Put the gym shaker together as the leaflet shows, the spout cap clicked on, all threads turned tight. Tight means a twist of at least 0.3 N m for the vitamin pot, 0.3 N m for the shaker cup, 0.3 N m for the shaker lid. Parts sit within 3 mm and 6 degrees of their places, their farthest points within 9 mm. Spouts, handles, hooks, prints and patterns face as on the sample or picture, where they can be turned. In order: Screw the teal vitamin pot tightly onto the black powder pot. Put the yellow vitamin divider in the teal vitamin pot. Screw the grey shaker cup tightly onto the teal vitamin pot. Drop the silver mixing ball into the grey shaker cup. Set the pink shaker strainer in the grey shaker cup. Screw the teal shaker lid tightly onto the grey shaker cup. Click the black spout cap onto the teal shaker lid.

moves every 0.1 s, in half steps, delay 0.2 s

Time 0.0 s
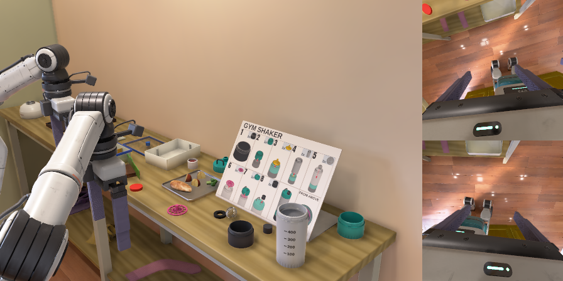C520 R445619441500600500557500418128e438579372 L404606509500600500557500418128e339574521

hold
R500496500 L500496500
R500488500e500488500 L500488500e500488500
R500476500e500474500 L500478500e499474502
R500466500e501464498 L500466500e499464502
R500458500e500460500 L500456500e501460498
R500450500e499458504 L500448500e505458494
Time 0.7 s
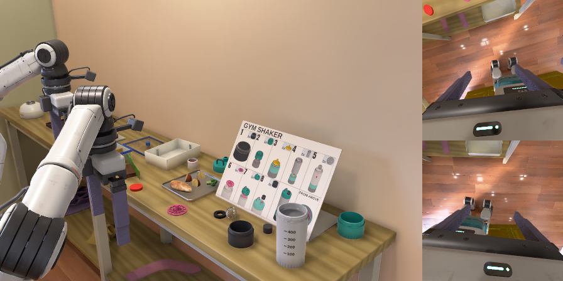C520 R445615441500600500557500418128e438576372 L404602509500600500557500418128e339571521

R500450500e499458504 L500450500e502456491
R500456500e499458502 L500458500e500458497
R500460500e500458500 L500460500e500460500
R500460500e500460500 L500460500e500460500
R500462500e501460498 L500462500e500462503
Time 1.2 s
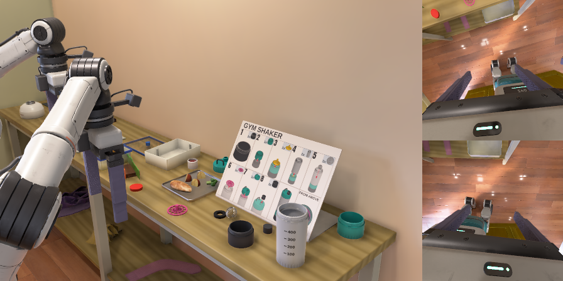C520 R446602441500600500557500417128e438565372 L404589509500600500557500418128e340560520

R500462500e500460500 L500462500e500460503
R500460500e500460500 L500460500e500460500
R500460500e500460500 L500458500e498458499
R500460500e500460500 L500460500e500460500
R500462500e500460500 L500462500e500462503
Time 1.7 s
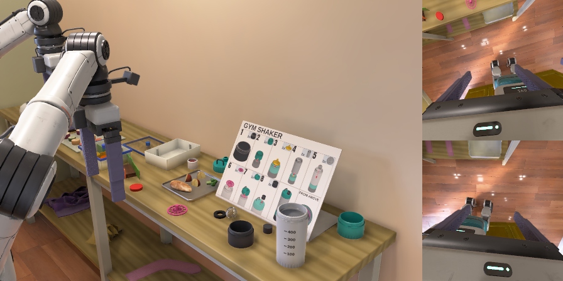C520 R445591441500600500557500418128e438554372 L404578509500600500557500418128e340549520

R500460500e500460500 L500462500e499460502
R500460500e500460500 L500460500e500460503
R500460500e500460500 L500460500e500460500
R500462500e500460500 L500460500e500460500
R500466500e500460497 L500466500e497460503
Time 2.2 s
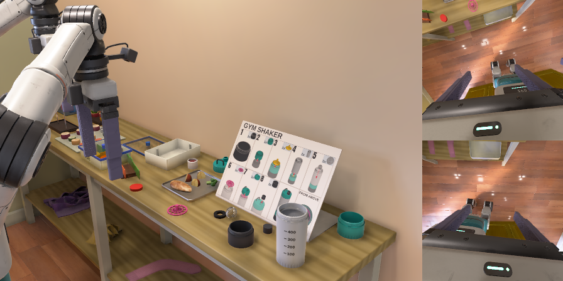C520 R445581441500600500557500418128e438542372 L404568509500600500557500418128e340538521

R500476500e501466496 L500478500e495466506
Re503482497 L499490502e496482505
R500498500
hold
hold
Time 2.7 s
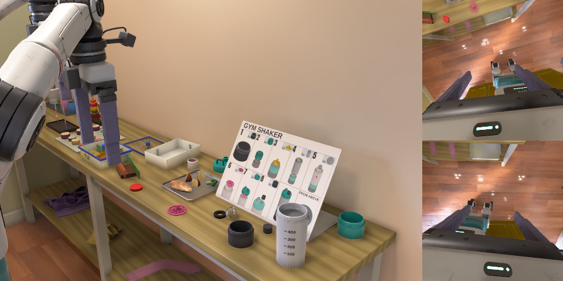C520 R445573441500600500557500418128e438533372 L403560509500600500557500418128e339528522

hold
hold
B503500501
B511500503
B521500507
B531500510
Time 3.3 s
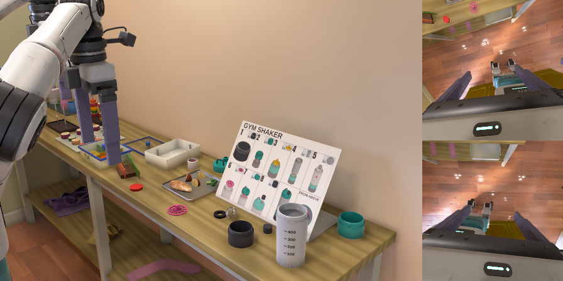C520 R446573441500600500557500418128e438534372 L404560509500600500557500418128e339529522

B540501513
B548501515
B554501517
B559501519
B563501520
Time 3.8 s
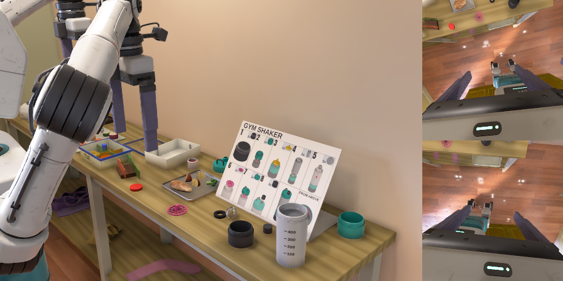C520 R462573458500600500560500420128e455534386 L417560524500600500561500421128e350529532

R500500503 B566501521
B567501522
B567501522
B565501521
B562501519
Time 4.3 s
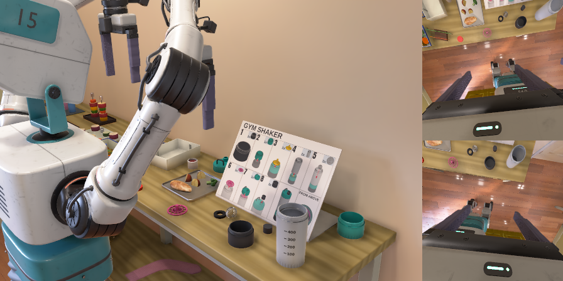C520 R486573485500600500566500425128e487534415 L436560547500600500566500425128e370529552

B557501518
B550501516
B543501514
R497498497 L497498497 B535501511
B526500509
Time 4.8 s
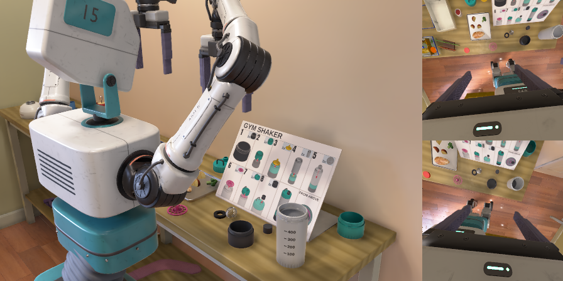C520 R510573517500600500572500430128e514534445 L455560575500600500572500431128e388529573

B517500506
hold
hold
hold
hold
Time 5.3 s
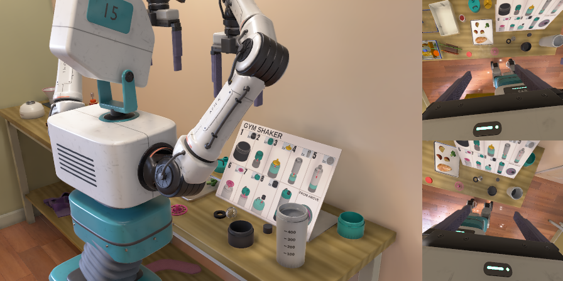C520 R516573526500600500573500432128e524534457 L460560583500600500574500432128e394529581

hold
hold
hold
hold
E496507
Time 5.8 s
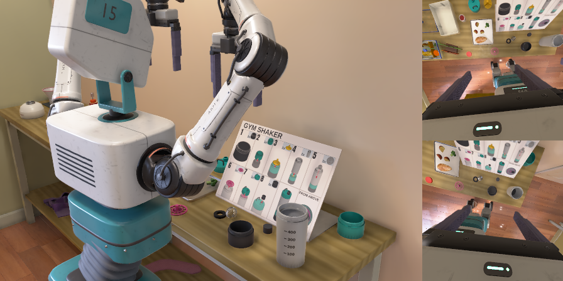C520 R516573526500600500573500432128e524534457 L460560583500600500574500432128e394529581

E482530
E463560
E447585
E442593
E451578
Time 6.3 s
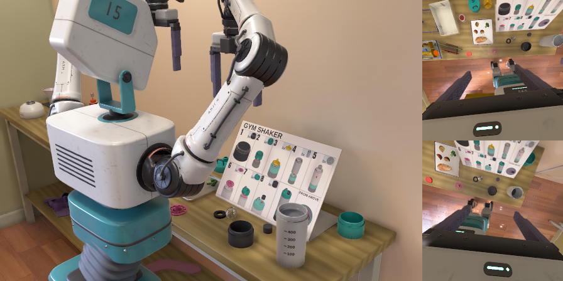C520 R516573526500600500573500432128e524534457 L460560583500600500574500432128e394529581

E470548
hold
hold
hold
hold
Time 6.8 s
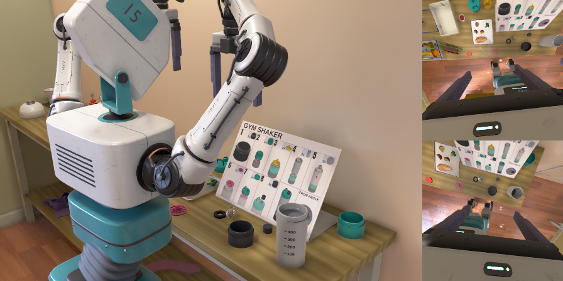C520 R516573526500600500573500432128e524534457 L460560583500600500574500432128e394529581

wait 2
R520516500500506500476 L511524491495512497478e497514528
R543536499500514500500 L524550480489526492500e495528548
R564556499500520500500e544536490 L538576471483536486500e495544568
R579566500500524500500 L548592463481546482500e497556576
R587572499500526500500 L552600458480550476500e497558569
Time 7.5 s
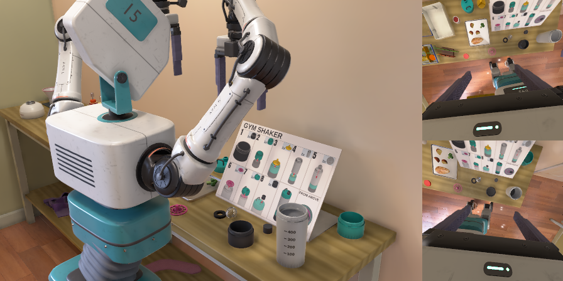C520 R520577526500600500570500428128e526535455 L462566580503600496567495426128e394532586

R590576498500528500500 L552602458481552472500e497558562
R590576498500528500500 L552602458482552470500e502560558
R590576498501528498500e544550497 L552602458483550468500e508564555
R592576499500528497500e543554499 L553602457486550465500e512570553
R592576499501530498500e530542502 L555602458490548463500e517574549
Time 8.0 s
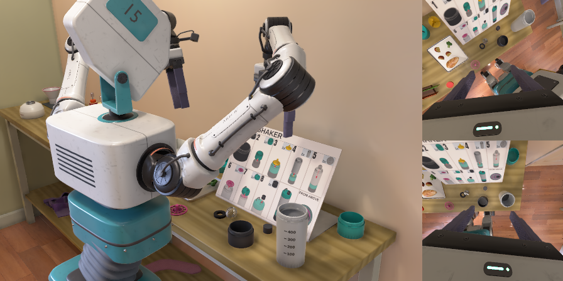C520 R543597525499600500550500413104e537546453 L476593570518595475522471407106e394547604

R589576500501530498500 L554602460491546461500e520578544
R589576500501528498500e530546509 L552602458490546459500e522584538
R592576499500528500500e531550515 L552602461493544455500e524588535
R592576499500528500500e530552517 L554604462494542454500e527596527
R590576498500528497500e525548523 L552602461497540453500
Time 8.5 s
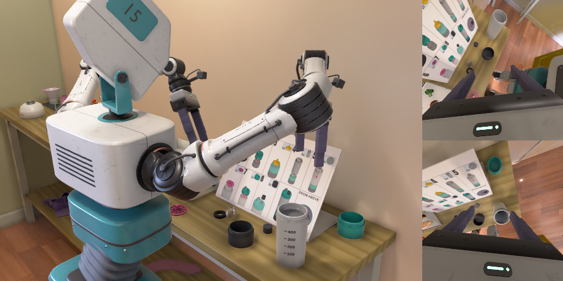C520 R568618525500600500524500403104e547559454 L491621558532582453467463413106e399568617

R589576500500526497500 L550602462498536452500
R587578509501526498500e519546538 L550596465498532452500
R583580518501526498500e517550552 L545588468500528456500
R570584533501520498500 L534568477501520464500
R553586550501512498500 L523548485500512476500
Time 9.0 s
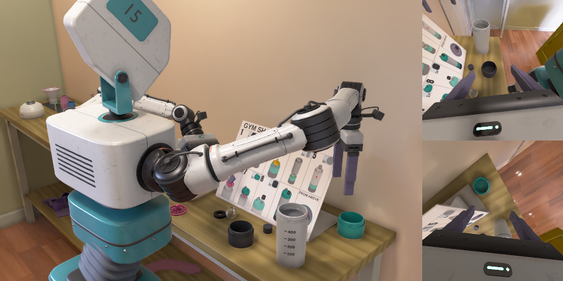C520 R593640525499600500498500400104e554572462 L505648547544563435426484435106e407597621

R535582562 L512524494501504488500
R521578560501498496500
R510562541
R502544521 L500500500500500500500
R501522508
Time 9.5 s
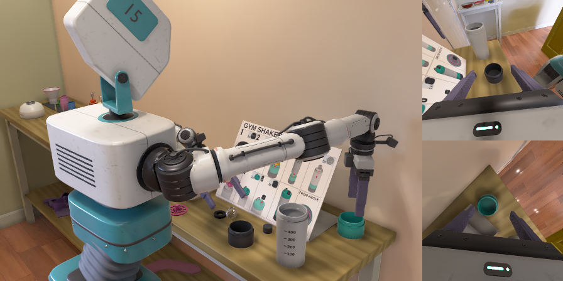C520 R606663537499600499487499401104e555587484 L510659543548554431418500443106e410611620

hold
hold
hold
hold
R496516502500494500500 L502522497
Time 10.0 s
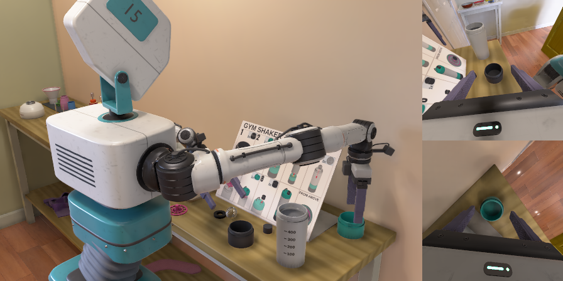C520 R607669539500600500488500401104e554591487 L510659543548554431418500443106e410611620

R492532504500490500500 L506544492
R493542503 L512562484e521530488
R497542500502498501500 L516568477
R500538500 L520560472
R500530500500500500463 L521550471
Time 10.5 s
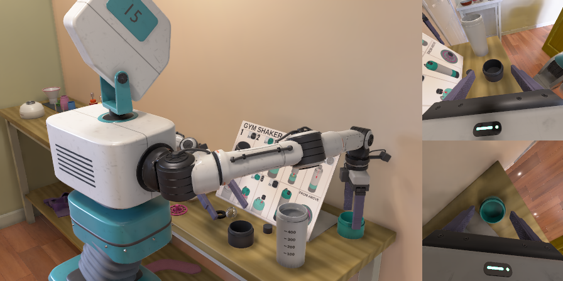C520 R606676540500600500493500400104e554593487 L512669540548554431418500443106e412616618

R499516502 L522542469
R499506502 L523536467500500500461
R500500500 L519530470
L516522477
L509512487e517496493
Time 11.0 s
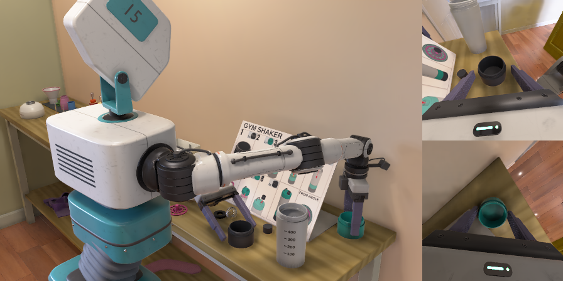C520 R606681540500600500493500400080e554597487 L518681532548554430417500444106e421625612

Le507490500
hold
hold
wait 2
R506474492
R513446482
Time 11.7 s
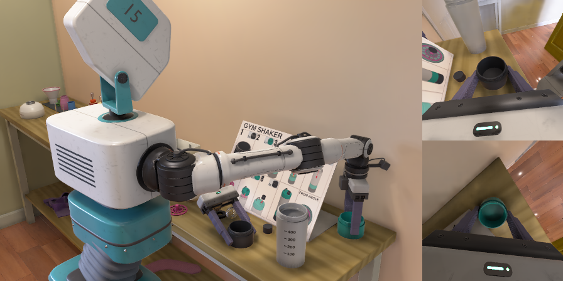C520 R606681540500600500493500400080e554597487 L520684529548554430418500443080e424625610

R517416470
R511400461
R488396452e505430435
R460402446e501428412
R431416445e498444400
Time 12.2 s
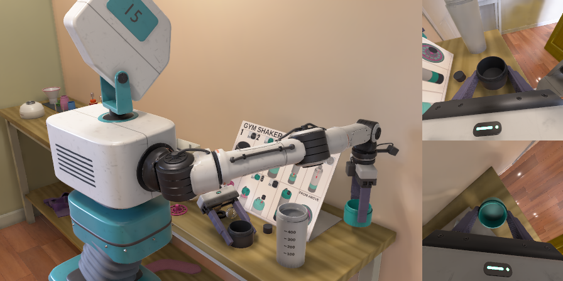C520 R608665534501600500493500400080e556588481 L520684529548554430418500443080e424625610

R411432453499498502500
R398450474499484502500
R394464497498466503500
R395482523498442503500
R397498544499420502500e498488516
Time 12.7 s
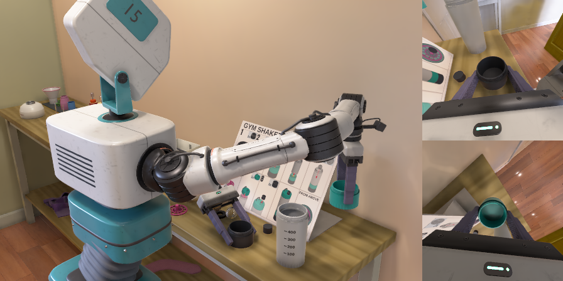C520 R589643522501600501498501400080e554574455 L520684529548554430418500443080e424626610

R398510560499410502500e500488537
R398516567499410502500e502492553
R399522558500410503500e501498550
R399526541500410503500e501502540
R398528518502408501500e501504526
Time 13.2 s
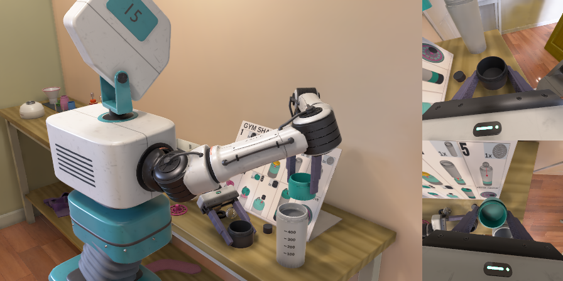C520 R561643534501600499564499424080e553571460 L520684529548554430418500443080e424625610

R398528498502408501500e502506514
R398532478502412501500e503510502 L500500500
R401538463499418502500e504512498
R416544462499428502500e505516503
R437548472499440502500
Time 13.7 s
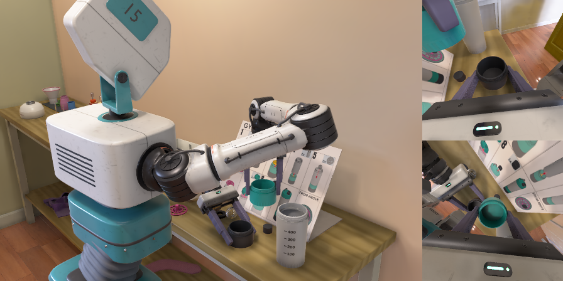C520 R533651537501600500600499500080e554572466 L520684529548554430418500443080e424625610

R463548483499466502500
R485542494
R496524499502498501500
hold
R501500498
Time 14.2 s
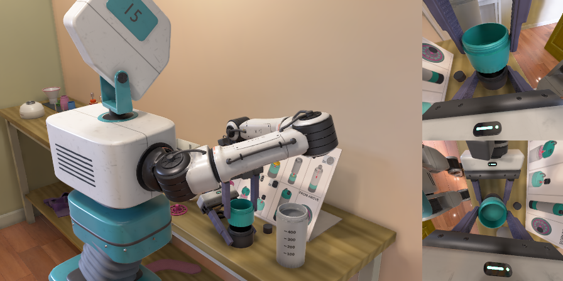C520 R518663531500600499590500543080e555577469 L520684529548554430418500443080e424625610

hold
hold
R502510501
R502520501
R500522500
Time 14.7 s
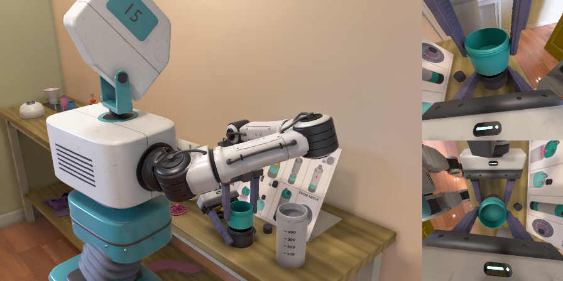C520 R518664531500600500590500544080e555578468 L520684529548554430418500443080e424625610

R500518500
R500518500
R500516500
R501510498
R501504498
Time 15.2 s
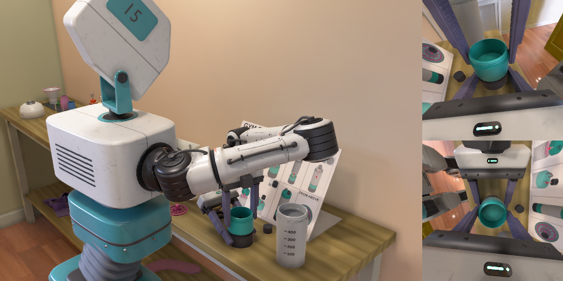C520 R518670531500600501590500543080e556581469 L520684529548554430418500443080e424625610

hold
hold
R501504498500546500500e497496505
R501504498500590500500
R501504498500606500500
R501504498500608500500e498496503
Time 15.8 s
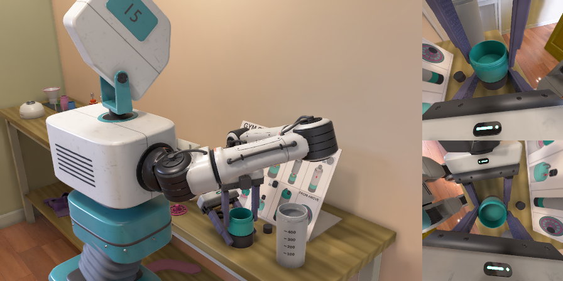C520 R518670531500600500598500522080e556580470 L520684529548553430418500443080e424626610

R501504498500608500500
R501504498500608500500
R501504498500608500500e498496503
R501504498500608500500
R501504498500608500500
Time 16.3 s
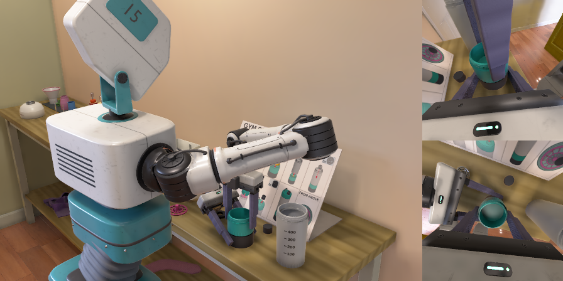C520 R518671531500600500571500429080e556580470 L520684529548553430418500443080e424626610

R501504498500608500500e498494503
R501504498500608500500
R501504498500608500500
R501504498500608500500e498496503
R501504498500608500500
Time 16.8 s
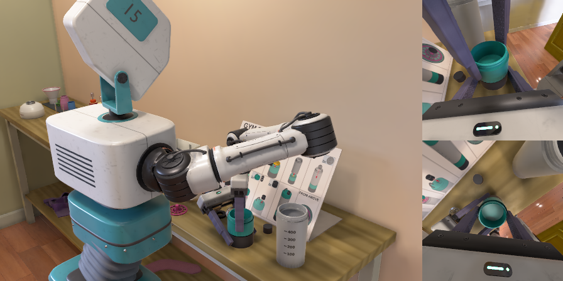C520 R518671531500600500478500403080e555578471 L520684529548553430418500443080e424626610

R501504498500606500500
R501504498500608500500e498494503
R501504498500608500500
R501504498500608500500
R501504498500608500500e498494503
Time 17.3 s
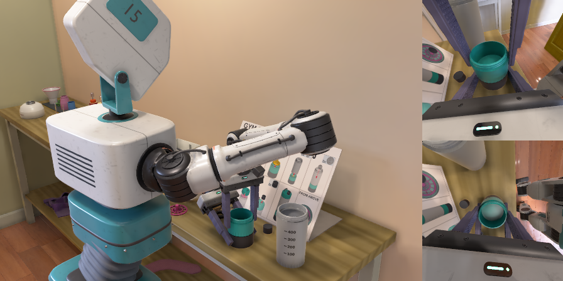C520 R518671531500600500409500457080e555577471 L520684529548554430418500443080e424626610

R501504498500608500500
R501504498500608500500
R501504498500608500500e497496505
R501506498500608500500
R501506498500608500500e497494505
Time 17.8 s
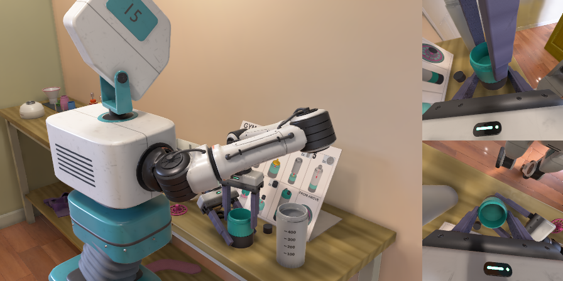C520 R518671531500600500422500562080e555576471 L520684529548554430418500443080e424626610

R501506498500608500500
R501506498500608500500
R501506498500608500500e498492503
R501506498500600500500
R501504498500570500500
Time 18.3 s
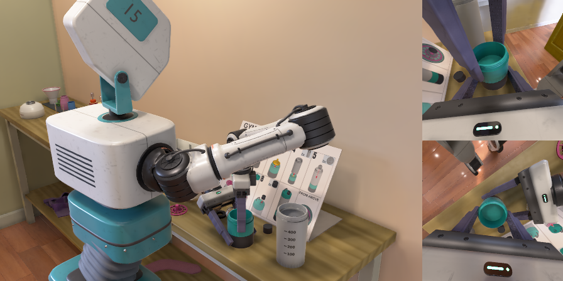C520 R518671531500600500511500599080e554574472 L520684529548553430418500443080e424626610

R501504498500538500500
R501504498500522500500
R501504498500520500500
R501504498500520500500
R501504498500518500500
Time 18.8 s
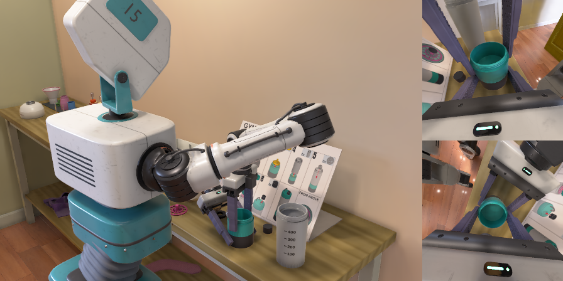C520 R518671531500600500556500583080e554573472 L520684529548553430418500443080e424626610

R501504498500518500500
R501504498500520500500
R501504498500520500500
R494506498499518502500e488476513
R481510499498514503500e451408551
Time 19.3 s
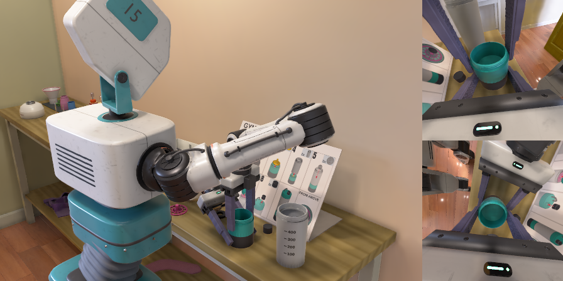C520 R518671531500600500569500573080e554573472 L520684529548553430417500444080e424626610

R494506498499520502500e413364566
R504504498500524500500e430406546
R508504499500520500500 L506500502502496501500
R507504497498512499500 L506500502502494501500
R506504499498506499500 L503500502503490500500
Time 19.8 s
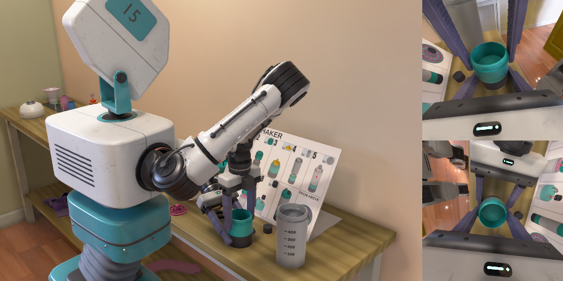C520 R518671531499600500579500561080e541552481 L519684529547553430417500444080e424626610

L500500503501488498500
L502500504502490501500
L502500504502490501500
L502500504502490501500
L502500504503490500500
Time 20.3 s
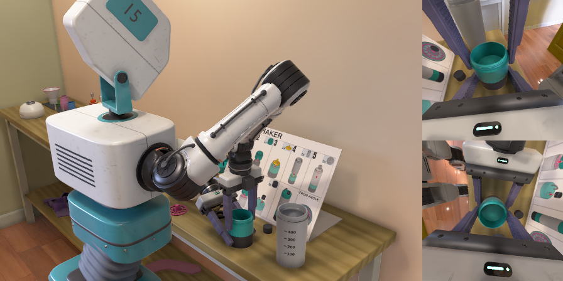C520 R518671531499600500580500560080e540552482 L520684529551554433420500440080e424624611

L502500504503488500500
L502500504503488500500
L502500501502490501500
L502500501502490501500
L502498501500490500500
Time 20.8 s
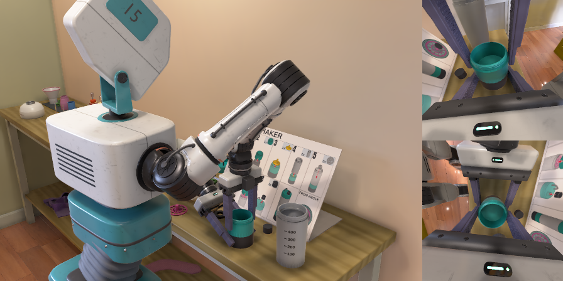C520 R518671531499600500580500560080e540552482 L520684529556554437425500434080e426618612

L499498494
L497498493500496500500
L498498496500494500500e562408468
L499500504503492500500e561404460
Re494496505 L501500506503494500500e546428464
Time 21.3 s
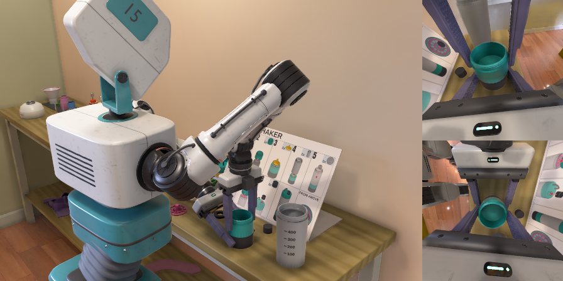C520 R518671531500600499580501560080e540552482 L520684529560553440429499429080e433606611

L501498506503492500500e533452472
L501498506
L502500504501490498500
R500500500500500500500 L500500500500500500500
hold
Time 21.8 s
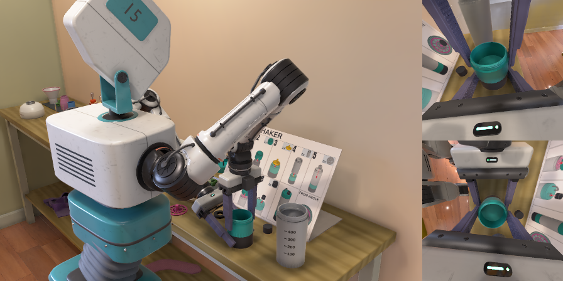C520 R518671531499600500579500561080e540551482 L520684529561554442432500427080e441595606

hold
hold
hold
R500500500500500500513 L500500500500500500522
hold
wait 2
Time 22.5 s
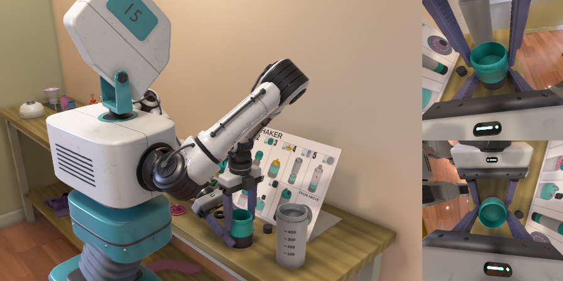C520 R518671531499600500579501561080e540551482 L520684529561554442431499427080e441595606

hold
hold
hold
R500484500500498500500 L490492510e483498513
R500456500500494500518 L475478524e455500532
R508426496500488500500 L462462536e435492542
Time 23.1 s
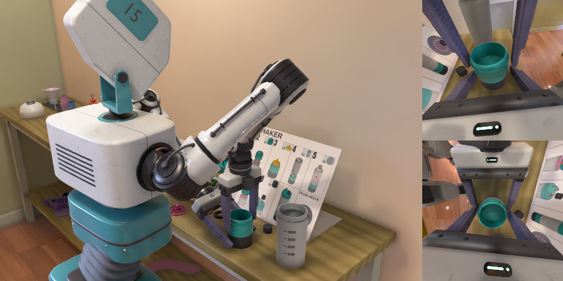C520 R518671531499600500579501561093e540551482 L520684529561554442431500427102e441595606

R518406486500484500500 L454448543e417488547
R541408470500482500500e524518394 L459426540e401490549
R568428450498480499500e549568377 L468406534500500500460e398498543
R590444439498482499500e547594376 L475408549501496506460e402492533
R597452434498484499500e533602388 L472430573503488517460e406482521
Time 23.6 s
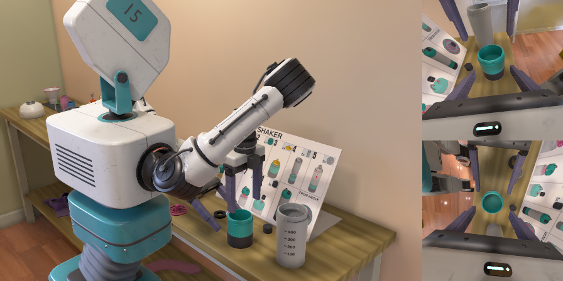C520 R522652528499600500571500570109e541550463 L510671539561554442432500427102e422592617

R595458433498484499500e516592408 L467450594505484521460e412478513
R591466435498484499500e502566428 L466466609504482522460e419478506
R572488451497488498500 L469476615504478522472
R544514470498492496500 L472478618506476522500
R520520485 L481484622506476522500
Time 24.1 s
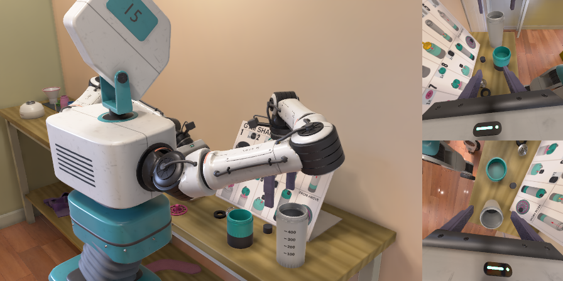C520 R547638510499600501559500581111e549574435 L502653560560564451441494419054e397586622

R508510496498498499500 L492492625506474522500e485476494
L503500626506472522500e505470493
L515508624508472520500
L527516620510472517500
L537522617511472515500
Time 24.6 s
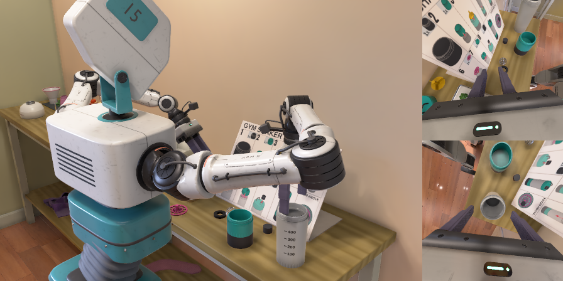C520 R553641506500600500555500583111e548577431 L498650594555578469464489407034e388580621

L543528615510472514500e567496496
L548532611509472511500e576500493
R501502498 L553536607510472510500e581512489
L556542604510472510500e589526485
L555550591510476507500e592536482
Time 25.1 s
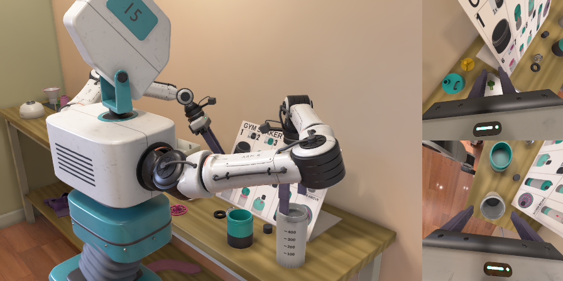C520 R553640506500600500555500583111e548577432 L507656626548587489490493401034e403579620

L555560571509480504500
L543560546508488503500
L530550519504494501500
L518532506
hold
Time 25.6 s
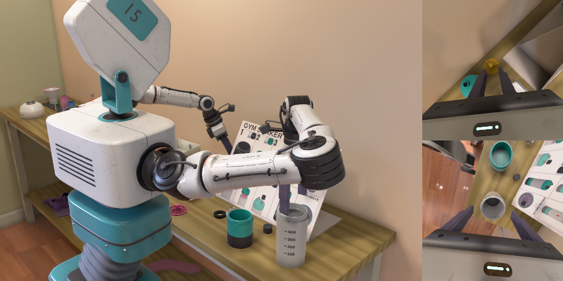C520 R553641506500600500555500583111e548577431 L521669647543590503510499400034e426590615

hold
L500500500
hold
hold
L512516501
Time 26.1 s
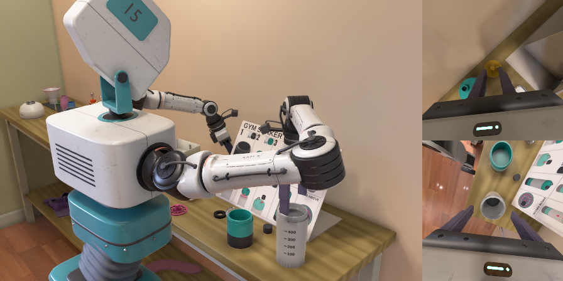C520 R553641506500600500555500583111e548577431 L523673648543590505511500401034e428593614

L523532502
L524540500
L516532502
L507518500
hold
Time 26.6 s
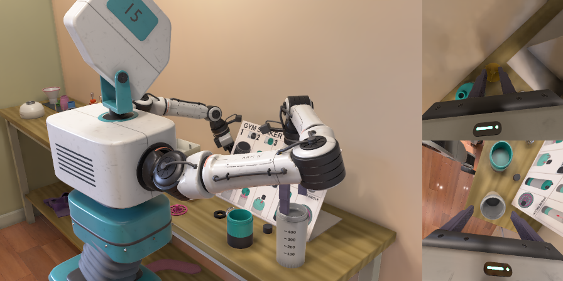C520 R553641506500600500555500583111e548577431 L527680648543590504511500401034e434599611

hold
L500500500500500500466
hold
L502502501
hold
hold
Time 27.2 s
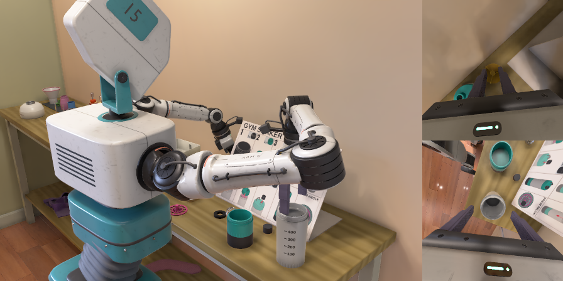C520 R553641506500600500555500583111e548577431 L528681648543590505511500401032e435601610

hold
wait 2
L490474500
L480446498
L458424490e441422531
L435420478500502500500
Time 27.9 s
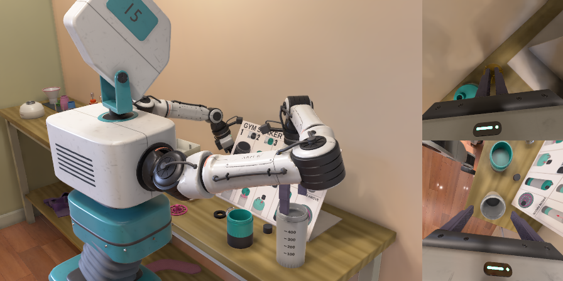C520 R553641506500600500555500583111e548577431 L527679648543590505511500401013e434600611

L417428458499510502500
L409444435498520503500
L412460417499528502500e399452514
L416472405499534502500e409464506
L436478390499542504500e436478501
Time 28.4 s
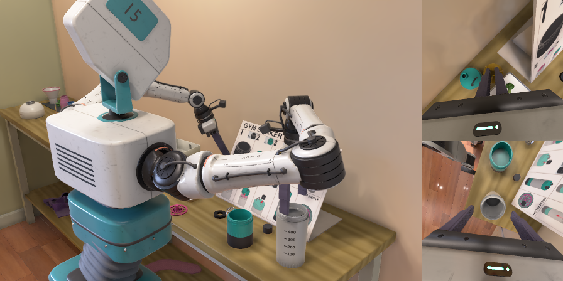C520 R553641506500600500555500583111e548577431 L509660639543590502504501400013e410580619

L460480378501548506500e468484497
L484482371501552508500e506486495
L506482369503554510500e541482490
L523484371503554510500e567484486
L534486374501550506500e576490483
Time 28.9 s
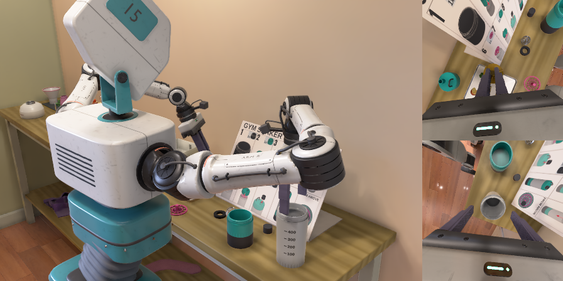C520 R553641506500600500555500583111e548577431 L495654609538591487465502406013e397572619

L540486376499550504500e583500481
L541486377499552502500e587504474
L543486378496552499500e589510468
L543486378494552498500e590516464
L545486379494552498500e590520456
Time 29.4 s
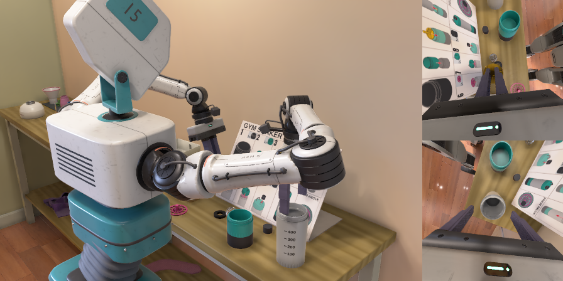C520 R553641506500600500555500583111e548577431 L504650575523594474425500434013e418570613

L542488380492550497500e588524450
L538494385491546496500e579530448
L533504396490542493500e571536450
L522518425493528495500e547528462
L510528455497510498500
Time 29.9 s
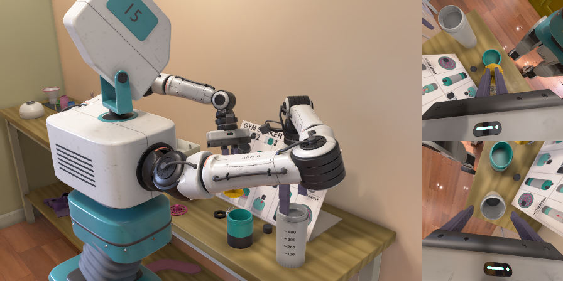C520 R553641506500600500555500583111e548577431 L515647542508592460403498478013e443576600

L504520481
hold
L499500502
hold
hold
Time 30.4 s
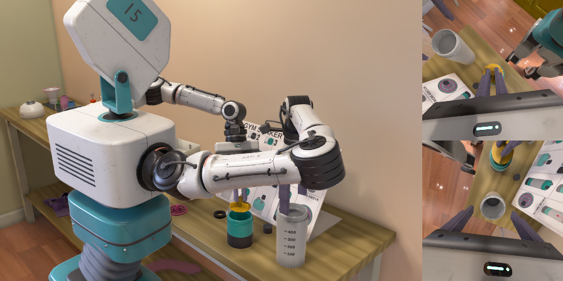C520 R553641506500600500555500583111e548577431 L518651530504590457400500490013e450581594

L499514502
L499528502
L500530500
L500522500
L500518500
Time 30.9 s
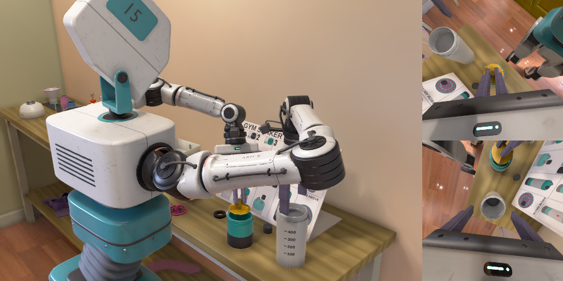C520 R553641506500600500555500583111e548577431 L518654530504590457401500490013e450582595

L500518500
hold
hold
hold
L500518500
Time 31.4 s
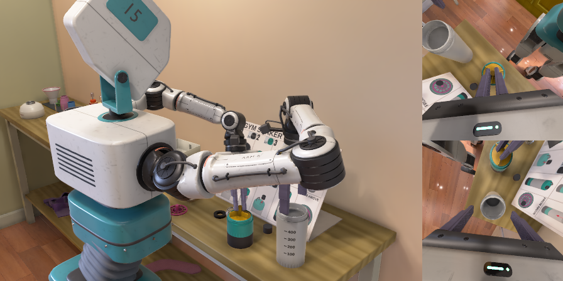C520 R553641506500600500555500583111e548577431 L518659530504590457401500490013e450585595

L500534500e504512498
L500538500e504512498
L500532500500500500512
L500520500
hold
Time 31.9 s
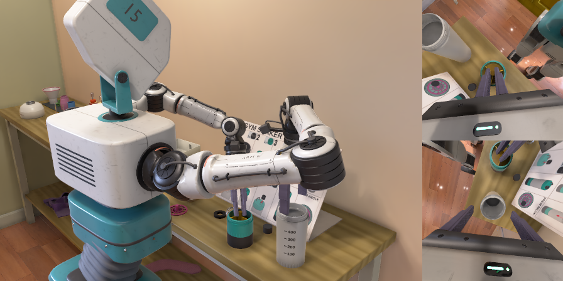C520 R553641506500600500555500583111e548577431 L518665530504590457400500490013e451587595

L500502500
hold
hold
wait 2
R499520502500488500500 L500476500
R498540503500480500500e507524500 L499452502498498499540
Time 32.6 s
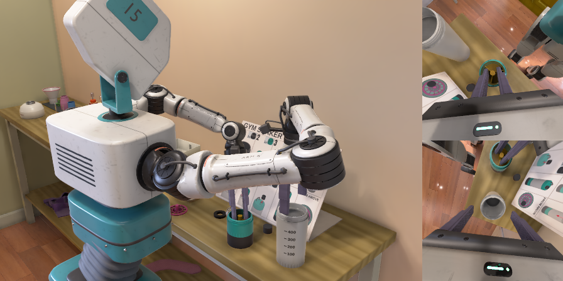C520 R553641506500600500555500583111e548577431 L518667530504590457401500490025e451589595

R499550502500486500500e507526500 L497446508492490494540
R499550502500494500500e504516498 L493456517485482490540
R499544502 L489472522477472488540
R499536502500500500464 L488490523469466485540
R500520500 L485502524464466484540e413538566
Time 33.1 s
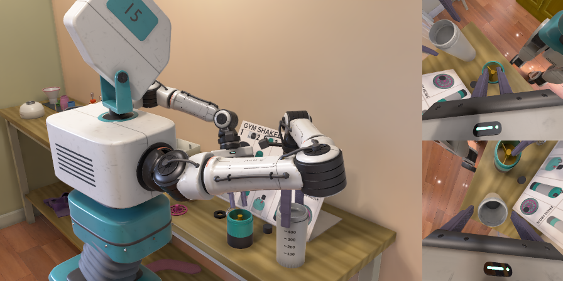C520 R552652507500600500546500589111e550581432 L517656532514586451402504480035e445585601

L483506527463468486540
R500500500 L480508528464470489540
L479508529467476491523
L485506521475484494500
L489504512481490496500
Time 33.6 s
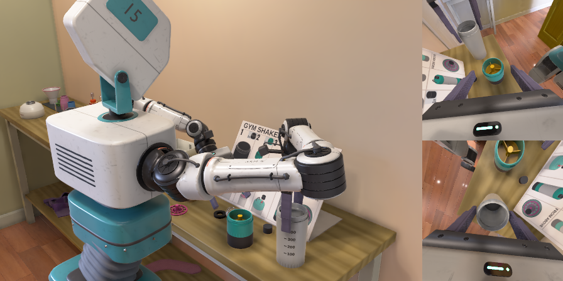C520 R552656507500600500546500589086e550583432 L512657540542563434414504449105e422596617

L495502504490494497500
hold
hold
hold
hold
hold
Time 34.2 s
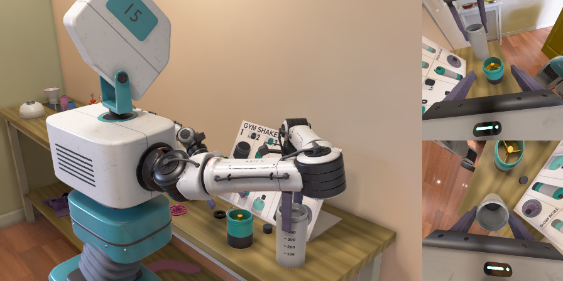C520 R552656507500600500546500589086e550583432 L510658542548554431418500443106e411605620

R500476500 L507522490
R500448500500502500500 L514544480
R500420500500512500500 L520550472
R496402502500524500500 L523546467e539520484
R476400517500532500500 L524544463e543514481
R451412534500536500500 L525540461500500500461
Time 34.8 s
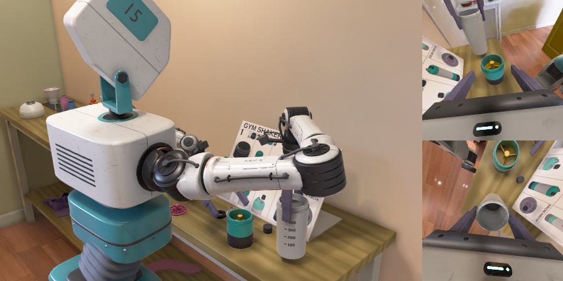C520 R552648507500600500548500588086e549581432 L512664539548554431418500443106e416610618

R429436550500534500500 L523532467
R415458560500530500500 L519524474
R407472564499528502500 L510514485
R407480564500526503500e485438576 L503504495
R416496558502526501500
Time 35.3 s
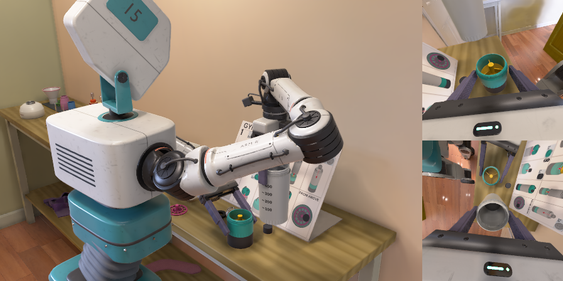C520 R538624517501600500574499567086e549566443 L519675529548554430418500443083e426615613

R432514547502524501500e472446556
R460530528502514501500e474460533
R486534512e486480512
R498522503e496494502
Re498498499
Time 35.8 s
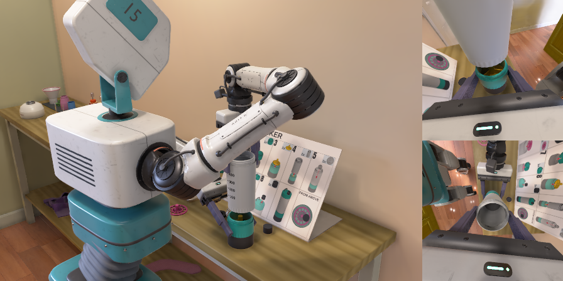C520 R519624530501600499586500551086e543551460 L520675528548553430418500443080e427615612

hold
hold
hold
hold
R501512498
R503522500e500500503
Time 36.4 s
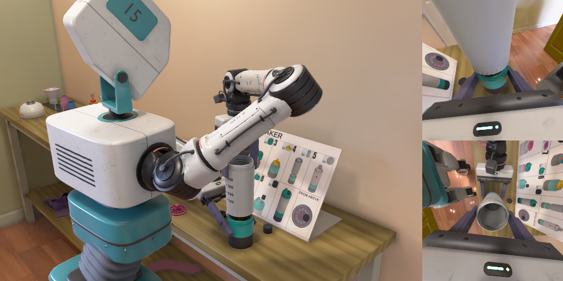C520 R518628531501600500587499550086e542550461 L520675528548554430418500443080e427615612

R502522501e498496503
R500518500e498496503
R501516498e498498503
R501516498e498498503
R500510500e499498502
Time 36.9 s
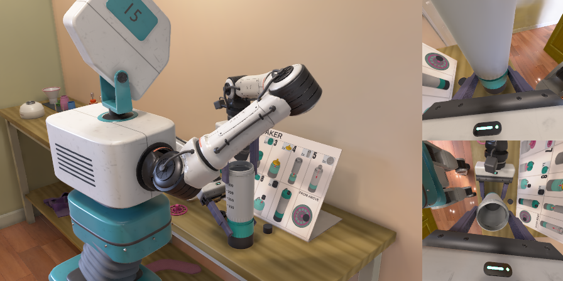C520 R518633531501600500587500550086e542550461 L520675528548554430418500443080e427615612

Re499498502
hold
hold
R500500500
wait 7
R500500500500500500513
hold
hold
hold
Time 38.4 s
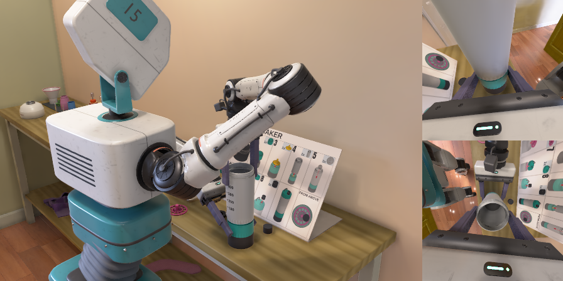C520 R518634531501600500587500550086e542550462 L520675528548553430418500443080e427615612

hold
hold
R502502501500490500500
R502504501500454500500
R502504501500416500500
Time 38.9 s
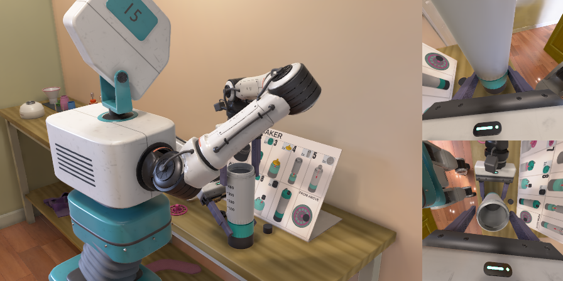C520 R518634531501600500586499551099e542550462 L520675528548554431418500443080e427615612

R500502500500400500500
R500500500500400500500
R500500500500400500500e513520502
R502500501500398500500
R500500500500398500500
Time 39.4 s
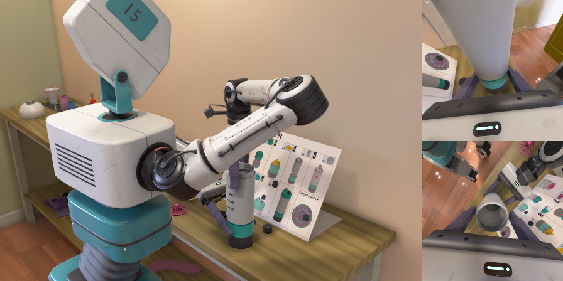C520 R518635531500600500532500595099e546556462 L520675528548554431418500443080e427615612

R501500498500398500500
R500500500500398500500e509518501
R502500501500398500500
R502500501500398500500
R500500500500400500500e508516503
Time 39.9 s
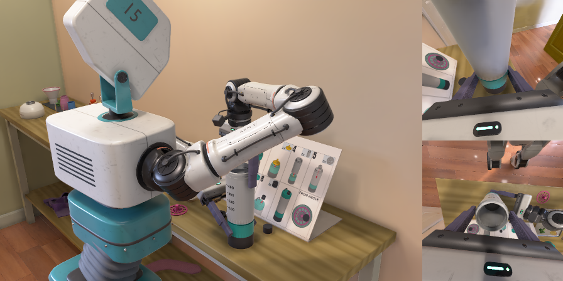C520 R518634531500600500432500574099e549562463 L520675528548554431418500443080e427615612

R500500500500400500500
R500500500500398500500
R500500500500398500500
R501500498500398500500e505512503
R501500498500398500500
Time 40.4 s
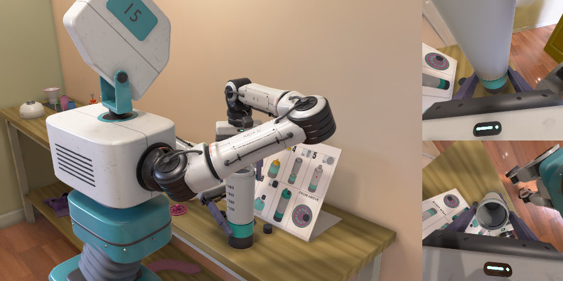C520 R518634531500600500401500486099e552567464 L520675528548554431418500443080e427615612

R500500500500398500500
R502500501500400500500
R502500501500400500500e504512505
R500500500500398500500
R500500500500398500500
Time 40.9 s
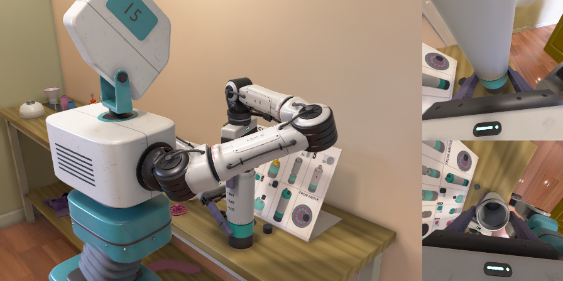C520 R518634531500600500455500411099e554572465 L520675528548554431418500443080e427615612

R500502500498398499500
R500500500500398500500e502510504
R500500500500398500500
R501500498500400500500
R500500500500400500500
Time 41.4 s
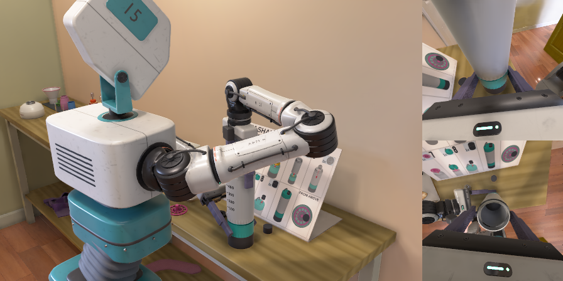C520 R518634531500600500549500413099e555576466 L520675528548554431418500443080e427615612

R502500501500398500500e502510504
R502500501500398500500
R500500500500398500500
R500500500500398500500
R500500500501408498500e501508506
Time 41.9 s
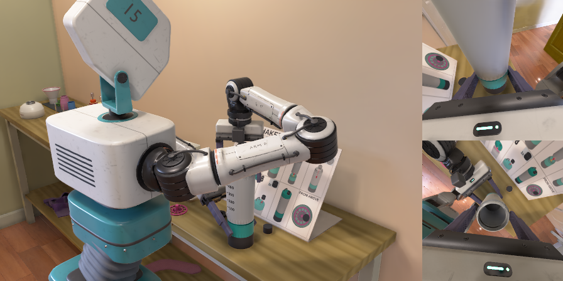C520 R518634531500600500600500490099e556580467 L520675528548554431418500443080e427615612

R500500500501446498500
hold
R503500500500498500500
R503500500500500500476
hold
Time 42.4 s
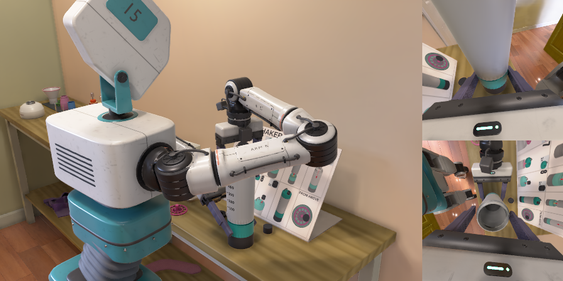C520 R518634531500600500590500543099e556582468 L520675528548554431418500443080e427615612

hold
hold
hold
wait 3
R500502500500546500500
R500504500500590500500
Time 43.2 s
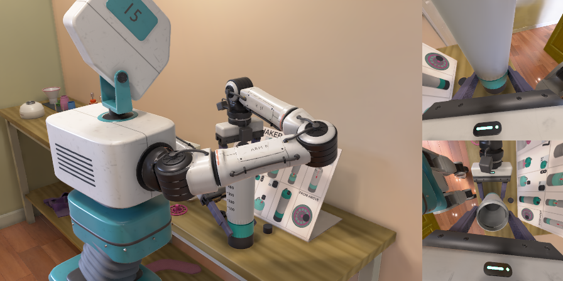C520 R518634531500600500590500543087e556582468 L520675528548554431418500443080e427615612

R500504500499604502500e496484495
R500504500499606502500
R498504499499606502500
R497504500499606502500e496482495
R497504500500606500500
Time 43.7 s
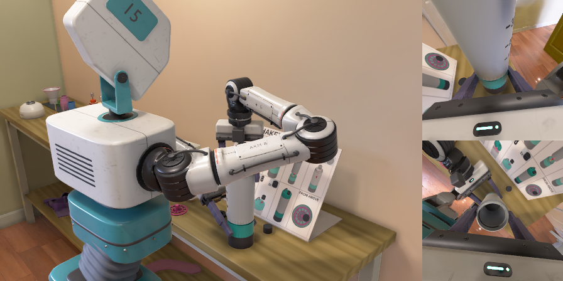C520 R518634531501600500596500471087e556579467 L520675528548554430418500443080e427615612

R497504500502606501500
R497506500502606501500
R499506502502606501500e496486495
R499506502502606501500
R499506502502606501500
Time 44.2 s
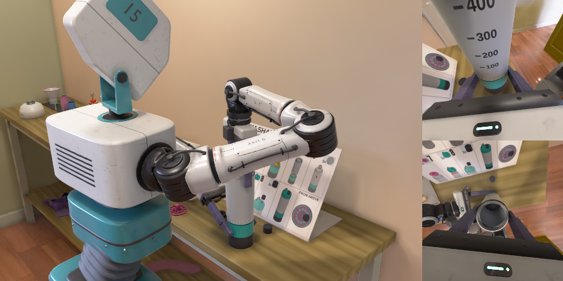C520 R518634531501600500526499404087e555575466 L520675528548553430418500443080e426616613

R499506502502606501500e495484494
R498506503502606501500
R498506503502606501500
R498506503502606501500e492482494
R499506502502606501500
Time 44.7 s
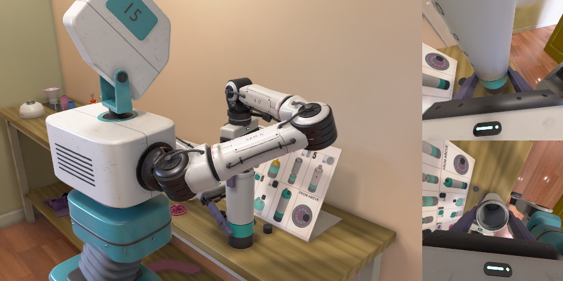C520 R518634531500600499433500426087e553571465 L520675528548553430418500443080e426616612

R499506502500606500500
R499506502500606500500
R500506503500608500500e492480497
R500506503502608501500
R500506503502606501500
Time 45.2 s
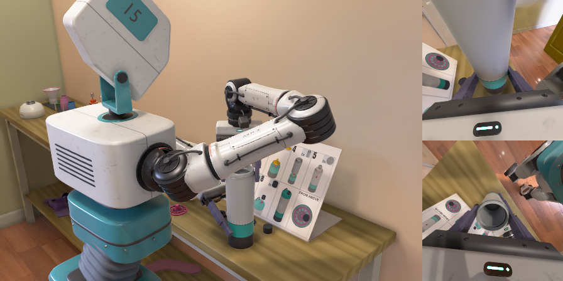C520 R518634531500600500402500517087e552566464 L520675528548553430418500443080e426616612

R500506503500606500500e490478497
R500506503500606500500
R500506503500606500500
R500506503502606501500e487478498
R500506503502606501500
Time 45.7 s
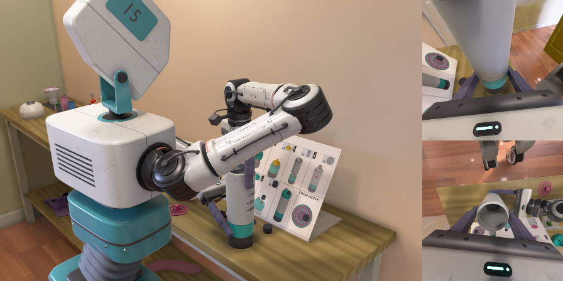C520 R518635531501600500463500593087e549560463 L520675528548554430418500443080e427615612

R500506503500606500500
R502506501500606500500
R502506501500602500500e483474500
R500506500500576500500
R500506500500548500500e487482501
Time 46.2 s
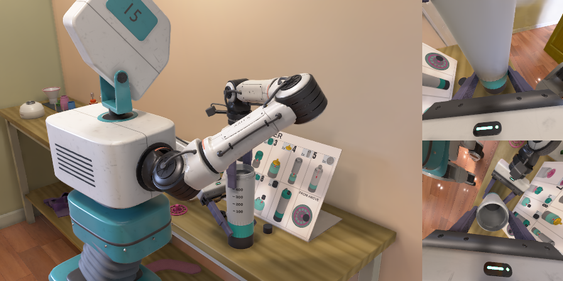C520 R518635531500600500558500581087e545555462 L520675528548554431418500443080e427615612

R499506502500534500500e467458501
R499506502500534500500e439430506
R498506499500536500500e424422510
R500506500500534500500e426434514
R502506501500524500500e452462512
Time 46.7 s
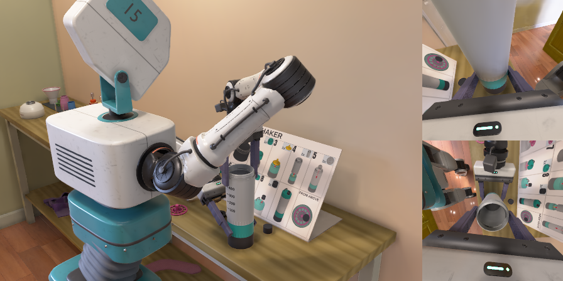C520 R518635531500600500589500545087e537544462 L520675528547553430417500444080e427616612

R502500501500498500500e508506499 L502500501500498500500
hold
hold
hold
hold
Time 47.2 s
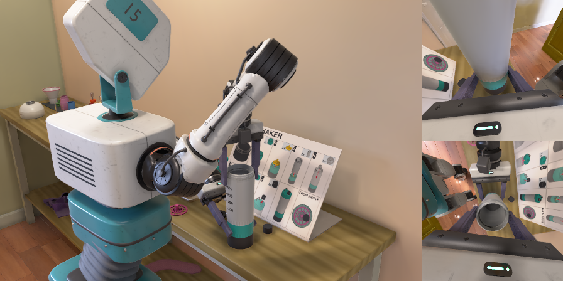C520 R518635531500600500593500537087e530538463 L519675528546553429416500445080e427616612

R500500500500496500513 L497500500500504500522
hold
hold
L498500499500502500500
hold
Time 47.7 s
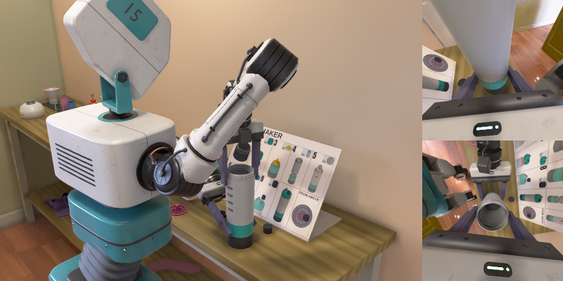C520 R518635531500600500593500537087e530537463 L519675528546554429416500446080e427616612

hold
R500498500 L499498502
R498476499500494500500e511510488 L488486516
R499448502500486500460e514514480 L476472534
R495424514500476500500 L467454550
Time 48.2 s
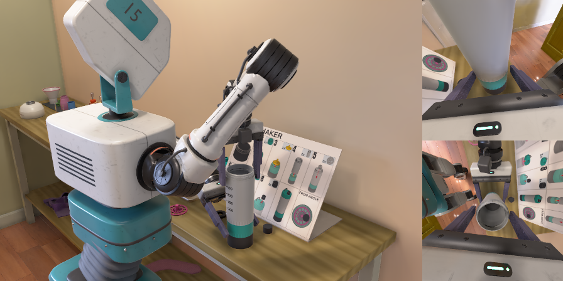C520 R518635531500600500592500539100e530538463 L519675528545554429416500446102e427617612

R487414528500468500500 L461442558500500500460
R476450561500464500500 L452436564505496511460e442438530
R464504592498464499500 L444436568511492523460e454406523
R465550600498464499500 L436454579516488533460e448396517
R475576593500464500500 L423474590520482541472e448400507
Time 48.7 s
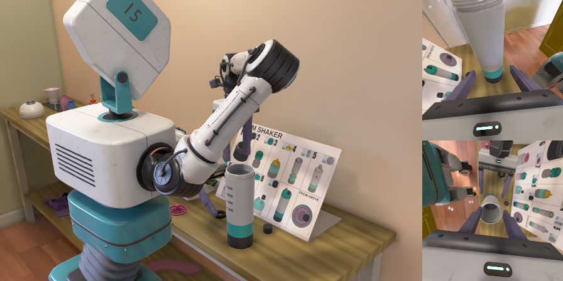C520 R515618538500600501580500559060e530538465 L509662541545556431417499445090e413607619

R490596572502466501500 L416482593525478545500e448408500
R502610553502468501500 L414484596526476543500e451418492
R511618540503470500500 L413488597527476541500e451432489
R515622530503474500500 L412492595526474539500e455444487
R514616522503476500500 L420500578529472538500e474446484
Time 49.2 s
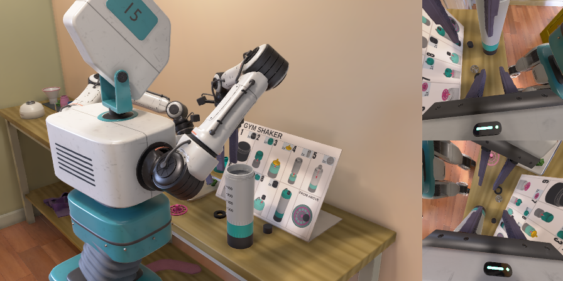C520 R510638560500600499557501582060e531546493 L489653565531581451432484429040e398581621

R510608517503478500500 L430510556532470538500e502442480
R509586509 L446530523536468536500
R505558503502496501500 L462548498537470534500
R502530501 L476572483527478524500
L487588481515488510500
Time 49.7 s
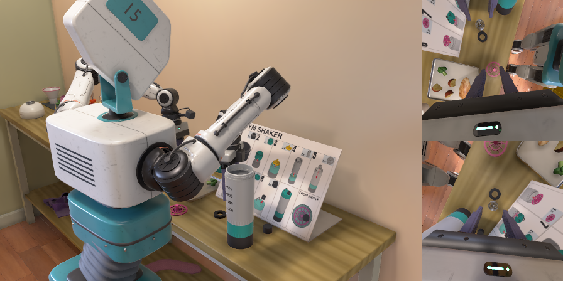C520 R513668565500600500539500592060e534561506 L469655583510598482460488409040e394566617

L492580487505496503500
L496556495e521540512
L500528500500500500500e507532510
L500508500
L500500500
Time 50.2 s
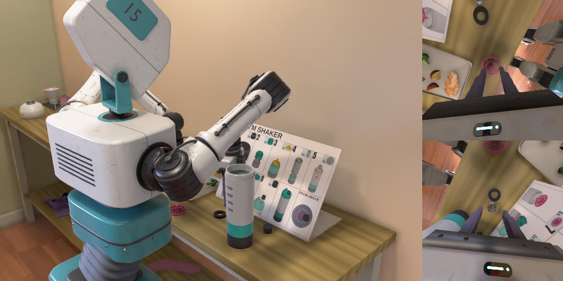C520 R513671566500600500539500592060e535563507 L465674579499600496471496404040e410569615

hold
hold
R498524499500502500500 L502522501503498500500
R498548499e506530516 L500542503506496499500e519528504
R500552500e511542515 L502544501e513542509
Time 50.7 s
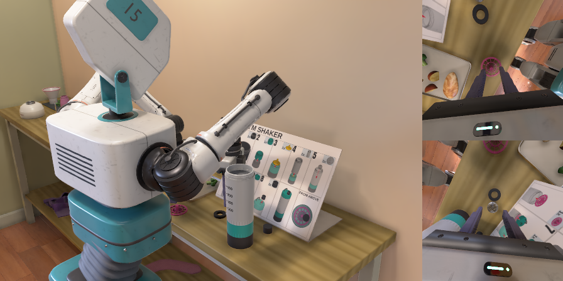C520 R513672566500600500539500592060e535563507 L465676579500600497471497404040e410570616

R499542502e509536511 L502534501503498500500e509536509
R498526499501500498500e504518508 L500520500e505518503
Le502504501
R500500500
R502498501500500500467 L500500500500500500460
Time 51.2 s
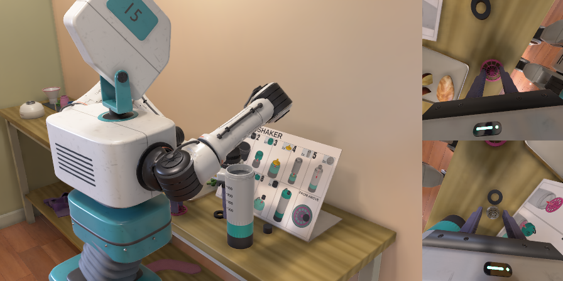C520 R512683565500600500539500592060e537570510 L465685580500600500473500404040e413578617

hold
R500500500
hold
hold
hold
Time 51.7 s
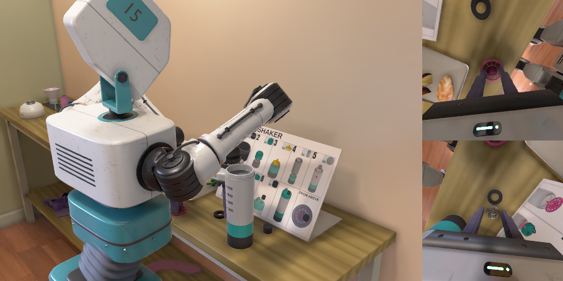C520 R512682566500600500539500592041e537571510 L465685580500600500473500404028e414578617

hold
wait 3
R500476500 L500476500
R500450500 L500446500
R500422500500496500500 L502418501
R500402500500490500500 L503400502e468448489
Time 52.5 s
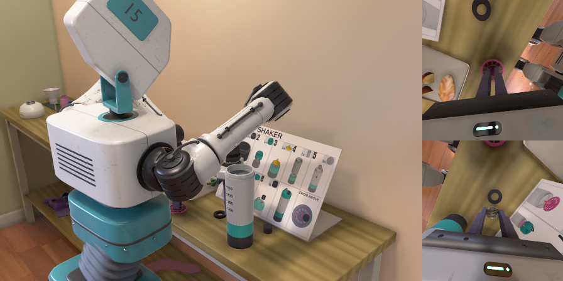C520 R513679566500600501539499592038e537569509 L465681580500600500473500404011e413577617

R502390497498488499500 L503388502e466444486
R503388495497486500500 L504384501e467450484
R506388492499486502500 L504384501e470456483
R508388489500488500500 L506384502e474458481
R511390478500488500500 L506382502e478460479
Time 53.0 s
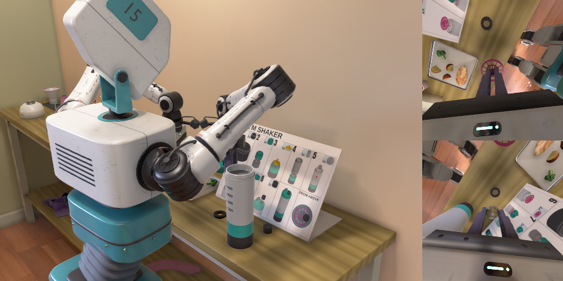C520 R513651565500600500530500595038e536557500 L466652580500600500473500404011e403564614

R510394465497486500500 L506384502e484462478
R511404447497486500500 L506392502e489464477
R510416428500486500500 L503402502e495468479
R509428413500488500500 L504426501e497476483
R508440407498488499500 L503452500
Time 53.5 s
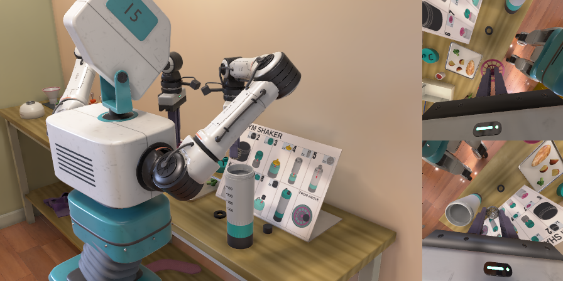C520 R516622555500600500517500598038e536548485 L467621581500600500473500404011e398553609

R508462410497488500500 L502478501
R506486420497488500500 L500494503
R505512449
R502528480
R501524496
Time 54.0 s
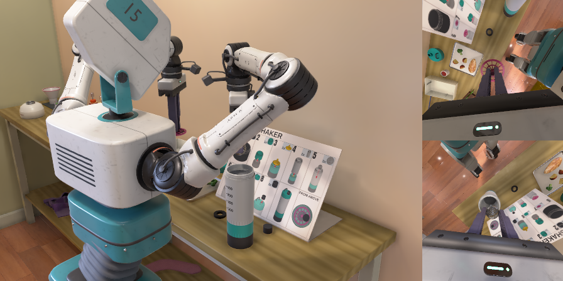C520 R518611532501600501506499600038e540547461 L468611581500600500473500404011e397549606

hold
hold
hold
R500520500
R500540500 L500500500
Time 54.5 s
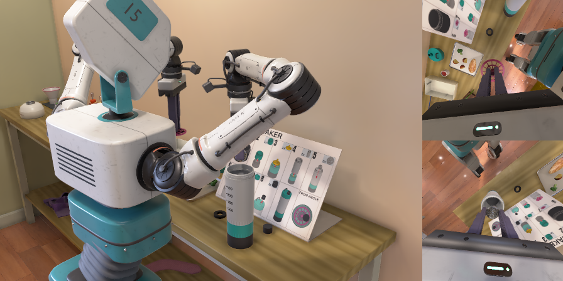C520 R518615530500600500506500600038e541549459 L468612581500600500473500404011e397549606

R500550500
R498554499
R498556499e508510506
R500554500
R502546501
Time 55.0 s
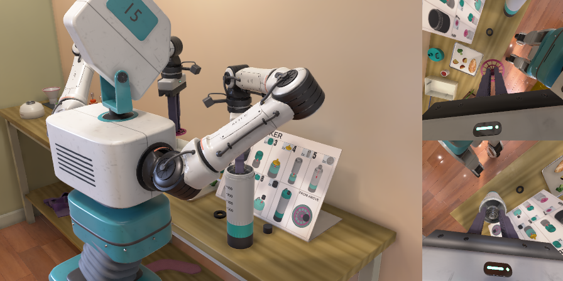C520 R518627530501600500506500600038e543552460 L468612581500600500473500404011e397549606

R500536500500500500510
R500518500500500500505
hold
R500500500
R500500500500500500490
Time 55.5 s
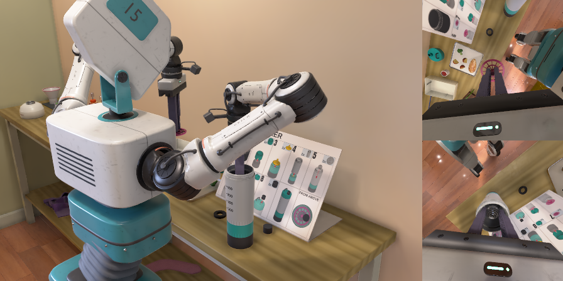C520 R518636530501600500506500600041e545554462 L468612581500600500473500404011e397549606

hold
hold
hold
R500470500
R501438498500504500500
R500414493500524500500
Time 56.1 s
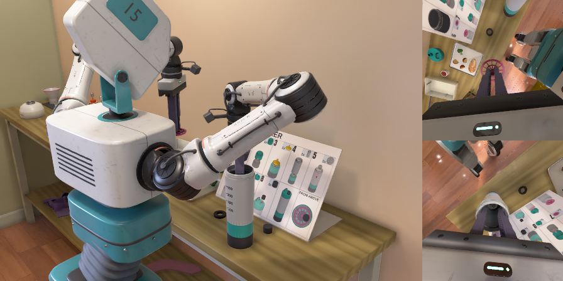C520 R518635530500600500506500600032e545554462 L468612581500600500473500404011e397549606

R502406487500542500500e471466472
R503420485500544500500
R504446488500538500500
R502474494499522502500
hold
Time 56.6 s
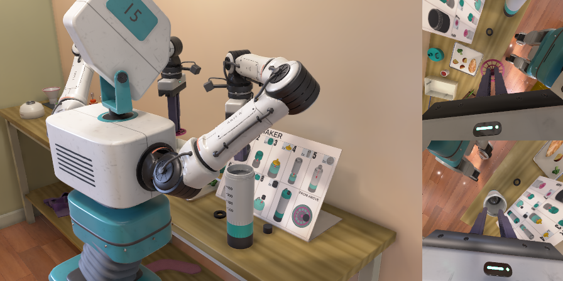C520 R518613528501600501534499594032e540548456 L468612581500600500473500404011e397549606

hold
hold
B500500499
B500500492
B500500479
R501500498 L501500498 B500500464
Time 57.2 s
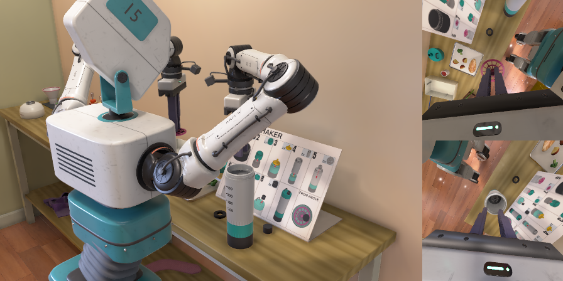C520 R518612527500600500540500592032e539547455 L468612581500600500473500404011e397549606

R502500497500502500500 L502500497500502500500 B500500451
B500500441
B500500433
B500500429
B500500429
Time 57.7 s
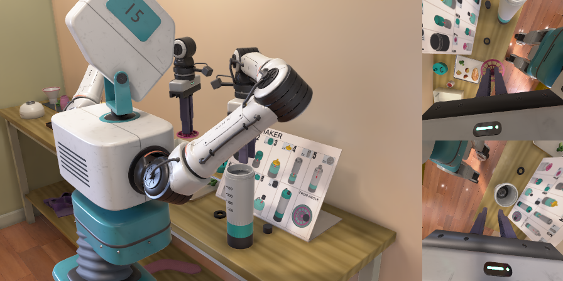C520 R522612513500600500553500585032e531547439 L480612574500600500459500409011e414549609

B500500433
L500500500 B500500439
B500500448
B500500460
B500500474
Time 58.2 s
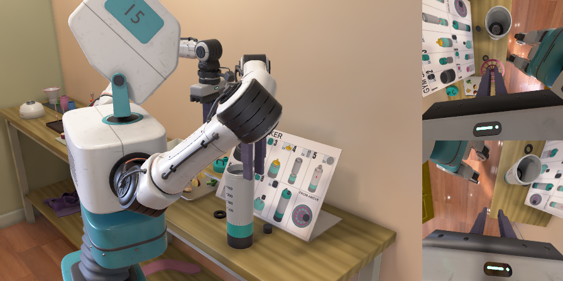C520 R524612488500600500573500568032e513547414 L499612557500600500436500423011e445549609

R500500502 L500500502 B500500489
L499500504
hold
hold
R500500500
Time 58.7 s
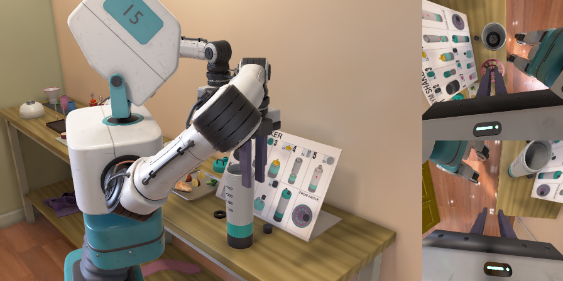C520 R523612480500600500579500561032e506547407 L504612551500600500430500429011e454549607

hold
hold
R500514514509502505540 L504500497500480500500
R498528530523506511540 L507500491500456500500
R499542542534508516540 L512502485500434500500e501478478
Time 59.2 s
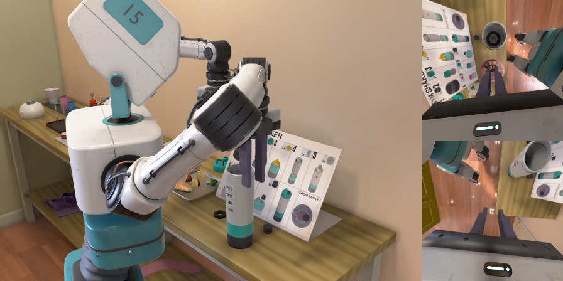C520 R523612480500600500579500561032e506546407 L504612551500600500430500429011e454549607

R499552552542510519540 L516502482500418500500e500472470
R501556559546510522540 L519502480500410500500e503470464
R500554561547510524534 L519502480500408500500e503472462
R498554560547508526500 L517504480500408500500e501472462
R498552560547508528500 L515506480500408500500e501472462
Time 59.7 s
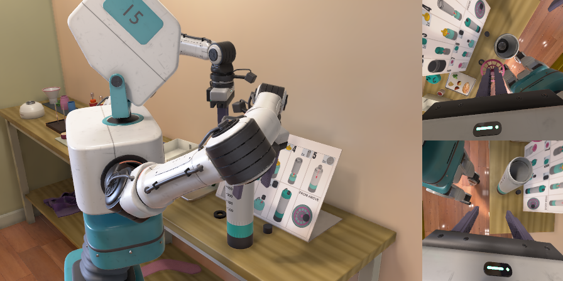C520 R523623492486594532584495554091e511559399 L507612547500600500487500401011e454544601

R499550558547508528500 L517506480500414500500e509488473
R501550557545508528500 L517508478500426500500e517498478
R503546555543508528500 L519514474498456500500
R504542549539508525500 L520516470
R503532537532506518500 L513510479
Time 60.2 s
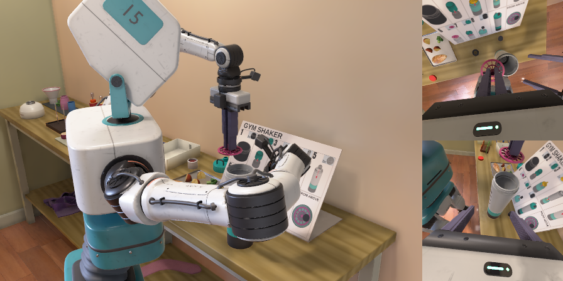C520 R522638509468565568589496546106e517581394 L512614542500600500563500423011e457539592

R501522524521504513500 L505504493
R500510512511502507500 L500500500500500500500
hold
hold
hold
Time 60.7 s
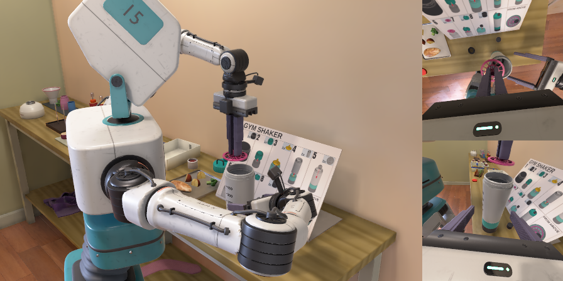C520 R523646517463541583591500541106e521596395 L515616537500600500568500427011e460539588

hold
R494512517
R488524533
R483530540
R483530542
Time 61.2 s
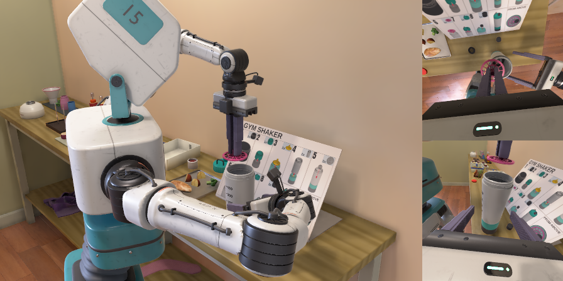C520 R522647520463541583591500541106e521597396 L515616537500600500568500427011e460539588

R482528544
R482526544500500500461
R485522538
R488518529
R492508515
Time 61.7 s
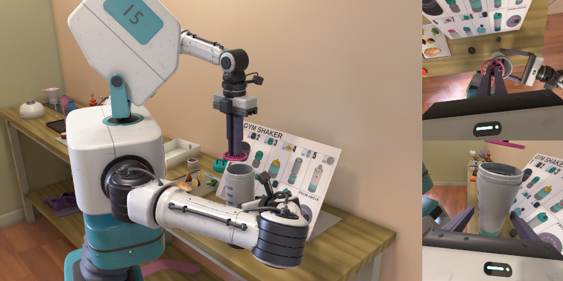C520 R517655532462540583591500541106e527601406 L515616538500600500568500427011e460539588

hold
hold
hold
hold
L508508485
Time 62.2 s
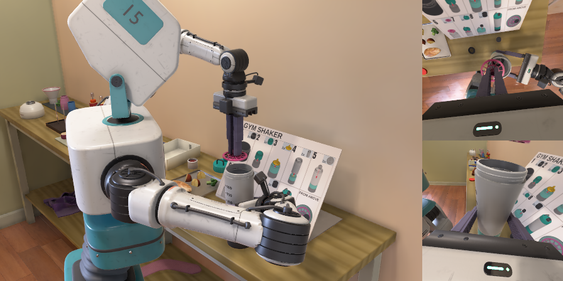C520 R516656534462540583591500541081e529602409 L515616537500600500568500427011e460539588

L516514470
R500504500 L516518472
L510520481
L505522493
L500522500
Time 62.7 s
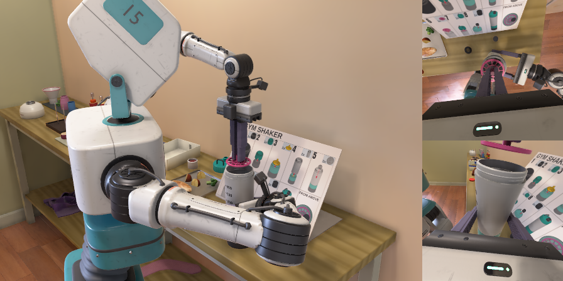C520 R516656534462540583591500541081e529602409 L517619532500600500568500427011e464540585

L500520500
L500518500e501498496
L500512502e499496494
L500504502e500498498
hold
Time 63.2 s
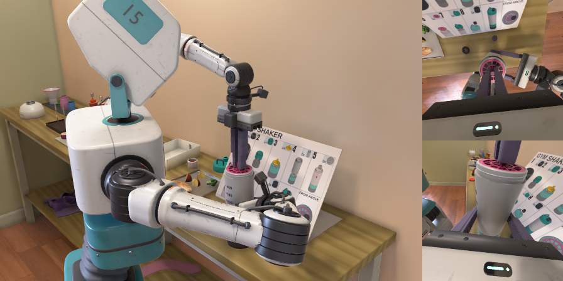C520 R516656534462540583591500541081e529602409 L517624532500600500568500427011e466541584

hold
L502508500
L502514500500500500517
L500510500
L500504500
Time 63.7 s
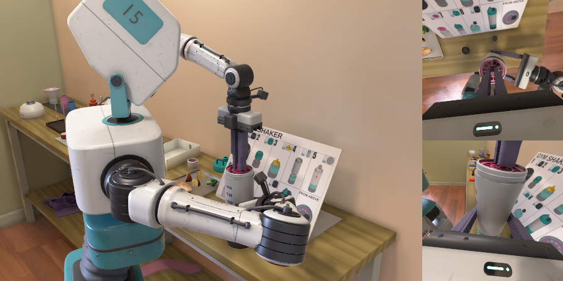C520 R516656534462540583591500541081e529602409 L518626532500600500568500427011e466541584

hold
hold
hold
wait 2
L500472502
L499444508500500500540
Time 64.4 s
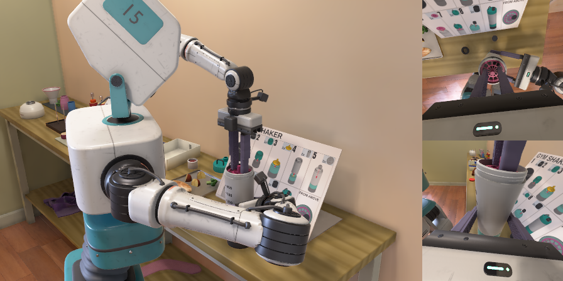C520 R516656534462540583591500541081e529602409 L518627532500600500568500427028e467541584

L493440539500500500540
L486454577500500500540e454494549
L481484604500500500540e447504568
L477512620500500500540e446518578
L474526624502500500540
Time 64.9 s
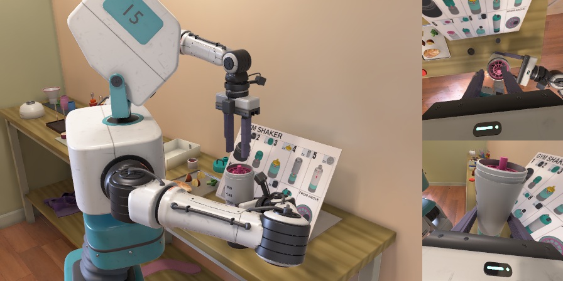C520 R516656534462540584591500541081e529602409 L516615540500600500568500427062e460540590

L473528622502500500539e449550586
L471528621
L469530621
L465530619e441562565
L465532619e440568559
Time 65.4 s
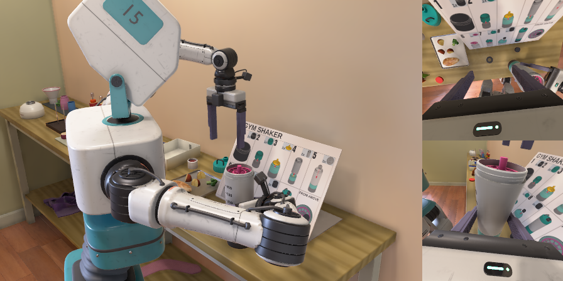C520 R516656534462540583591500541081e529602409 L509621573501600499568499427113e444550613

L467532621e440562545
L467532621e443564537
L469534619502502500500e450566532
L475536620
L487542619
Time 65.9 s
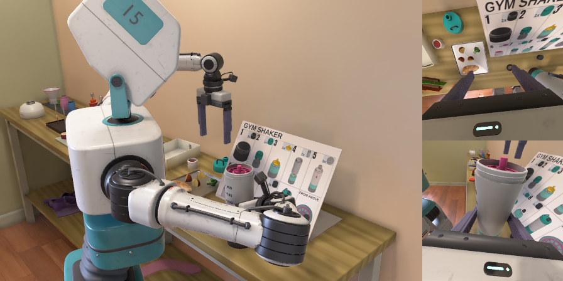C520 R516656534462540583591500541081e529602409 L499629606500600499568499427113e427568628

L501550619
L518558615
L531562609
L541564604e556520501
L546568601e569526499
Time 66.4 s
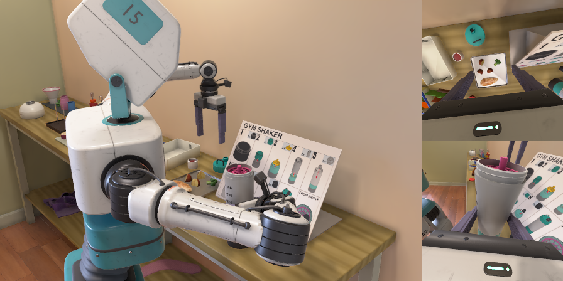C520 R516656534462540583591500541081e529602409 L497642638500600499568499426113e422579632

L545572592
L540570580
L530560552504502499500
L519546525
L511526509
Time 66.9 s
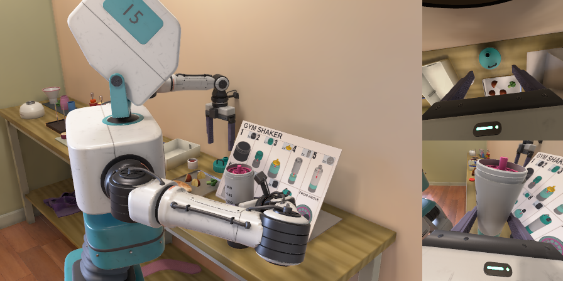C520 R516656534462540583591500541081e529602409 L506661663499600499568499426113e440586631

hold
hold
hold
hold
L500526498
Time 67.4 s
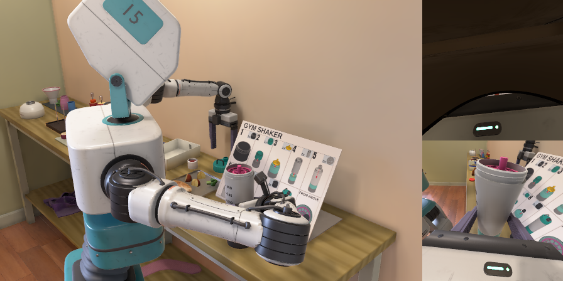C520 R516656534462540583591500541081e529602409 L508667666500600500567500426113e444589630

L500550498
L500560498
L502560498
L502554500e515516496
L502546502
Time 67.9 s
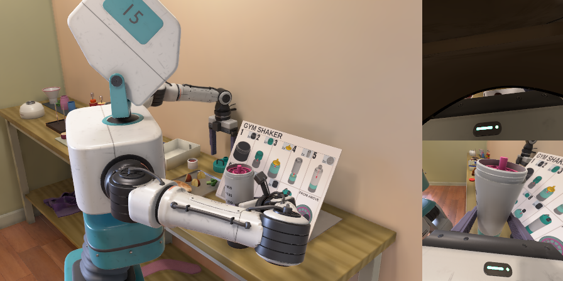C520 R516656534462540583591500541081e529602409 L508676666500600500567500426113e445593630

L500526502
hold
hold
L500500500500500500465
hold
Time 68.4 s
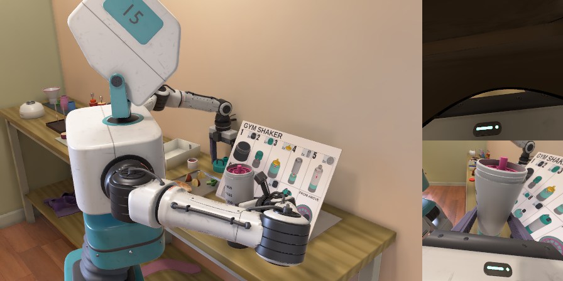C520 R516656534462540583591500541081e529602409 L508686666500600500567500426113e447596629

hold
hold
hold
hold
hold
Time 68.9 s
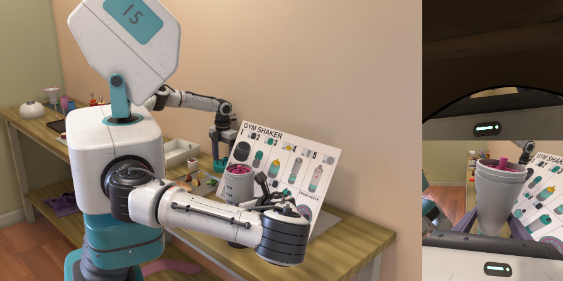C520 R516656534462540583591500541081e529602409 L508685666500600500567500426088e447596629

hold
L498474498
L493446493
L478420479
L466406463
L463404445498508500500
L469410428498518502500e437468504
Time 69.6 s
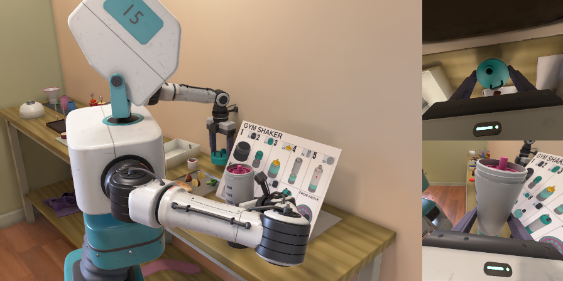C520 R516656534462540583591500541081e529602409 L505672663500600501567501426088e440591631

L477420412498526502500
L484430401498532502500
L487436396498534502500
L489436394498536502500
L491438392498538502500
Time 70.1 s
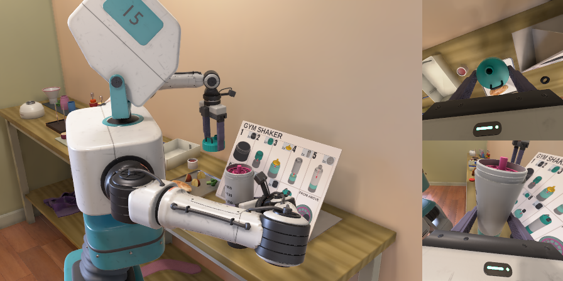C520 R516656534462540583591500541081e529602409 L498650640501600501550500413088e424584633

L494440390498538502500e513470494
L498444387498538502500
L504446386498538502500
L511452384498544502500
L517456383498552502500e557452477
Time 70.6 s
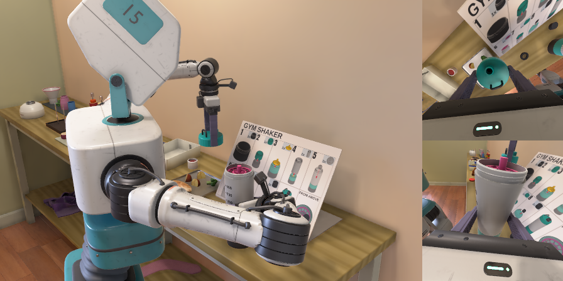C520 R516656535462540583591500541081e529602409 L497633611501600501517501401088e424578631

L523462382498556502500e566450470
L529466383498558500500e573454463
L533472383498558500500e578458455
L537474384498558500500e581462448
L537474384498558500500e582466440
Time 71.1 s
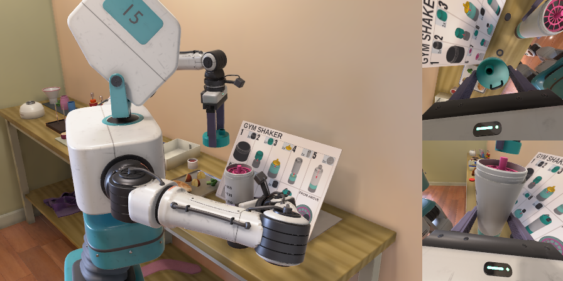C520 R516656535462540583591500541081e529602409 L502623582500600501472501404088e440566624

L537474384498556500500e581472434
L537474384498554500500e578476427
L536478388498554500500e572482422
L533492397498552500500e566494428
L527508413498546498500e554504440
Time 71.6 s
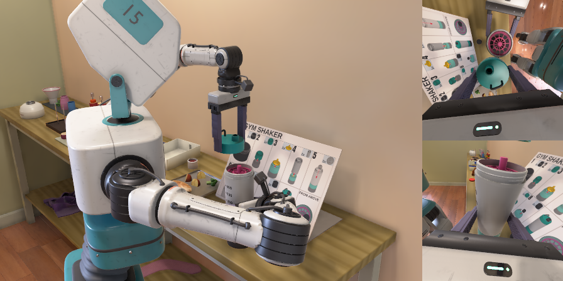C520 R516656535462540583591500541081e529602409 L512615547500600501423500436088e463557607

L517526448498528498500e535510466
L506536481
L502526496
hold
L500500500500500500500
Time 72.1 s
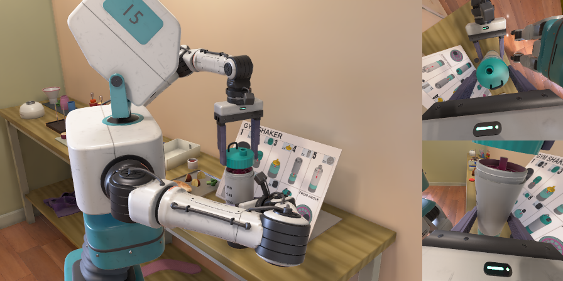C520 R516656535462540584591500541081e529602409 L517620531500600500408500460088e476557593

hold
hold
L502510502
L502518502
L502522502
L502520500
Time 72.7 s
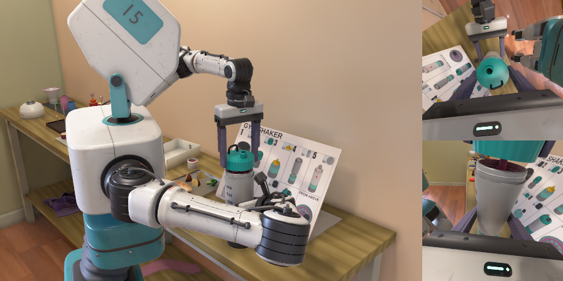C520 R516656535462540584591500541081e529602409 L517622531500600500408500460088e476558594

L502520500
L500518500
hold
L500504502
hold
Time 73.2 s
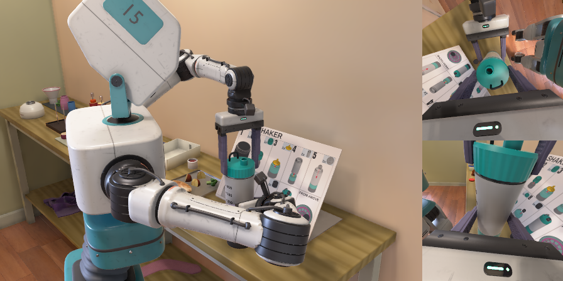C520 R516656534462540584591500541081e529602409 L518626531500600500408500460088e477561595

hold
L500504502500546500500e504508502
L500504502500590500500
L502504502500606500500
L502504502500608500500e512526503
L502504502500608500500
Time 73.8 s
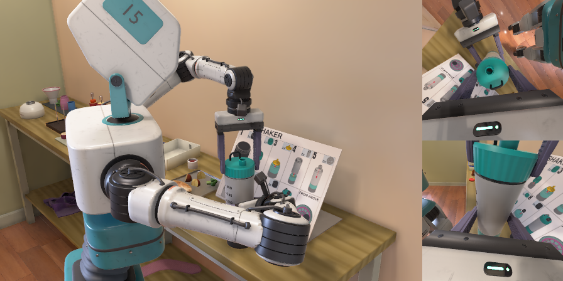C520 R516656535463540584591500541081e529602409 L518626531500600500400500492088e478563595

L500504502500608500500e510524501
L502504502500610500500
L502504502500610500500e510522501
L502504502502608500500
L502504502502608500500
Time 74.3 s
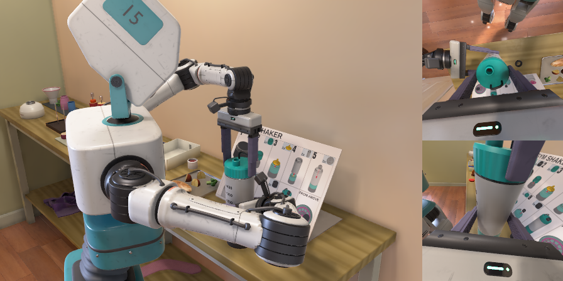C520 R516656534463540584591501541081e529603409 L517627531500600499441501580088e481570596

L502504502500608500500e508520499
L502504502500608500500
L502504500500608500500
L502504500502602500513e508520497
L502504500500564500500
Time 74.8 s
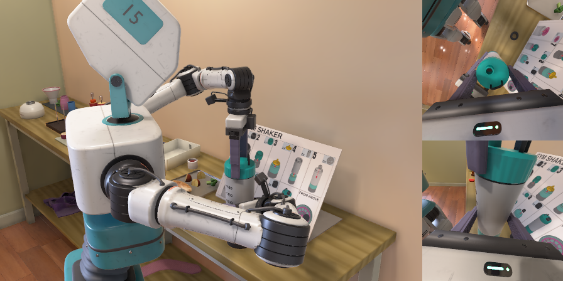C520 R516656534463540584591500541081e529603409 L517627531500600499537501593088e483575597

L502504500500524500500
hold
L500500500502494500500
L500498500500456500500
L500498500500416500500e494482501
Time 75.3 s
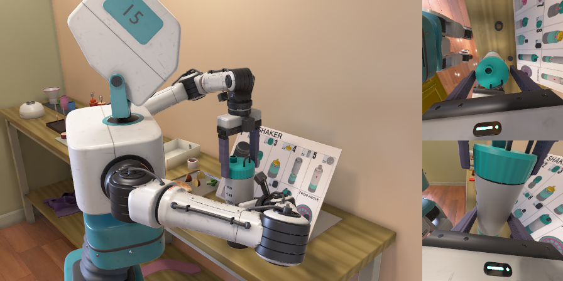C520 R516656534462540583591500541081e529602409 L518627531500600500576500564101e484578596

L500500500500400500500
L500500502500396500500e492478501
L500500502500396500500
L500500500500396500500
L502500500500396500500e492478497
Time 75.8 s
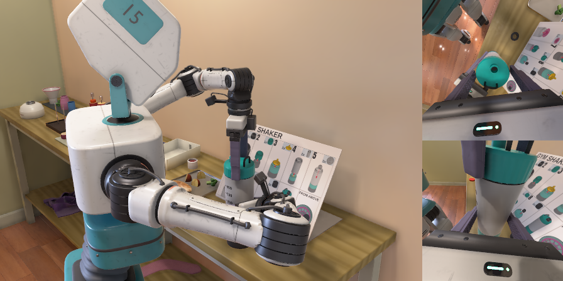C520 R516656534462540583591500541081e529602409 L518627531500600500515500599101e483574596

L502498500500396502500
L500498500500396500500e490476499
L500500502500396500500
L500500500500396500500e488474497
L500500500500396502500
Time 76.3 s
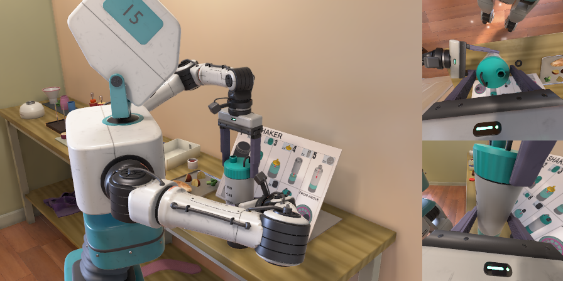C520 R516656534462540583591500541081e529602409 L518627531500600500425500567101e480569596

L500500500500398502500
L500500500500398500500e489474495
L500500500500396500500
L500500500500396500500e487472492
L502500502500396500500
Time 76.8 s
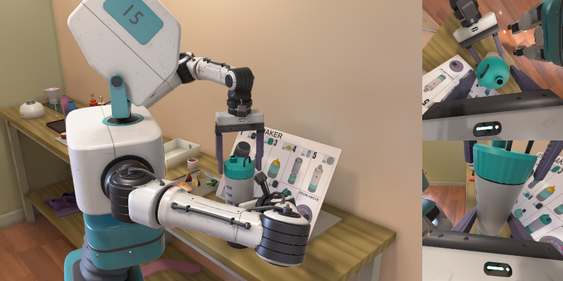C520 R516656534462540583591500541081e529602409 L518627531500600500403500475101e478562595

L500498500500404500500e487474490
L500500500500440502500
hold
L500500500500498500500
L500500500500500500476
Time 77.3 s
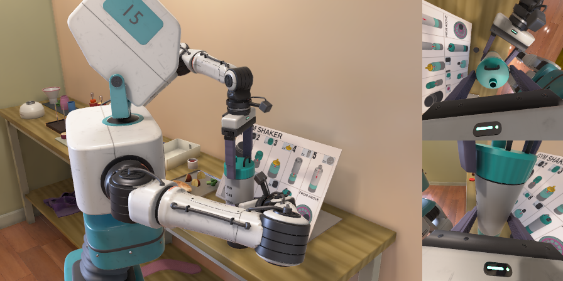C520 R516656534462540583591500541081e529602409 L518627531500600500456500410101e475556593

hold
hold
hold
hold
hold
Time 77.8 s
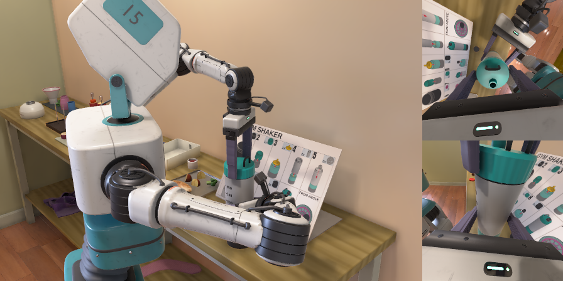C520 R516656534462540583591500541081e529602409 L518627531500600500457500410089e475556593

L500500502500508500500
L500502502500546500500
L500504500500584500500e509520509
L500504500500602500500
L500504502500606500500
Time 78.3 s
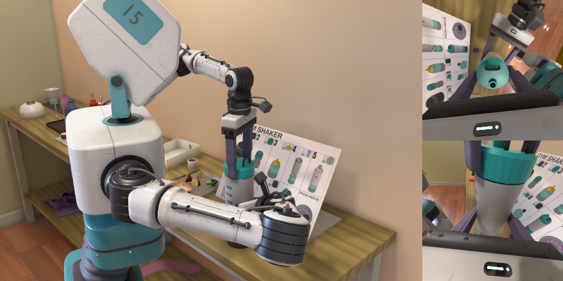C520 R516656534463540583591500541081e529602409 L518627531500600500444500417088e475557593

L500504502500606500500e511526509
L500504502500604500500
L502504502500604500500e509524505
L502504502500606500500
L502504502500606500500
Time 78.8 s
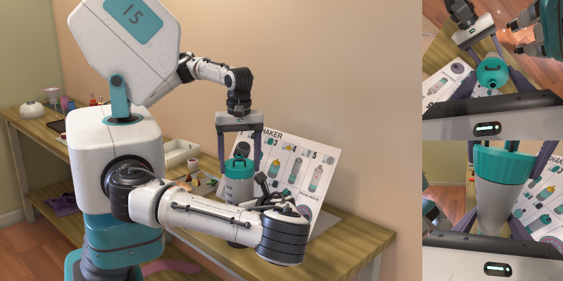C520 R516656534463540584591500541081e529602409 L518627531500600500400500501088e479564595

L502504502500604500500e510522503
L502504502500604500500
L502504502500606500500
L502504502500606500500e508520501
L502504502500604500500
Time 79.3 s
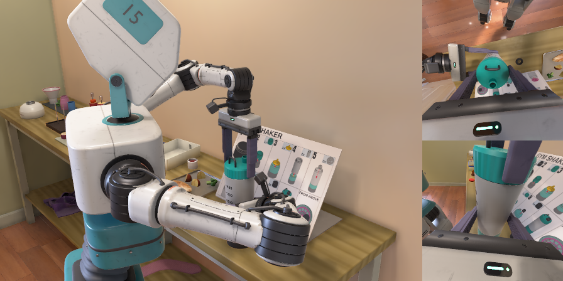C520 R516656534463540584591500541081e529602409 L517627531500600500446500584088e481570596

L502504500500604500500
L502504500500600500500e509518495
L502504500500574500500
L502504500500548500500
L502504500500536500500
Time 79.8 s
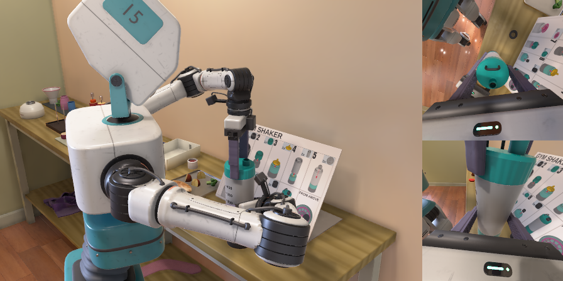C520 R516656534463540584591500541081e529603409 L517627531500600500540500591088e483576597

L502504500500534500500
L502504500500534500500
L502504500500532500500
R498502500498496498500 L502504500502522500500
hold
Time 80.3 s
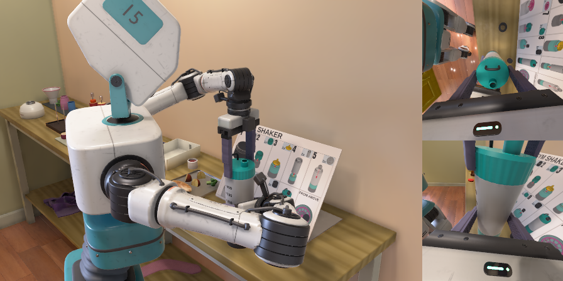C520 R516656534464540584592500540081e529602409 L517627532500600500567500574088e484578597

R500500500500498500500 L502500500500496500500
hold
hold
hold
hold
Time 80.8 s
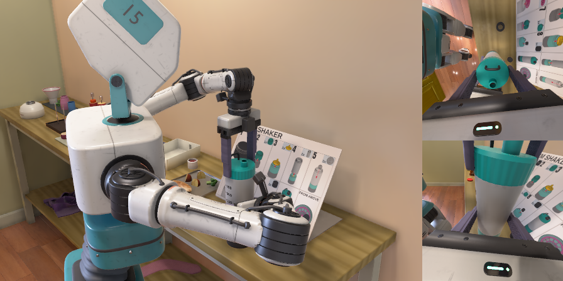C520 R516656535465540584592501538081e529602409 L518627532500600500573500569088e484579596

R500500500502500500521 L500500500500500500514
hold
hold
hold
hold
R502500500
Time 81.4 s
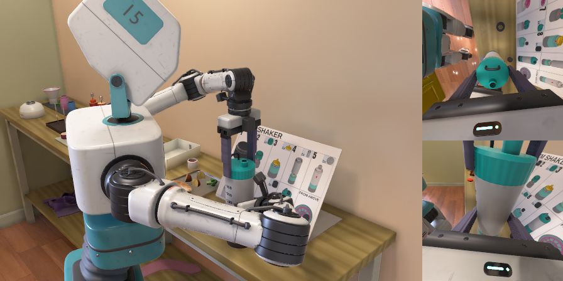C520 R516656535465540584592500539087e529602409 L518627532500600500573500569099e484579596

R505494489 L500486500500492500500
R514486470 L500460500500478500500
R522476450 L502430500500460500500e487444488
R528466435 L506406499500444500500e476414481
R532462425 L532424500500432500460e482424469
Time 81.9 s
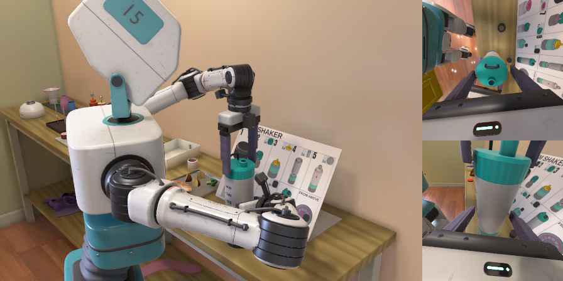C520 R518655532465540585592500538102e527601406 L518623532500600500567500574102e484576596

R534462422 L570476501500424500460e503464458
R533470434 L594530508500422500460e521502460
R524478451 L593568516502422500500e528526473
R514486471 L571592527502424498500e521538497
R505494491 L544608538500430498471e509544521
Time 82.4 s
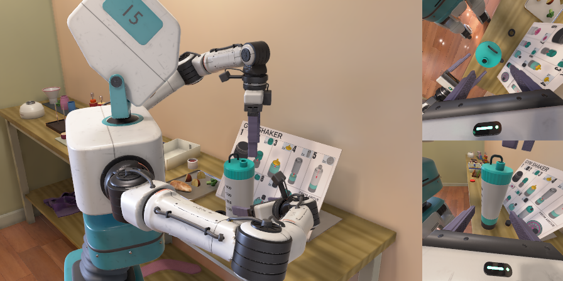C520 R526646512465540585592500538102e517597391 L531612532499600500508500600102e483563587

R500498500 L523616543500432498500e501548536
L509618539500432498500e499550540
L500620530500448498500e498546534
L497622520500474498500
L495618507500492500500
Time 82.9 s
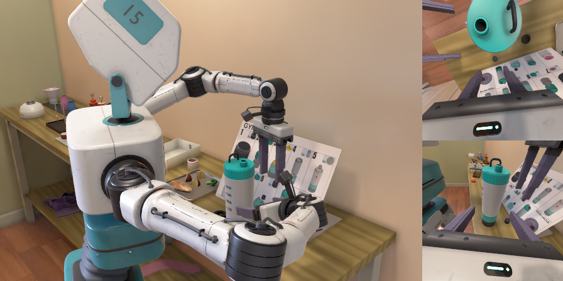C520 R528643509465540585592500538102e516596389 L542640542500600500443500582055e486575591

L494612499
L497594496e508542497
L497568496
L498538498
L500514500
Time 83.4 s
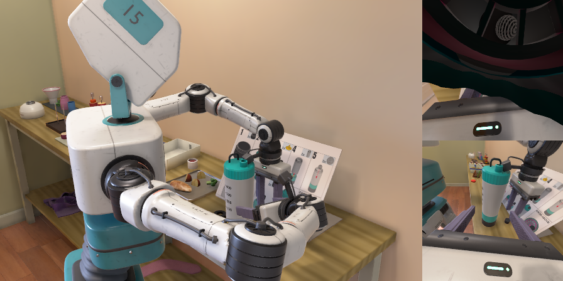C520 R528644509465540585592500538102e516596389 L541671544500600500434500575054e487589594

hold
L500500500
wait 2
L500518500
L500538500
L500542500
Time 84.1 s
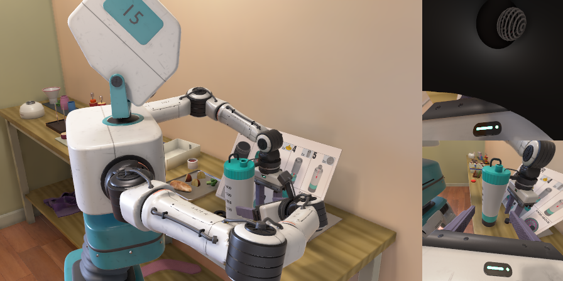C520 R528644509465540585592500538102e516596389 L541677544500600500434500575054e488592594

L500534500
L500518500
L500506500
L502500500
L502500500500500500462
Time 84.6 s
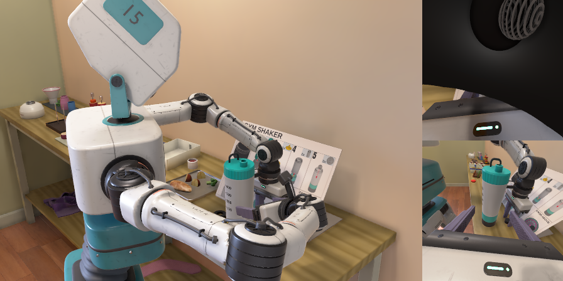C520 R528644509465540585592500538102e516596389 L541685544500600500434500575054e488597593

L500500500
hold
L500500500
hold
hold
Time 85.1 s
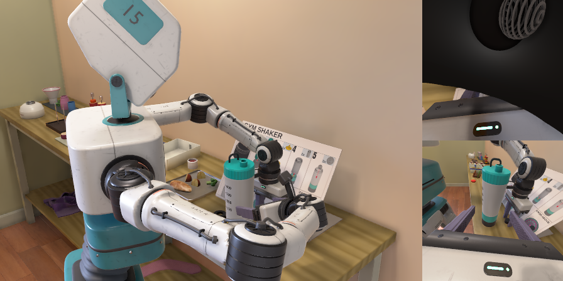C520 R528644509465540585592500538102e516596389 L541685544500600500434500575054e488597593

hold
hold
L502472500
L504440502e495464505
L504410502e493448505
L504390502e492442503
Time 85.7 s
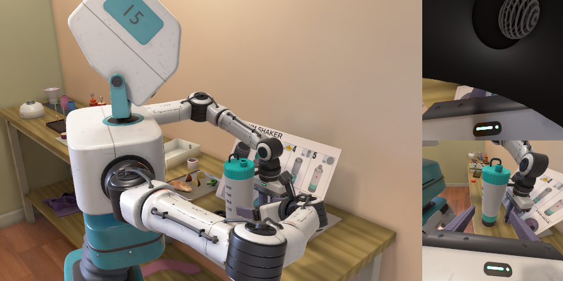C520 R528644509465540585592500538102e516596389 L541681544500600500434500575029e488596594

L506378501e492442497
L504376501500496500500e493442493
L502386496500476500500e493446489
L503400494502452500500e494450483
L503416492502430502500e495452477
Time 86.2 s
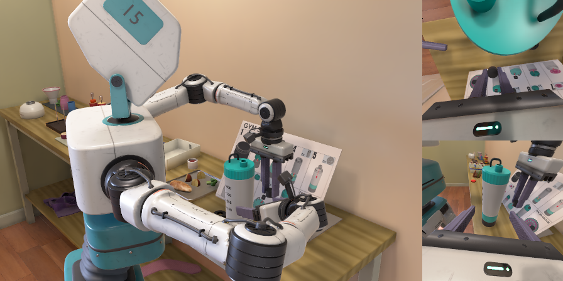C520 R528644509465540585592500539102e516596389 L542650544501600500431501573029e486581594

L503426492500414502500e495454477
L500426488500408500500e493456477
L496422485500406500500e489454474
L492424485500404500500e487452474
L486432484500404500500e485454478
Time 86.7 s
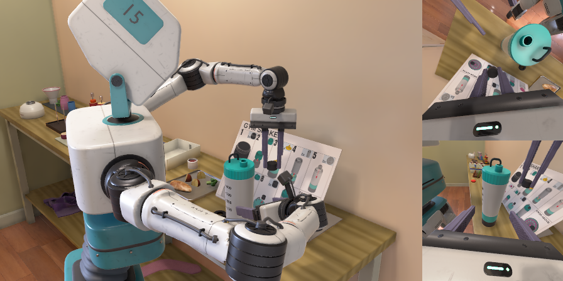C520 R528644509465540585592500538102e516596389 L542627541500600500400500507029e484567589

L476444483500406502500e482458484
L468454480500406502500e479460487
L461464477500412500500e477462493
L455474472500424500500e474466497
L455492472500454502500e480476501
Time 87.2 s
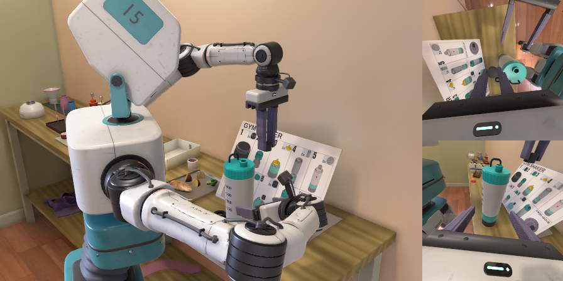C520 R528644509465540585592500539102e516596389 L536611536500600500432500426029e479555583

L463508475500484502500
L480510485
hold
hold
hold
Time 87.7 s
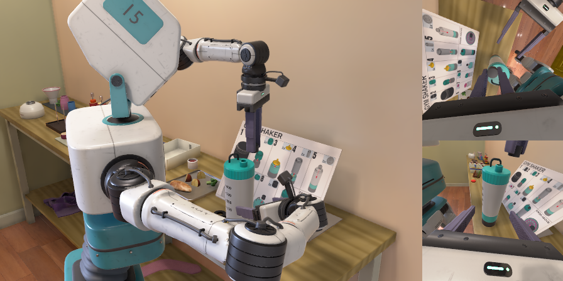C520 R528644509465540585592500538102e516596389 L527610531500600501456500410029e475549583

hold
L481504492
L462506483
L464510485
L477516489
L491520495
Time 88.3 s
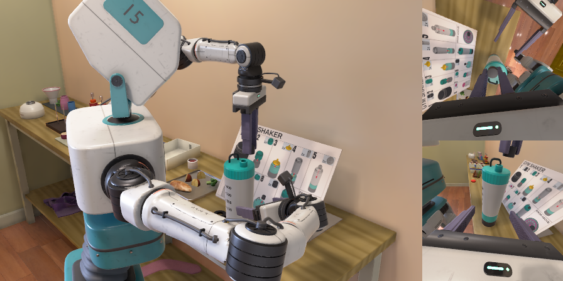C520 R528644509465540585592500539102e516596389 L523611529500600501455500410029e474549585

L496522498
L500522500e500502502
L500520500
L500510500
L500504500
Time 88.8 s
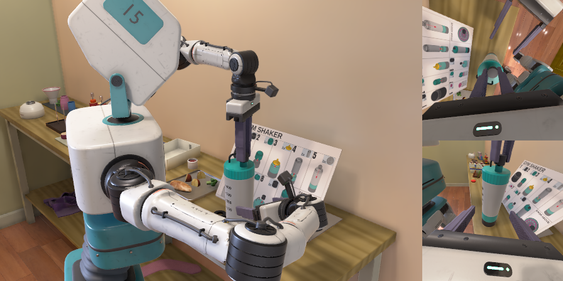C520 R528644509465540585592500538102e516596389 L520616527500600500456500410029e474549586

hold
hold
L500508500
L500516500
L500520500
L500520500
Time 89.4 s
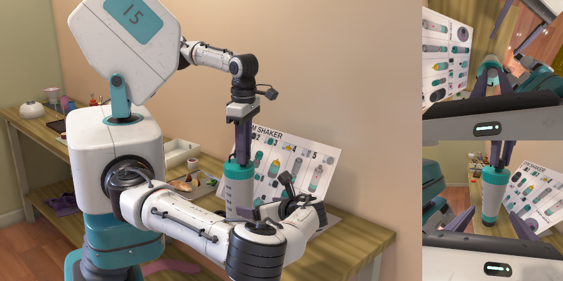C520 R528644509465540585592500539102e516596389 L520618527500600500455500410029e474550586

L500524500
L500530500
L500532502
hold
hold
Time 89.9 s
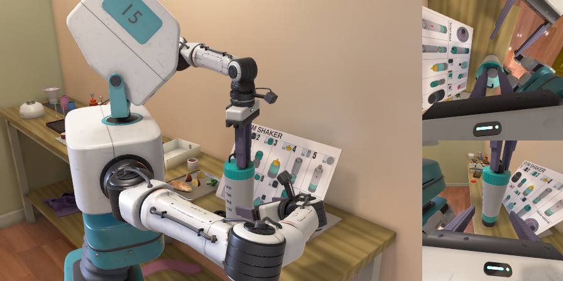C520 R528643509465540585592500538102e516596389 L520620527501600500456501410029e474551587

L504502501500500500500
hold
L502502500
hold
hold
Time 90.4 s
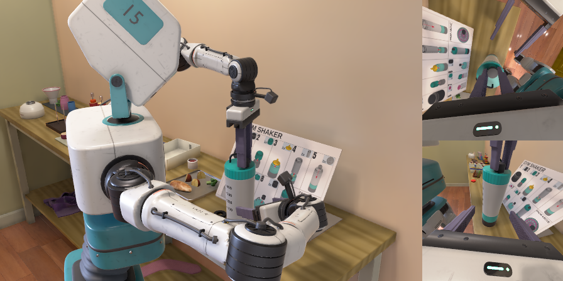C520 R528644509465540585592500538102e516597389 L521620527501600500456500410029e474551587

hold
L500500500
hold
hold
hold
L500500500500500500516
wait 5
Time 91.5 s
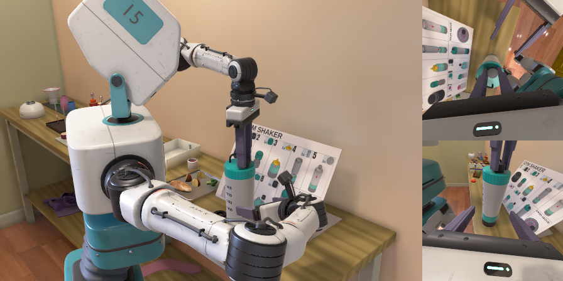C520 R528644509465540585592500538102e516596389 L521620527501600500456500410029e474551587

hold
L498490500500500502500
L496476499499500504540
L490446503500500502540
L475414507500500500535
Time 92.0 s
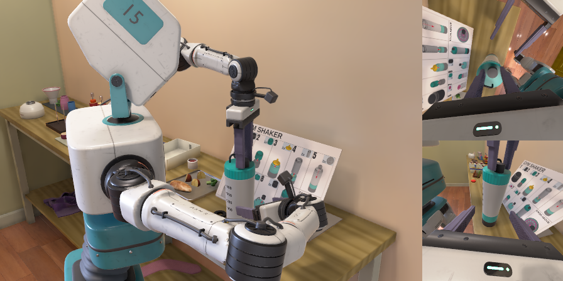C520 R528644509465540585592500538102e516596389 L521619527501600500456500410045e474551587

L448414516e454464512
L419442522e442468531
L420468524e449480538
L441482519
L466492510
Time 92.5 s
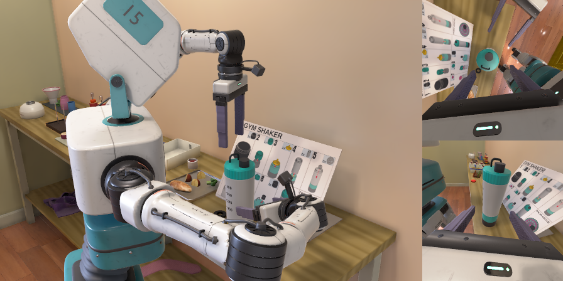C520 R528644509464540585592500539102e516597389 L509601530500600500456500410101e465544590

L488498502502500502500
hold
hold
hold
hold
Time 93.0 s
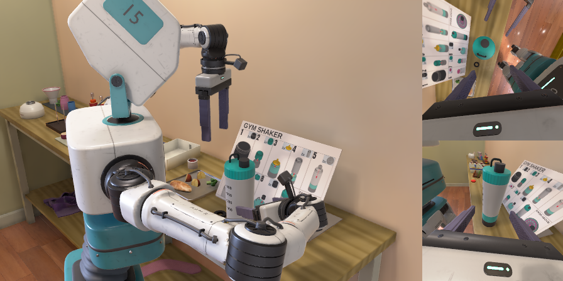C520 R528644509465540585592500538102e516596389 L501599533500600500456500410101e460542594

hold
hold
hold
hold
hold
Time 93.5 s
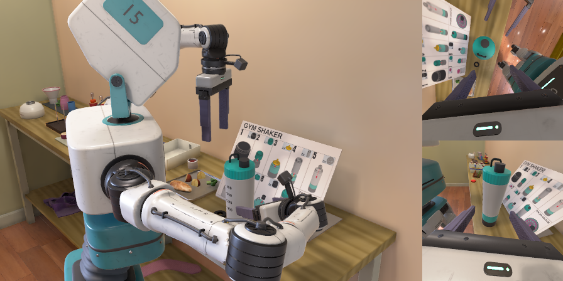C520 R528644509465540585592500538102e516596389 L501599533500600500456500410101e460542594

hold
hold
hold
hold
hold
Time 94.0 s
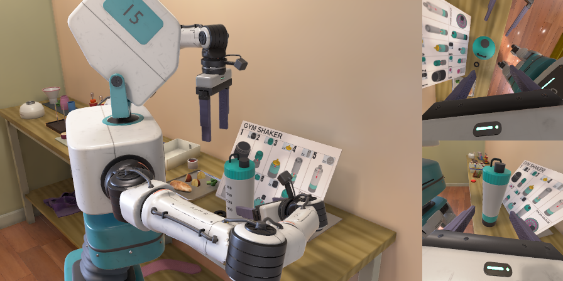C520 R528644509465540585592500538102e516596389 L501599533500600500456500410101e460542594

done
